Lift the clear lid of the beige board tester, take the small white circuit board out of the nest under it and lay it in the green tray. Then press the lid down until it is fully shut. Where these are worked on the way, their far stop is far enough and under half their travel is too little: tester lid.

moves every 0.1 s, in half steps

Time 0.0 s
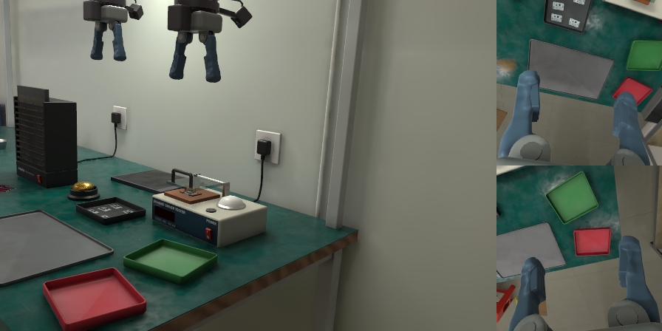C512 R476502426500600500574500433072e459391405 L427495477500600500574500433072e382399482

hold
B500499497
B501498489
B502496477
B503495465
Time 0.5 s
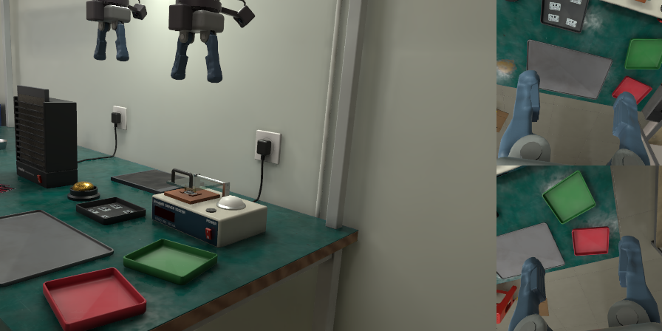C512 R478502423500600500572500431072e460391402 L430495476500600500572500431072e385399481

B503493454
B503491444
B504489435
B505488428
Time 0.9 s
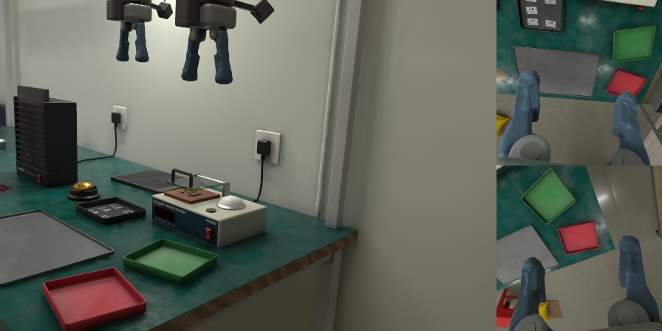C512 R483502405500600500561500420072e462391387 L444495465500600500561500420072e400399477

B505487423
B505487420
B505486418
B505486417
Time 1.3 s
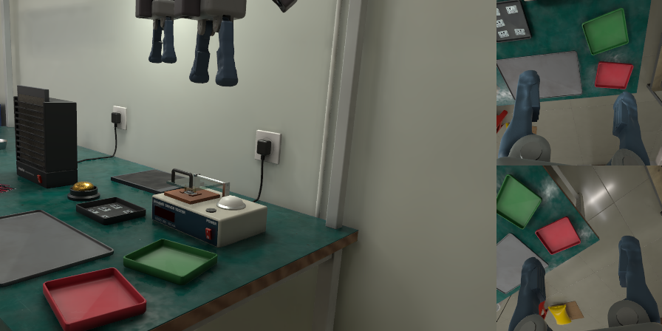C512 R487502378500600500541500409072e462391365 L461495445500600500541500409072e422399467

B505486419
B505487422
B505488428
B504490434
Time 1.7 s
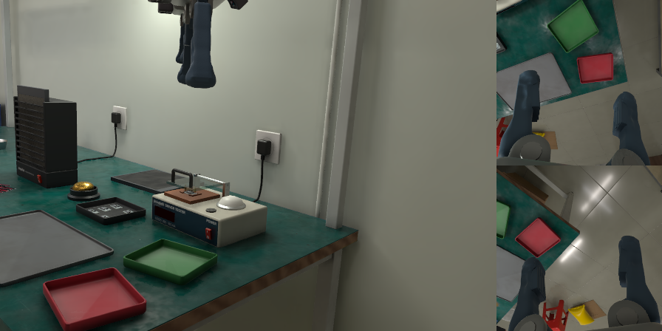C512 R484501351500600500520500402072e457391344 L474495422500600500519500402072e441399452

B503491442
B503492452
B503494463
B502496474
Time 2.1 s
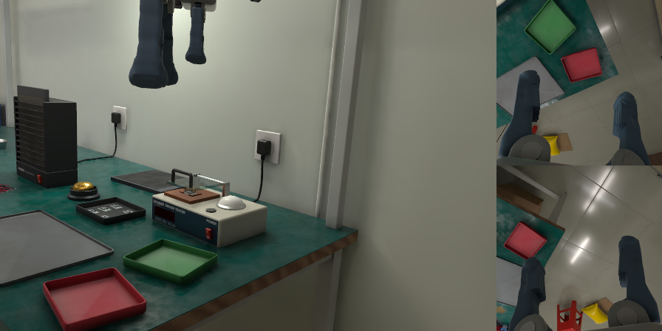C512 R478501334500600500505500400072e451391331 L479495406500600500505500400072e451399440

B501498485
hold
hold
hold
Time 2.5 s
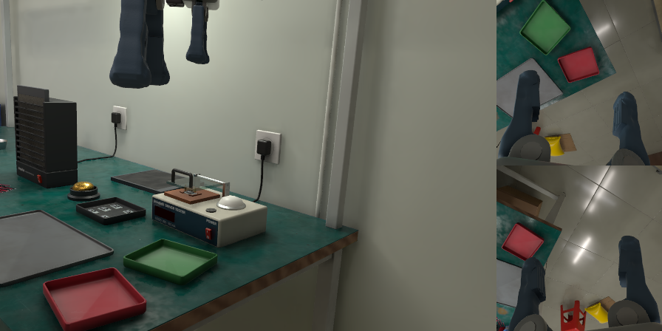C512 R477502332500600500503500400072e449391329 L480495403500600500502500400072e452399438

hold
hold
L497510518500486500462
L494522536500470500500
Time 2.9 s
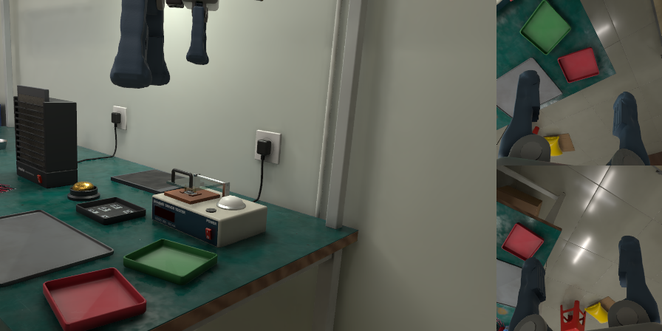C512 R477501332500600500503500400072e449391329 L480495403500600500504500400072e452399439

L491538563500448500500
L488548581500434500500
L484556592500424500500
L482558599500420500500
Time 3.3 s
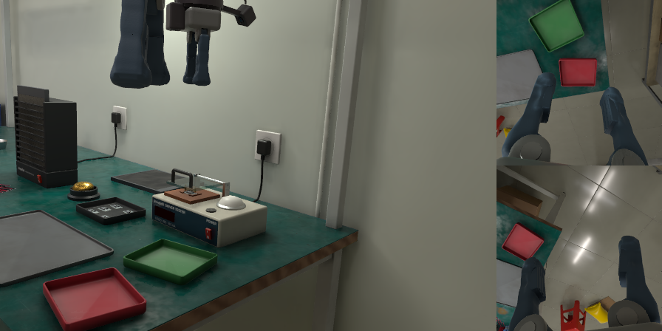C512 R477502332500600500503500400072e449391329 L478503417500600500541500409040e455403448

L482558599500418500500
L482558599500418500500
L482558599500418500500
L484560601500418500500
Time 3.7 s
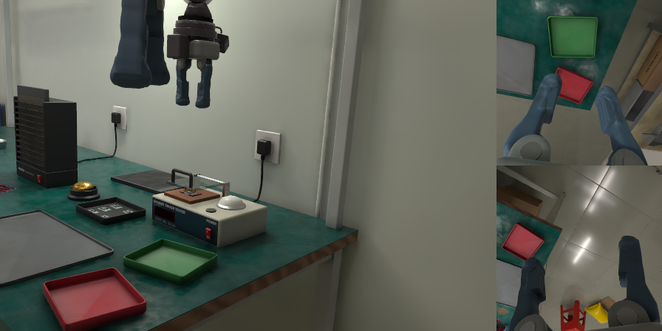C512 R477501332500600500503500400072e449391329 L475513433500600500577500436034e456409461

L484560601500418500500
L484558601500418500500
L482558599502418499500
L482558599503418500500
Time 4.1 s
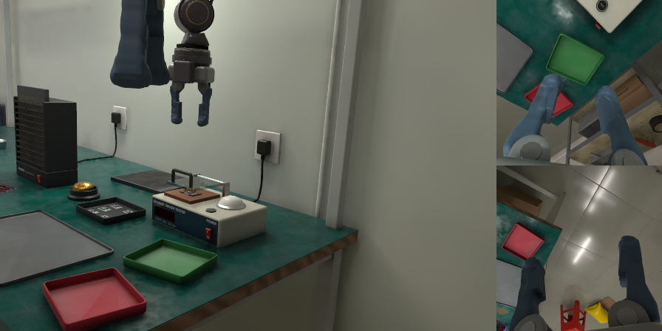C512 R477501332500600500503500400072e449391329 L472522449500600500598500478034e454416473

L482560599501418502500
L485558600500418500500
L484560598500418500500
L483562594502418499500
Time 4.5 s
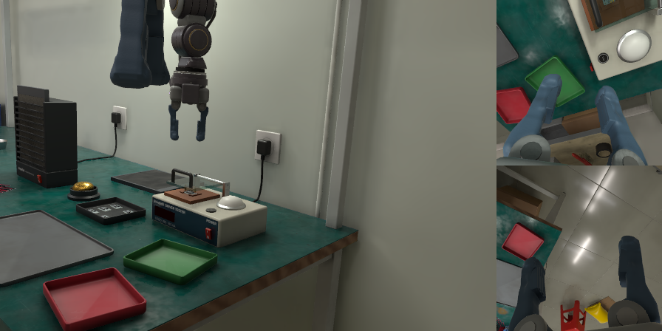C512 R477502332500600500503500400072e449391329 L470532465500600500597501524034e449424484

L485566584502418499500
L487568574502418499500
L489566562500426500500
L493558548500436500500
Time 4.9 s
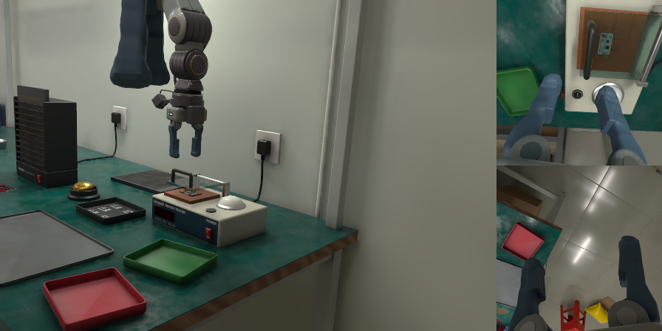C512 R477502332500600500503500400072e449391329 L468543477500600500577501563034e445433490

L496540529500456500500
hold
L498506504
hold
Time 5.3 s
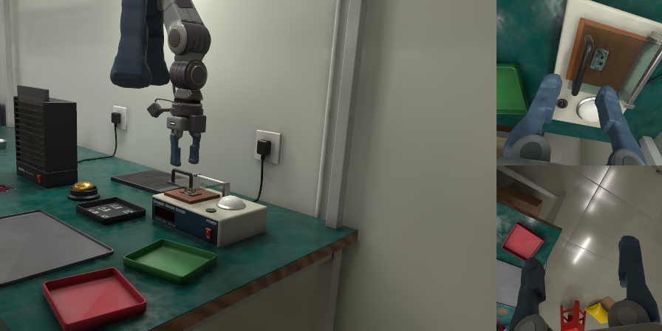C512 R477502332500600500503500400072e449391329 L467547479500600500567500574034e444437491

hold
hold
L495518504
L491538508
L489552509
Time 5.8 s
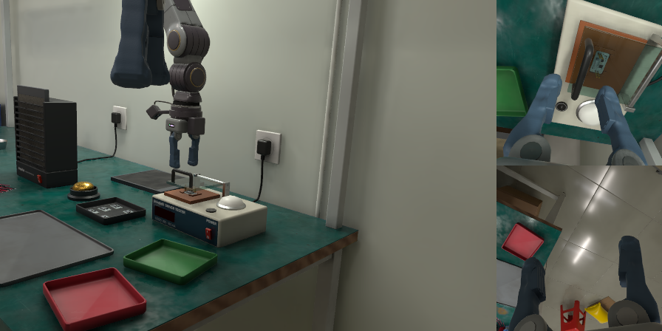C512 R477502332500600500503500400072e449391329 L467548480500600500567500574034e445439491

L494550505
L498536501
hold
hold
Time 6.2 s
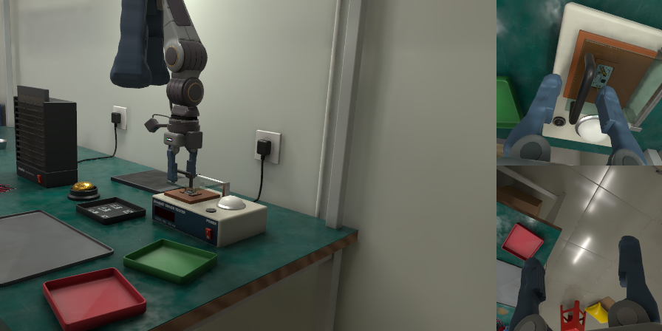C512 R477502331500600500503500400072e449391329 L466556480499600500567501574034e445444489

L500500500502500499473
hold
hold
hold
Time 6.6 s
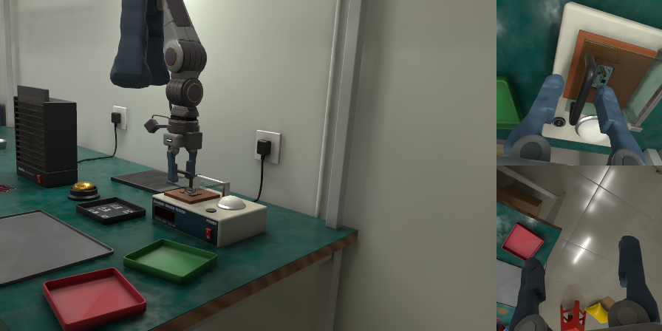C512 R477502332500600500503500400072e449391329 L466556480500600500567500574031e446444489

hold
hold
hold
hold
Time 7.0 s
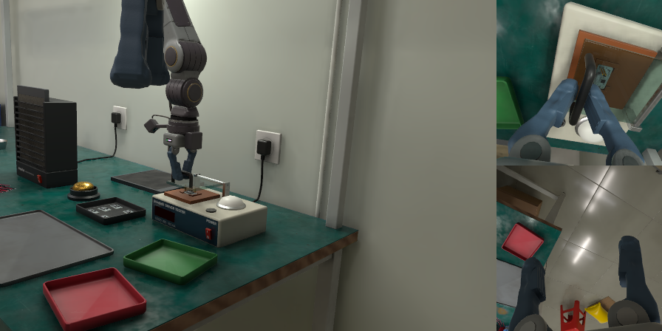C512 R477502332500600500503500400072e449391329 L466556480500600500567500574004e446444489

L501498502
L505484506498500501500
L510466512
L517452520497500503500
L526444528495498504509
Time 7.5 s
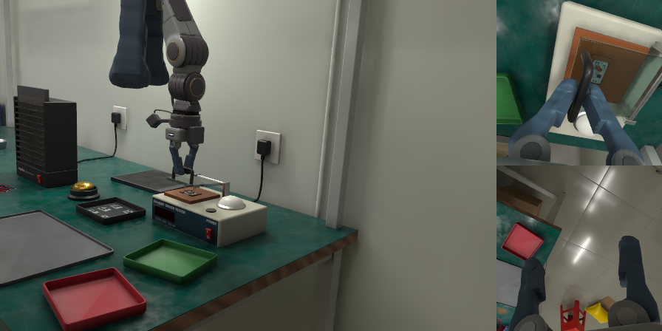C512 R477502331500600500503500400072e449391329 L467552482499600500567501574004e445441490

L535442538495498504500
L544444549495500504500
L554450557495500504500
L560460564495500504500
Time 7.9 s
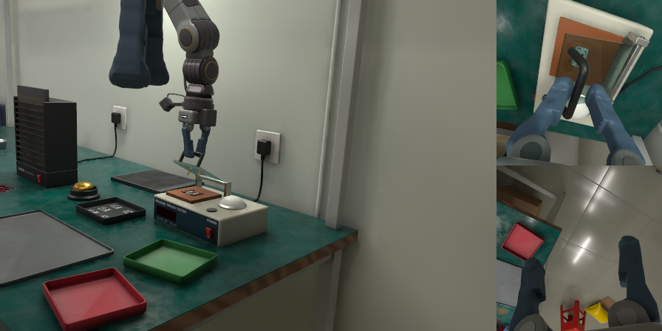C512 R477502331500600500503500400072e449391329 L473543488497600497567505574014e444436491

L564474569495500504500
L565488570495500504500
L557502564495500504500
L550510555
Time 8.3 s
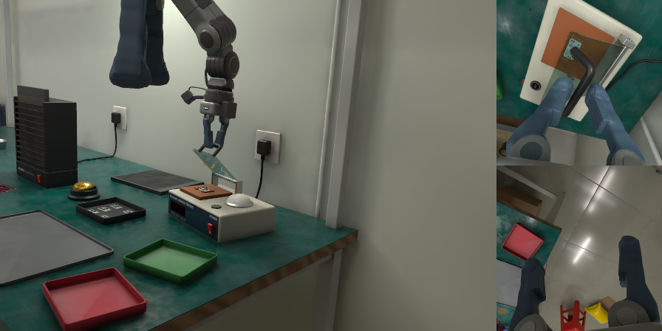C512 R477502331500600500503500400072e449391329 L483540499494600493567509574014e447440488

L539514543497500503500
L531516534
L517506517
L501498502
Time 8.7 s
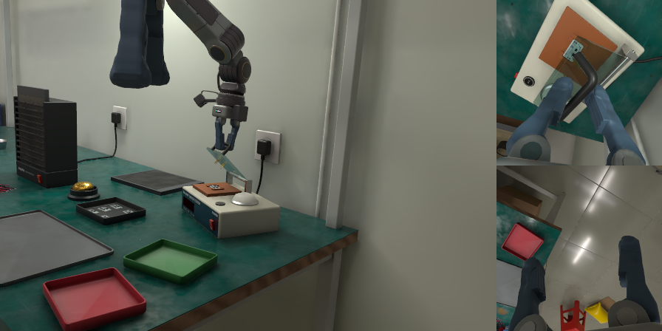C512 R477502331500600500503500400072e449391329 L488542505492599492567511574014e449450482

L495494494
L496494495502500499500
hold
hold
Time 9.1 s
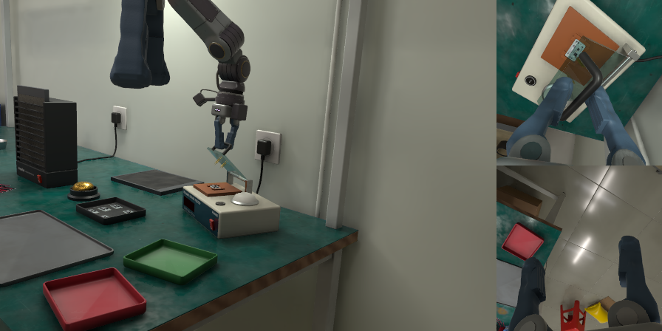C512 R477502332500600500503500400072e449391329 L487541504493599492567511574013e449447484

hold
L501476502
L500450500
L492428491503500500500
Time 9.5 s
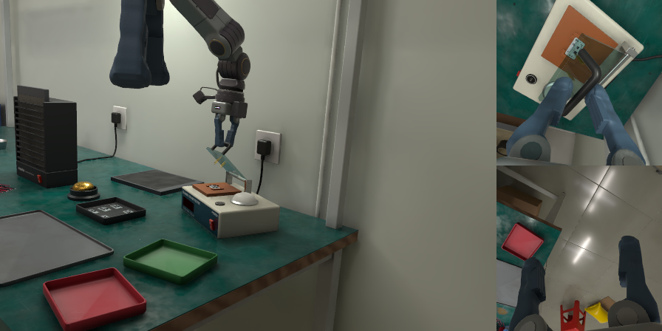C512 R477502331500600500503500400072e449391329 L487539504493599492567510574013e449444485

L475422474510500502500
L449444446517502504500
L427470423522502507500
L415506412525502508500
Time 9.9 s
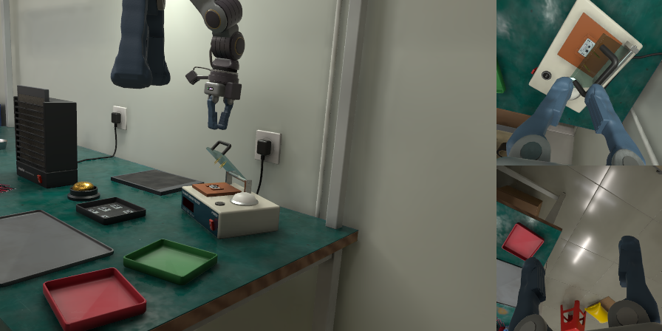C512 R477502332500600500503500400072e449391329 L483529500492600498567506574013e446429489

L419536414522502507505
L440574436518502506500
L465604462
L484622482
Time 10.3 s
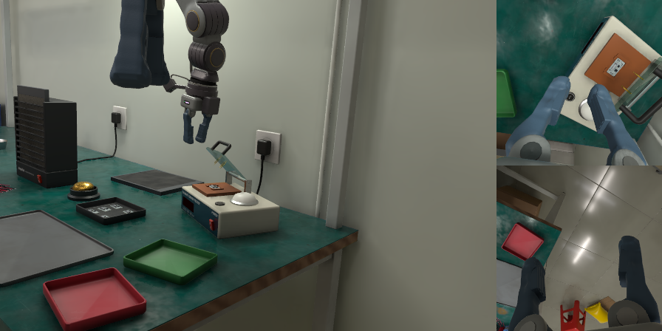C512 R477502332500600500503500400072e449391329 L471536487489599510567500574018e448432486

L494624492
L499602496
L500576497
L500542500
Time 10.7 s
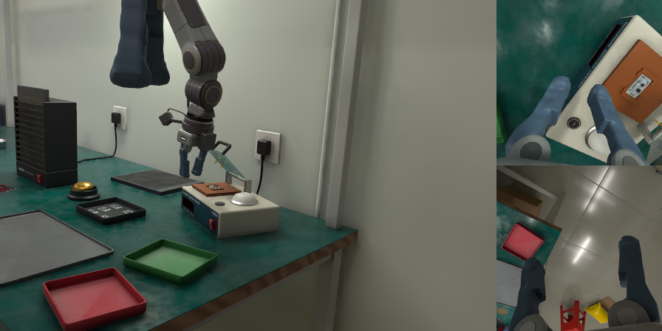C512 R477501331500600500503500400072e449391329 L470556485488599511567500574018e451447480

L501520502
hold
hold
hold
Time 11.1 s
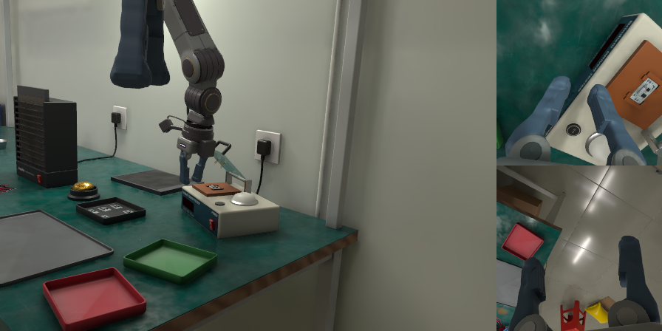C512 R477502332500600500503500400072e449391329 L470558486488599511567500574018e451449480

L502490506505506490497
L505480512510512481500
L507468518517516470500
L510464521517518464500
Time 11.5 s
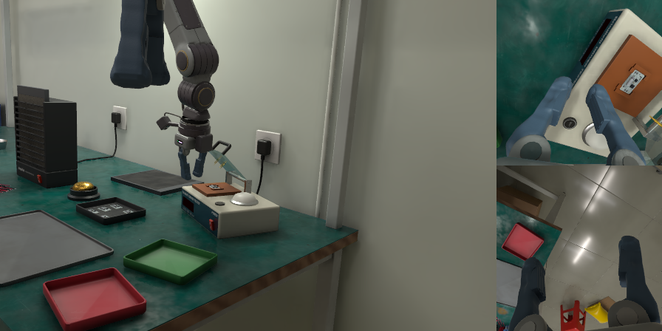C512 R477502332500600500503500400072e449391329 L471555487500598517571488569015e450446482

L510462521519518463500
L510460521519520463500e473470539
L510460521519520463500e472472537
L510460521519520463500
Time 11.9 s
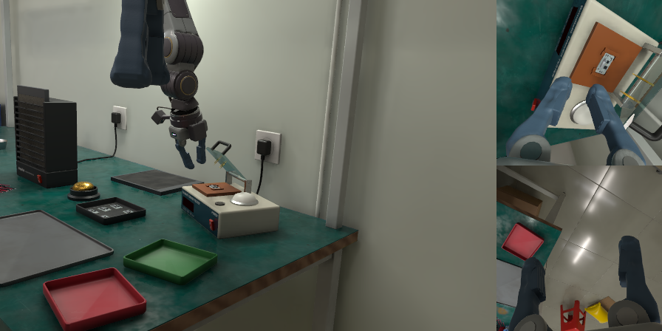C512 R477502332500600500503500400072e449391329 L473549491522594526574466559015e447440488

L510460521517520462500
L508460519519520460500
L508460519519520460500
L508460519520518462500
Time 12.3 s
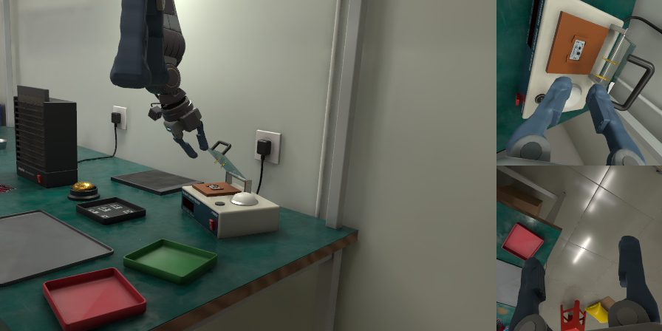C512 R477502332500600500503500400072e449391329 L474542494545584531570445546015e442437493

L514466522519518463500
L519474526518518466500
L526494525514514473500
L529510522
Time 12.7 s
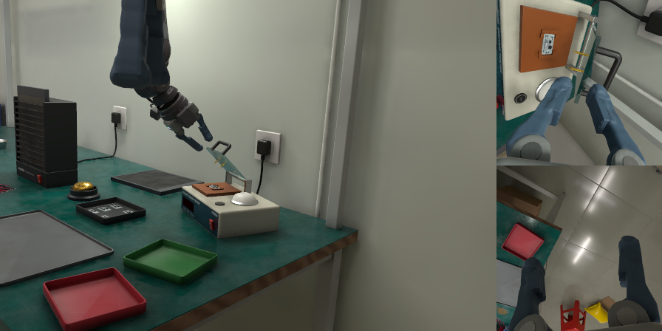C512 R477502332500600500503500400072e449391329 L477539498561571534563430534015e441437494

L523514515
L514510507
hold
hold
hold
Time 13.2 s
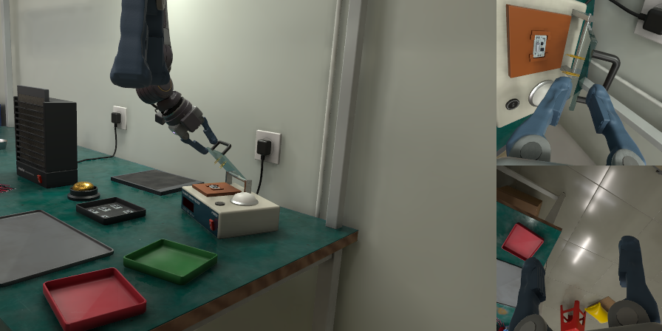C512 R477502332500600500503500400072e449391329 L479540499563570534561429533015e442440493

L508510503
L516518510
L523526512
L524526513
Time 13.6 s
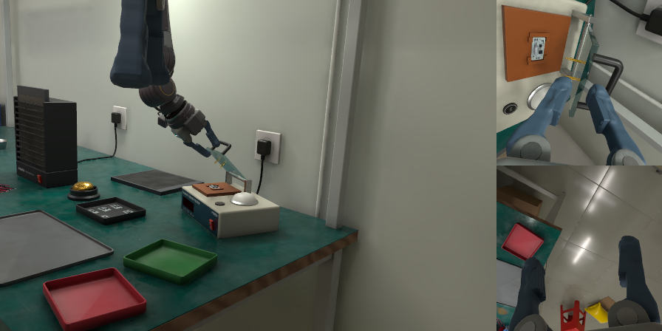C512 R477502332500600500503500400072e449391329 L482543500563570534561429533015e443442492

L523526512
L520524512
L515516508
hold
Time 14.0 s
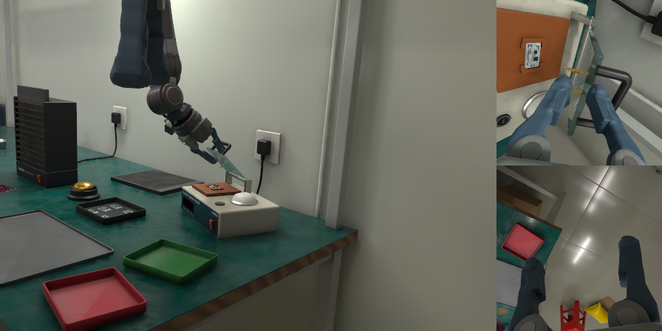C512 R477502332500600500503500400072e449391329 L485546502563570534561429533015e444446490

hold
L500500500500500500485
hold
hold
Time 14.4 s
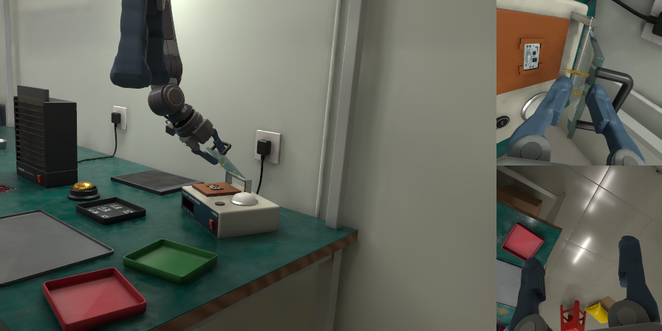C512 R477502332500600500503500400072e449391329 L485547502563570534562429533014e444446490

hold
hold
hold
hold
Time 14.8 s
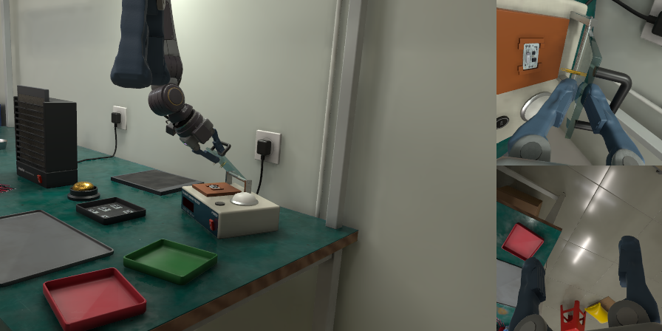C512 R477502332500600500503500400072e449391329 L486547502563570534561428533006e444446490

hold
hold
L492500494500496500500
L484500485500490500500
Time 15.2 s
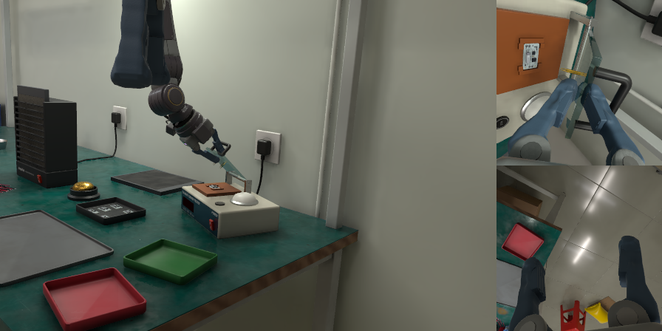C512 R477502332500600500503500400072e449391329 L485547502563570534561428533005e444446490

L476500475500484500500
L474500470500480500500
L473500468500480500500
L471502467498478501500
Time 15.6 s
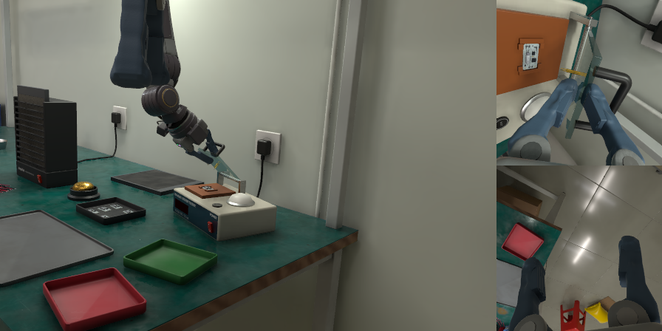C512 R477502331500600500503500400072e449391329 L481547498559570541558428539005e443447491

L470502465498478501500
L470502465497478500500
L470502462499478498500
L472502464499480498500
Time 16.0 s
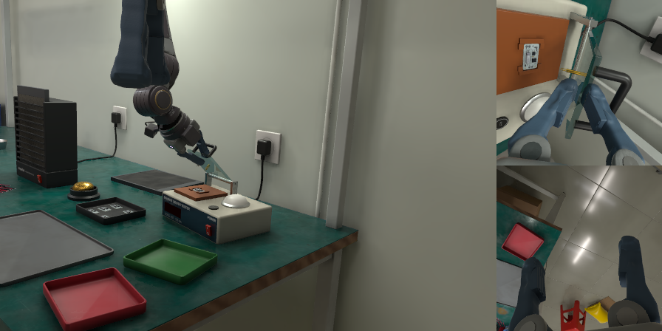C512 R477502332500600500503500400072e449391329 L477547493554570547553428546005e441450492

L474502467500480500500
L478502471498484501500
L486500480
L494500490499494498500
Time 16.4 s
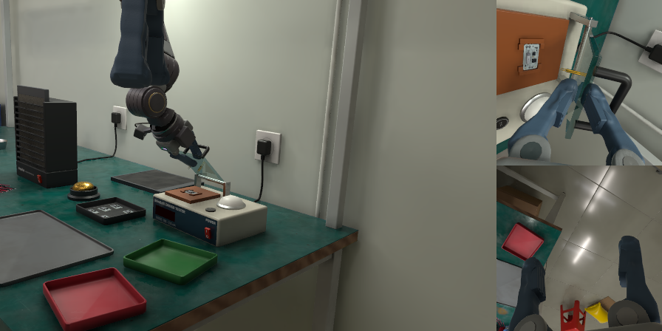C512 R477502332500600500503500400072e449391329 L473547488548570553548428551005e438455493

L497500497499498498500
hold
hold
hold
L504494505489500509500
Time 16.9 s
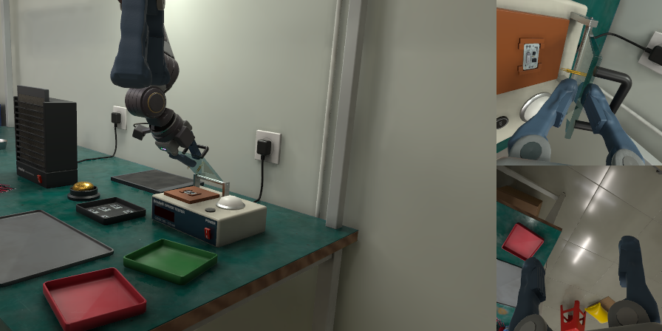C512 R477502332500600500503500400072e449391329 L472547488548570553547429552005e437456493

L508490509477500519500
L515484514469500529500
L518480518465500530500
L521482522465498533500
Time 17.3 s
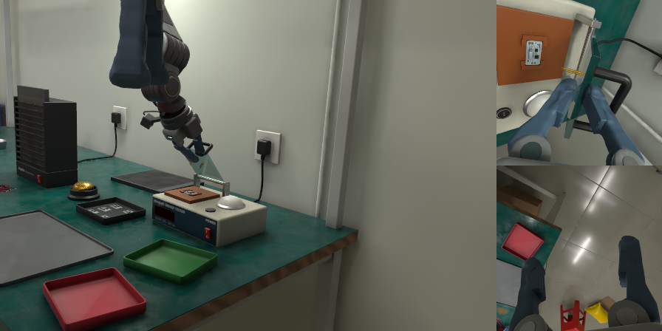C512 R477502331500600500503500400072e449391329 L474545489538582542555443560005e435449497

L521482522463498531500
L521484524463498534500
L521486524462500532500
L521488524463500534500
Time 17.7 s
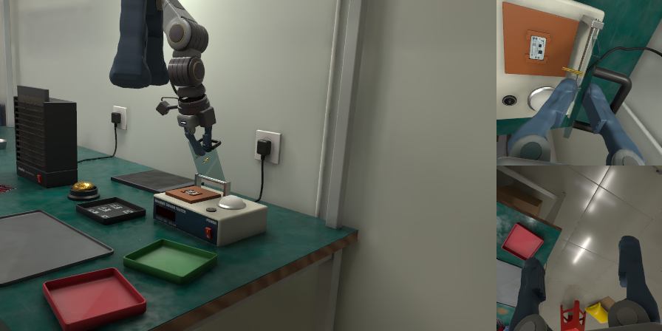C512 R477502331500600500503500400072e449391329 L477543492522595524564468570005e433444499

L522492526463498534500
L522494526463498534500
L522498526465498533500
L519502526466498531500
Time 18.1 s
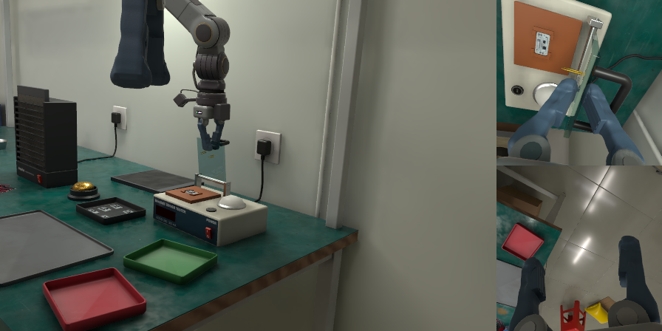C512 R477502332500600500503500400072e449391329 L481541497501600501568498574005e438444496

L517504523471498527500
L510504515480498520500
L505504509
hold
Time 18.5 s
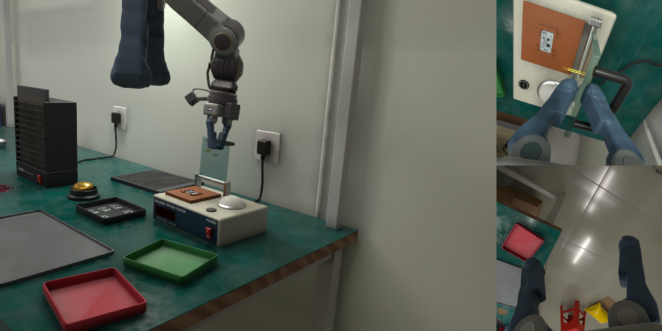C512 R477502331500600500503500400072e449391329 L483541499491599490567514573005e445448488

hold
hold
hold
L500500500500500500500
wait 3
L500500500500500500510
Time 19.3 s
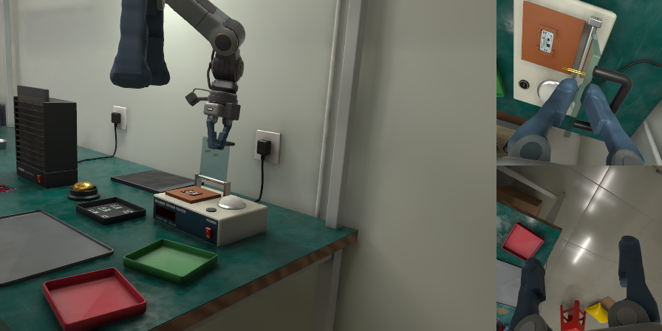C512 R477502332500600500503500400072e449391329 L483541499491599489567514573005e446448488

L500500500500500500509
hold
hold
L500492500
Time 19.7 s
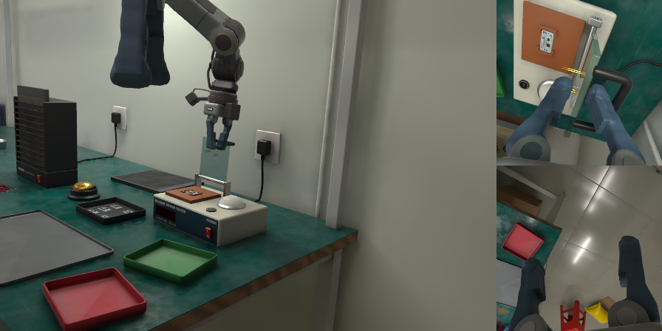C512 R477501332500600500503500400072e449391329 L483541499491599489567514573015e446448488

L500474503
L498454501501500502500
L492436497506500500500
L479434481513502502500
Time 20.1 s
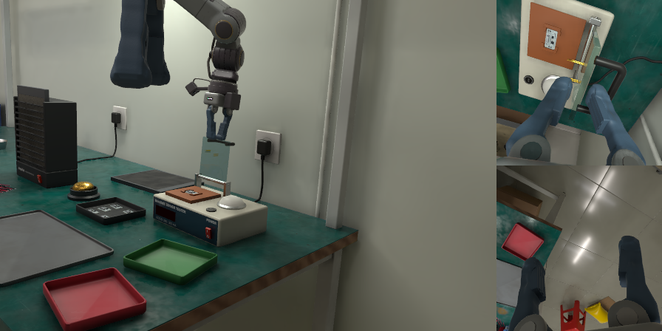C512 R477501332500600500503500400072e449391329 L482534499491599491567513573015e444444490

L456450458521504503500
L439482441529506504503
L435522437529506504500
L446560446525504502500
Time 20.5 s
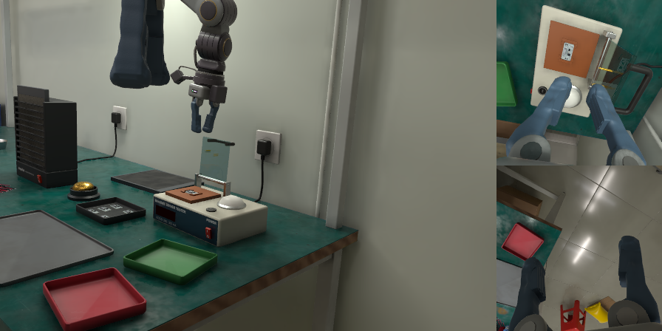C512 R477502332500600500503500400072e449391329 L474532490489599506568503573018e439437496

L467592465515502503500
L484612482
L495618494
L499608496
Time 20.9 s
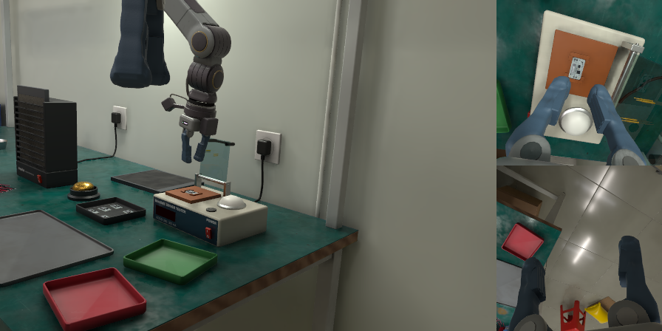C512 R477501332500600500503500400072e449391329 L471549487488599511569500573018e443446490

L500584497
L502556499
hold
L501512502
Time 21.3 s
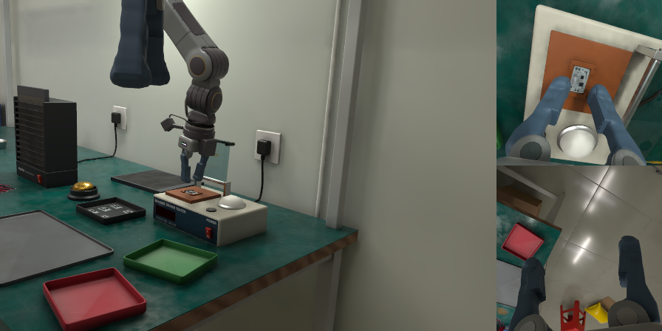C512 R477501332500600500503500400072e449391329 L471558487488599511569500573018e445454485

hold
hold
hold
L500516500
L500532500
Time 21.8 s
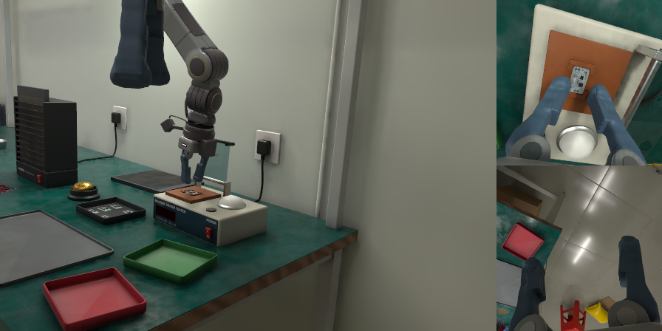C512 R477502332500600500503500400072e449391329 L471559487488599511569500573018e445455485

L499538498
L499530498
L500522500
L500518500
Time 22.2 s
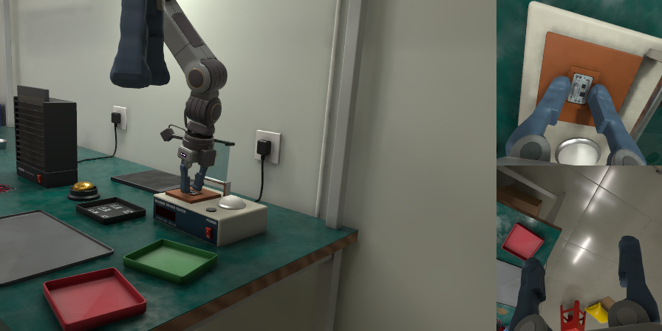C512 R477502331500600500503500400072e449391329 L471564487488599511569500573018e446459482

L500514500
hold
L500510500500500500491
hold
hold
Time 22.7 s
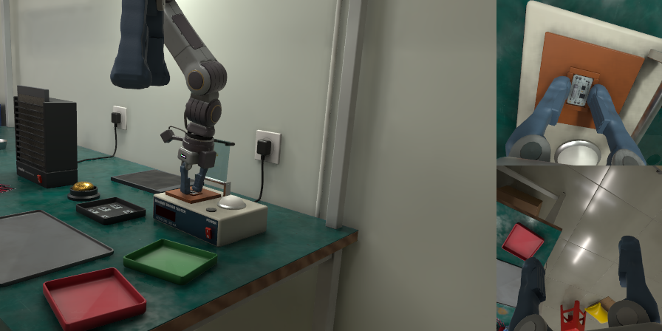C512 R477502332500600500503500400072e450391329 L471564487488599511569500573018e446460481

hold
L497510497
hold
hold
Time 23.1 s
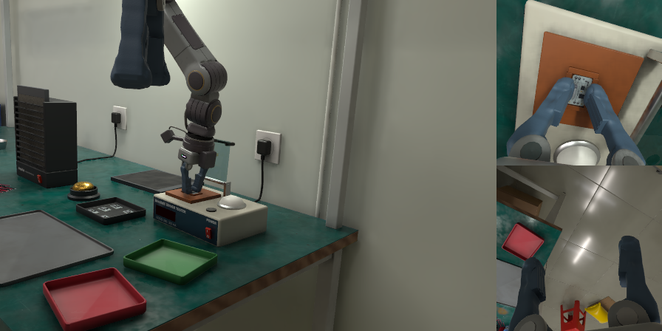C512 R477502332500600500503500400072e449391329 L471564487488599511569500573011e446460481

hold
L499506498
L500500500
L500496500
L500492500
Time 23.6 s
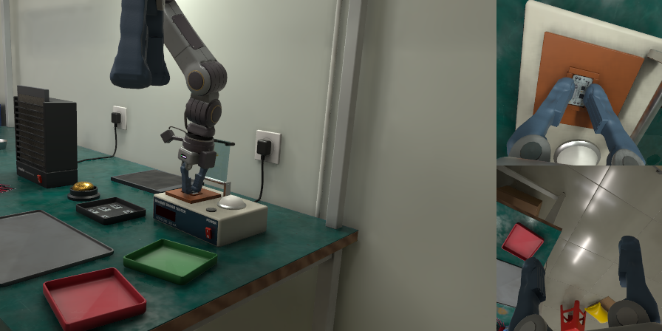C512 R477502331500600500503500400072e449391329 L471564487488599511569500573010e446460481

L500484500
L500478500
L500472500
L500472500
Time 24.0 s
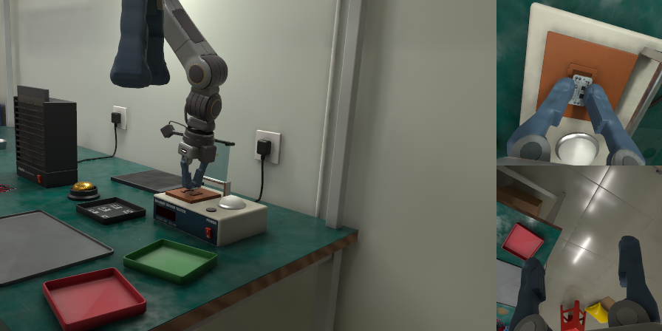C512 R477501331500600500503500400072e449391329 L471561487488599511569500572010e446457483

L500478500
hold
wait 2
L500500500
hold
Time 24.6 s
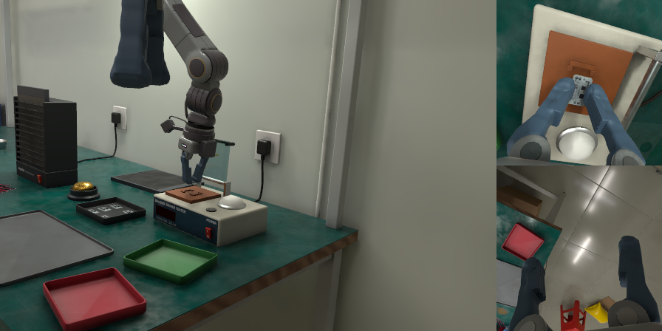C512 R477501332500600500503500400072e449391329 L471559487488599511569500573010e446455485

L500494487
L499484464
L498476433
L497474408
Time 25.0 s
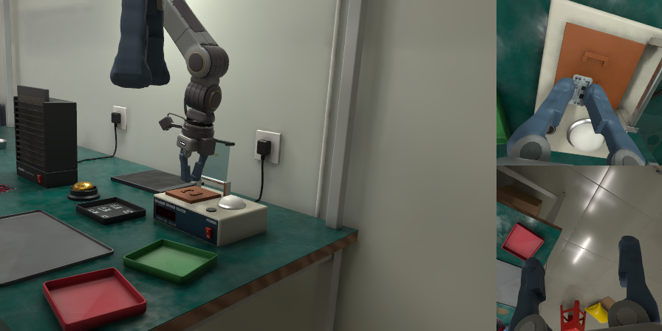C512 R477502332500600500503500400072e449391329 L471556481488599511569500573010e446453485

L498478384
L496486369e527508458
L494492361
L494498358
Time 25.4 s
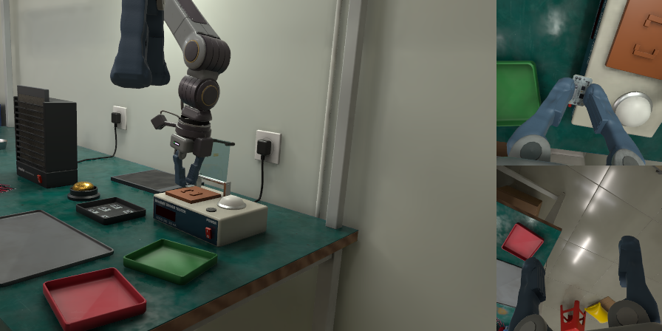C512 R477502332500600500503500400072e449391329 L470554463489599511569500573010e450453479

L493500356
L494506355
L495520365
L495546380
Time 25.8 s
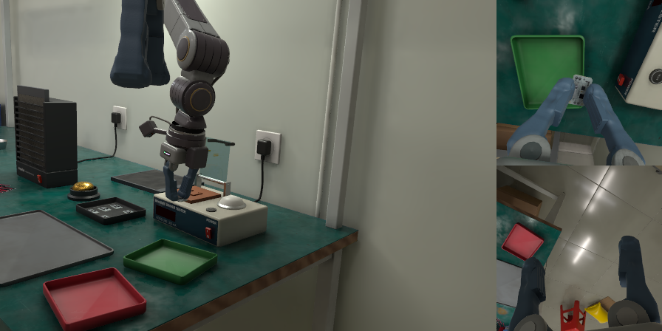C512 R477502332500600500503500400072e449391329 L469555440488599511569500573010e456457465

L496572412
L496596446
L498604473
L499604490
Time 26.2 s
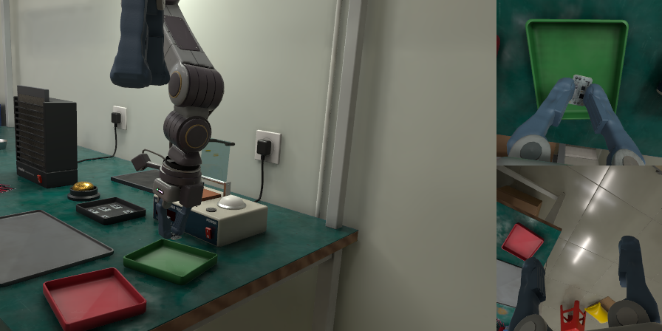C512 R477501332500600500503500400072e449391329 L469570428487599511569500573010e454468449

L500586497
L501560502
L503536503500500497512
hold
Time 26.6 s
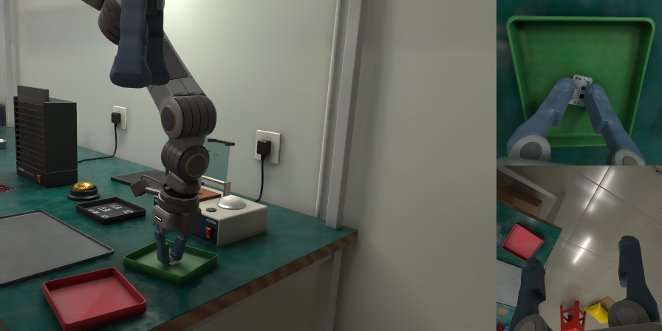C512 R477501332500600500503500400072e449391329 L469580428488599511569500573011e447477439

hold
hold
hold
hold
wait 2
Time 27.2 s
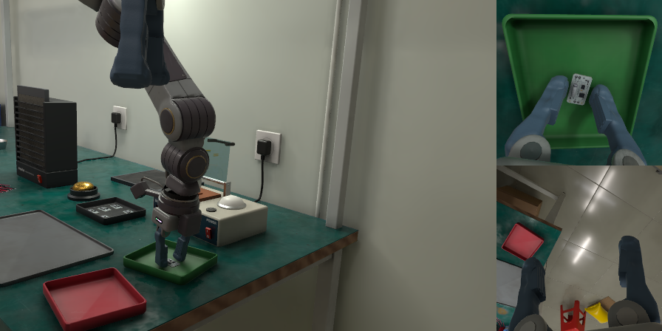C512 R477502332500600500503500400072e449391329 L469580428488599511569500573022e447478438

L498474501
L500444503
L503404503
L506378510
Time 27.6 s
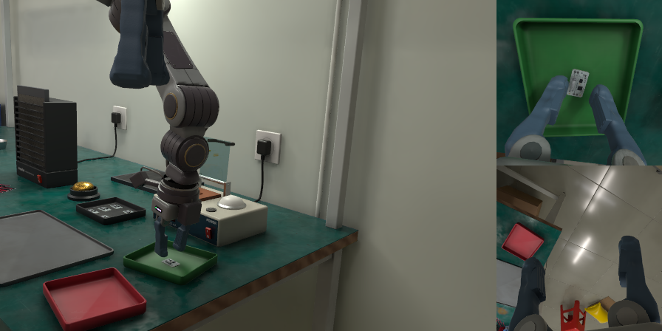C512 R477502332500600500503500400072e449391329 L469574428489599511568499573022e451472446

L508366528497500500500
L511370553497500500493
L516388581494500500500
L520408604493500498500
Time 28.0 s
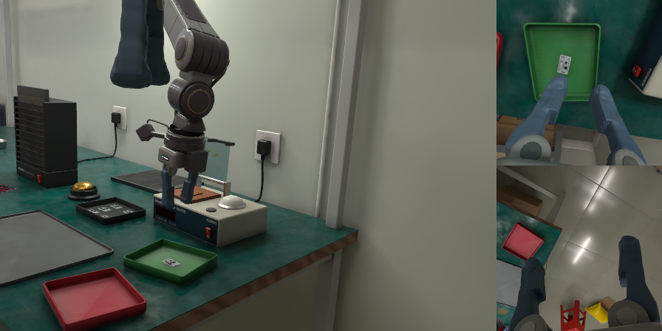C512 R477502332500600500503500400072e449391329 L470555433490599510568500573022e456457463

L523428620492500499500
L525440631490500498500e457448610
L526446635490500498500
L526450635492500497500
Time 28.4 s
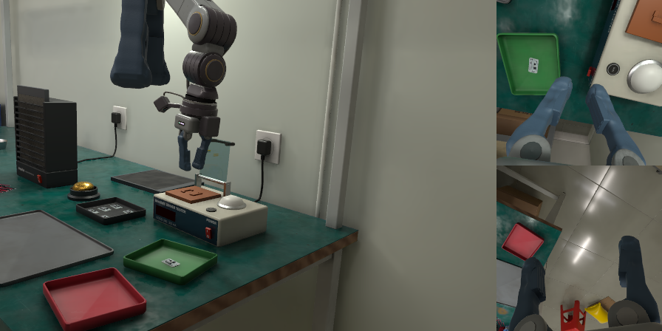C512 R477502331500600500503500400072e449391329 L475542455491599505568502573015e451448481

L526450635492500497500
L526452635492498497500
L526452635492498497500
L526452635492498497500
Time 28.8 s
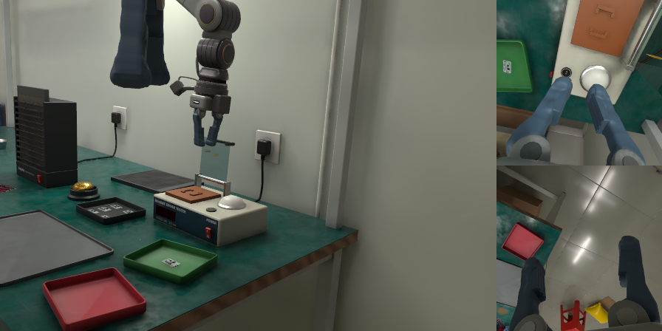C512 R477502332500600500503500400072e449391329 L479534477493600500568505573015e443441492

L525456631492500497500
L524464621492500497500
L517494591
L510520555
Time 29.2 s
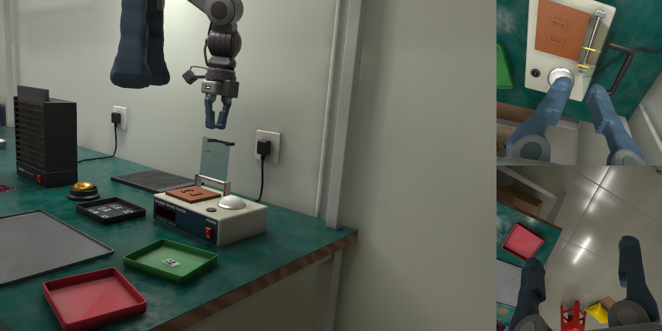C512 R477502332500600500503500400072e449391329 L483528497495600495568507573015e440438495

L504530523
hold
hold
L500502500
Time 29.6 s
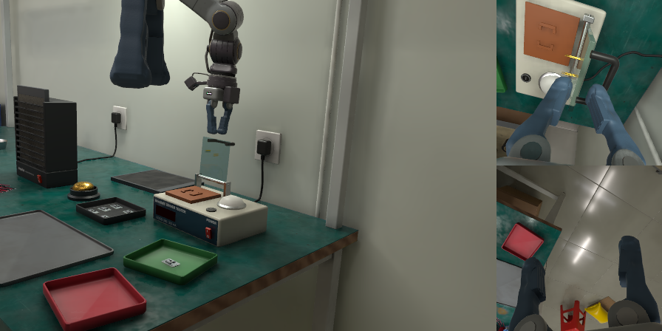C512 R477502332500600500503500400072e449391329 L483532500495600495568507573015e441441494

hold
hold
L499512498
L499526498
L497536497
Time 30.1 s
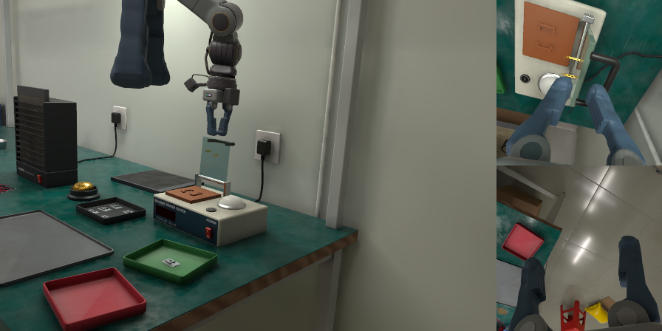C512 R477502332500600500503500400072e449391329 L483533499495600495568507573015e441442493

L497540497
L499538498
L499534498
L499524498
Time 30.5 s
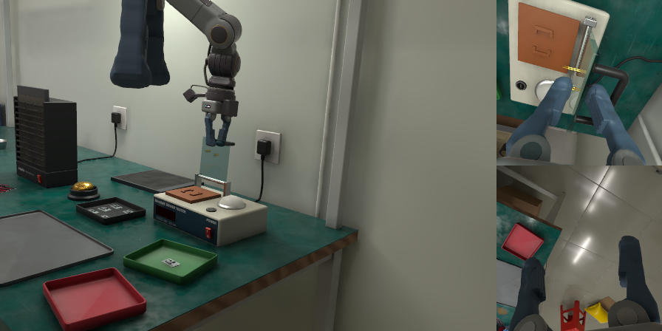C512 R477502332500600500503500400072e449391329 L483540499495600495568507573015e443446491

hold
hold
L500500500500500500485
hold
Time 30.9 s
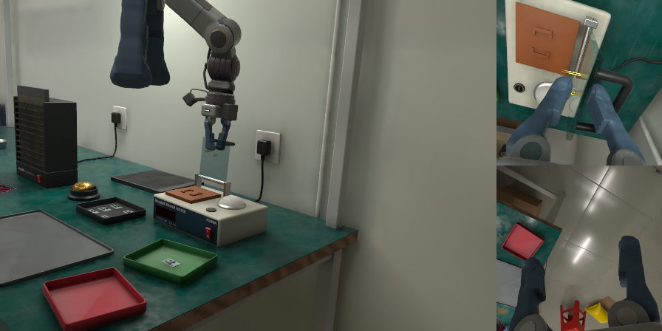C512 R477502332500600500503500400072e449391329 L483541499495600495568507573015e443447491

hold
hold
hold
hold
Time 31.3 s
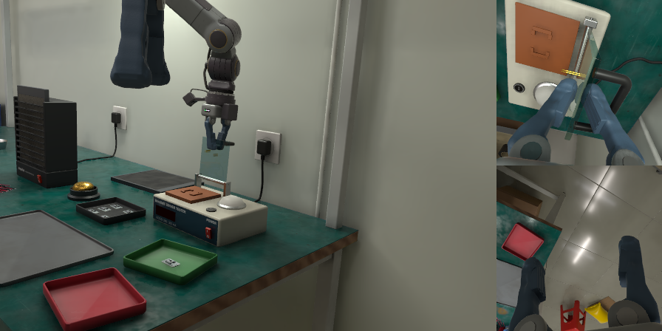C512 R477502332500600500503500400072e449391329 L483541499495600495568507573006e443447491

L500500500
hold
L497502500502500499500
L492502494509500489500
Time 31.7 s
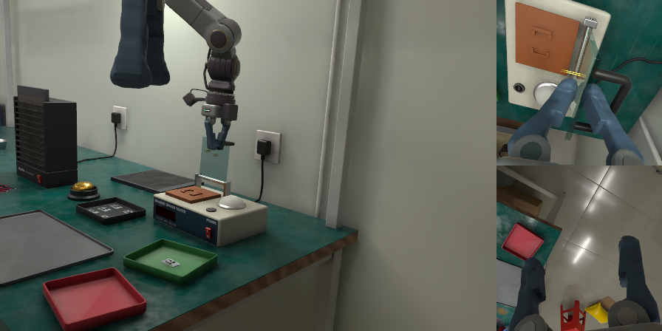C512 R477501332500600500503500400072e449391329 L483541499495600495568507573005e443447491

L487502488520500480500
L480502480529500473500
L478504477532500467500
L476506475534500466500e456500532
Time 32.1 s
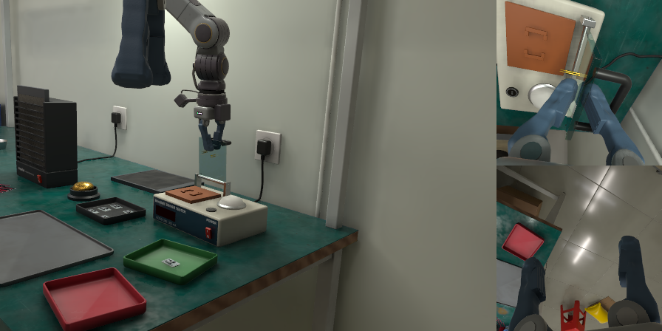C512 R477502332500600500503500400072e449391329 L481541497508599509568488572005e437444497

L476508475535500464500e464510523
L476512475537500466500
L476514475537500466500
L478516477535500467500
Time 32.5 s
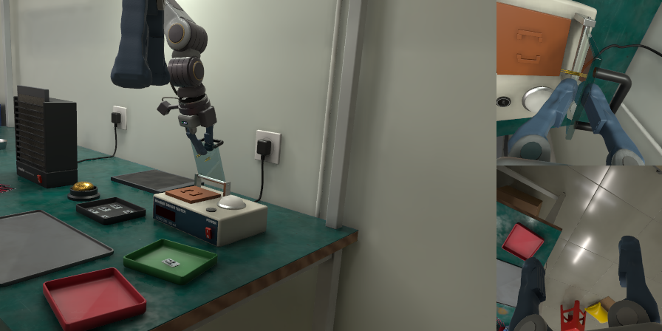C512 R477502332500600500503500400072e449391329 L477542493526592529563461567005e432446500

L478518477535500467500
L479520478535500467500
L480522480535500467500
L482522482534500469500
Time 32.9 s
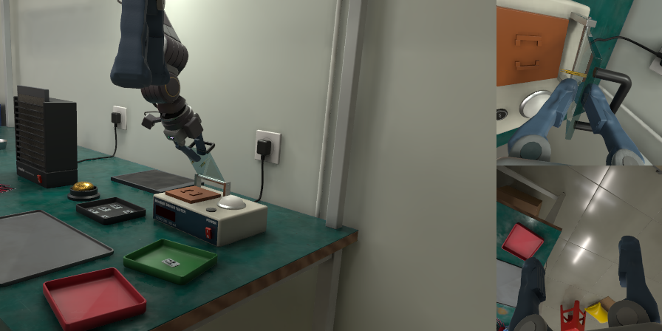C512 R477502332500600500503500400072e449391329 L474545490542578546553438557005e434451497

L484522485531500471500
L488516489522500479500
hold
hold
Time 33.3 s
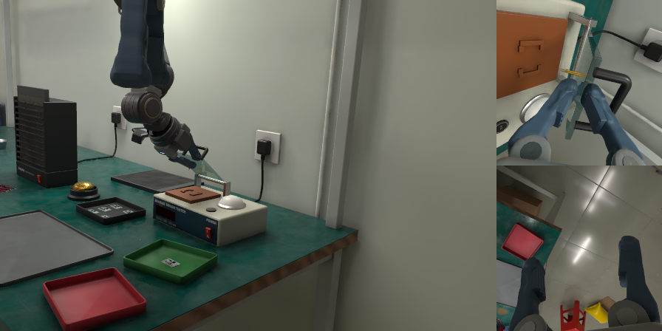C512 R477502331500600500503500400072e449391329 L472548488551565556544424548005e437458492

hold
hold
L499502498500502500510
L499502498500502500509
hold
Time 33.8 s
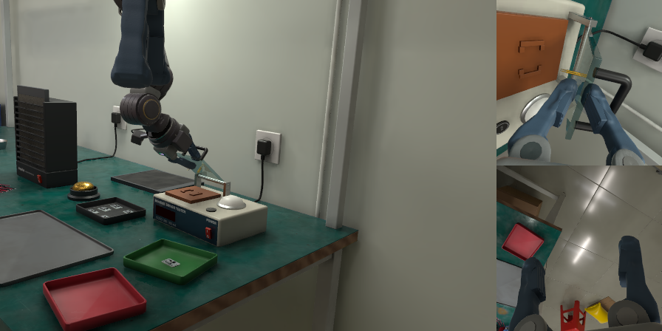C512 R477502332500600500503500400072e449391329 L472548488552564556544423547008e437458492

L500500500
L500496500
L492488491
L482478482
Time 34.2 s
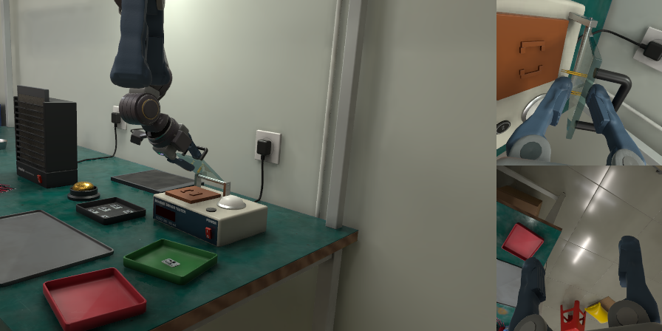C512 R477502332500600500503500400072e449391329 L472547487553564556544423547015e437458492

L475470474
L475464474
L486460483
L499458498
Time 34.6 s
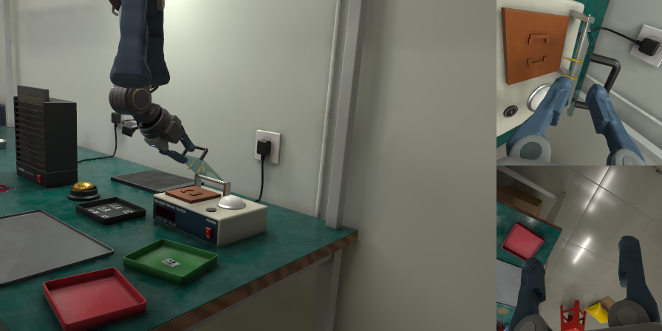C512 R477502332500600500503500400072e449391329 L468543484552565556544424547015e433458495

L512464514
L524472525
L527492529
L529510531
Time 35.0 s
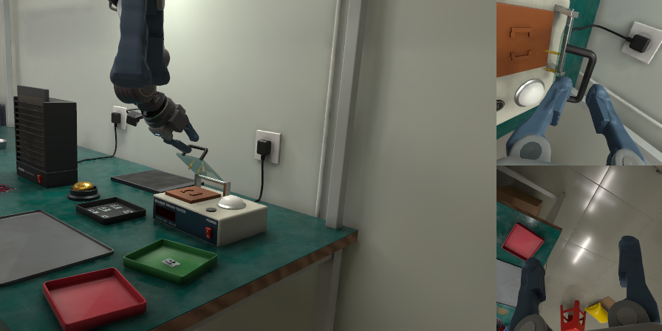C512 R477502332500600500503500400072e449391329 L471537486552564556544423547015e431454498

L526522528
L524526525
L513524515
L503522503
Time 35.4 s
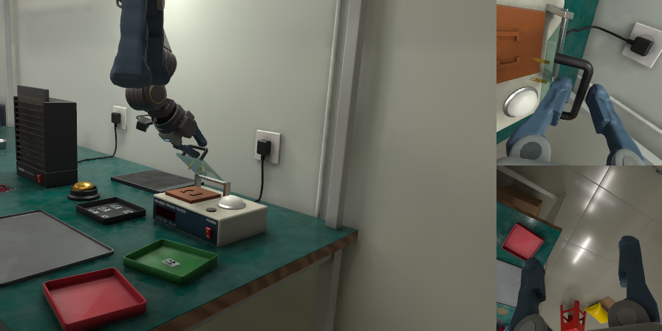C512 R477502332500600500503500400072e449391329 L474541490553564556544423547015e435453496

L490526488
L479532478
L475536474
L474536472
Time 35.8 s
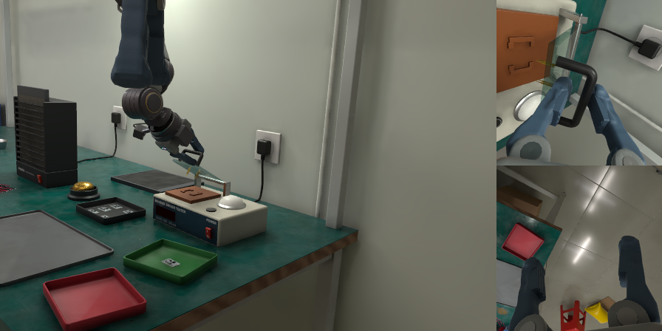C512 R477502332500600500503500400072e449391329 L473545488553564556544423547015e436457493

L476536475
L479536478
L486532483
L488528486
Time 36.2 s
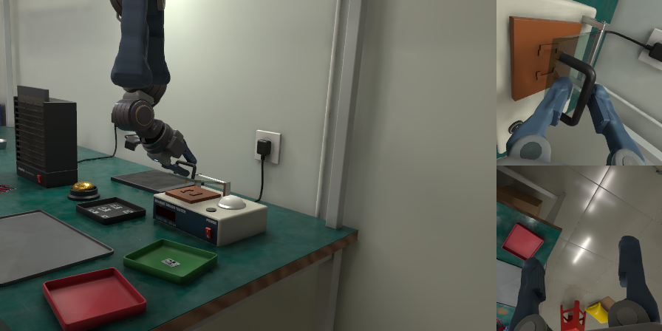C512 R477502332500600500503500400072e449391329 L469551485553564556544423547015e437462490

L491522489
L492516494
L496512495
L496510495
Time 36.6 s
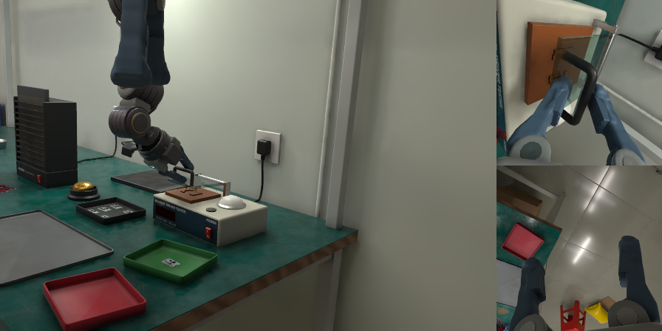C512 R477502332500600500503500400072e449391329 L468554484553564556544423547015e437464488

L497508497
L497508497
hold
L500506500
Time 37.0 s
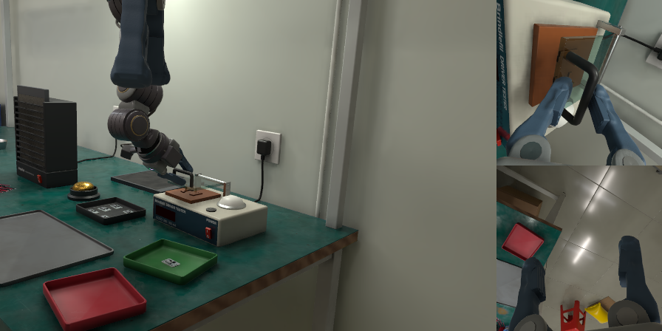C512 R477502332500600500503500400072e449391329 L468555483553564556544423547015e438465487

hold
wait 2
L497496497
L492486491
L478468477
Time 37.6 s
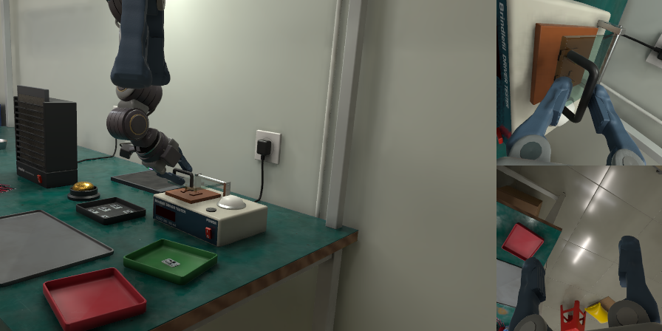C512 R477502331500600500503500400072e449391329 L467554482552564556544424547015e437465488

L464448465500498500540
L453426451500500500540
L450408448500500500540
L461406457502500499540
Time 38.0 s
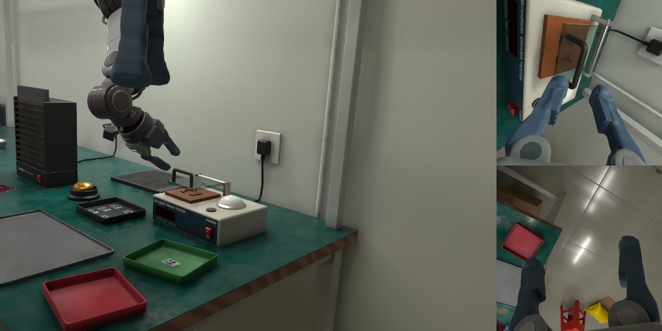C512 R477501331500600500503500400072e449391329 L460543474552565555544424548026e430464494

L474416472502500499540
L485444486502500499540
L495470494502500499533
hold
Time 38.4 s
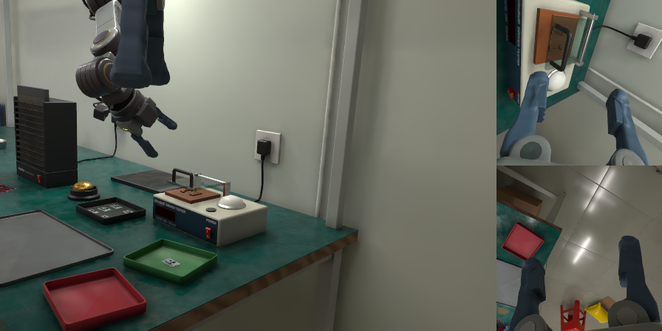C512 R477502332500600500503500400072e449391329 L457534472552565556544424547057e422463499

hold
hold
hold
hold
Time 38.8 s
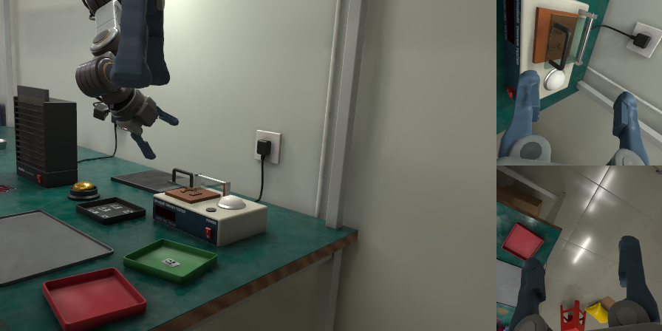C512 R477502332500600500503500400072e449391329 L457534472552564556544424547072e422463499

hold
hold
hold
hold
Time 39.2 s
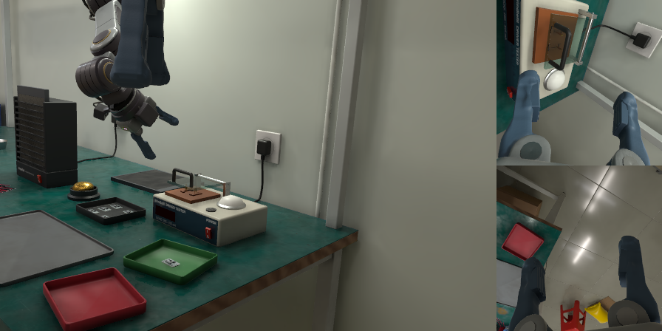C512 R477502332500600500503500400072e449391329 L457534472552564556544423547072e422463499

hold
hold
hold
hold
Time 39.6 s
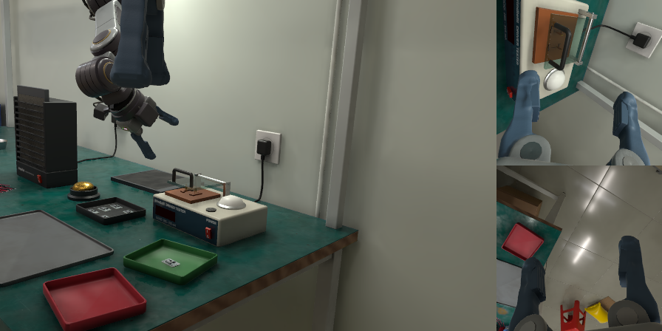C512 R477502332500600500503500400072e449391329 L457534472552564556544423547072e422463499

done
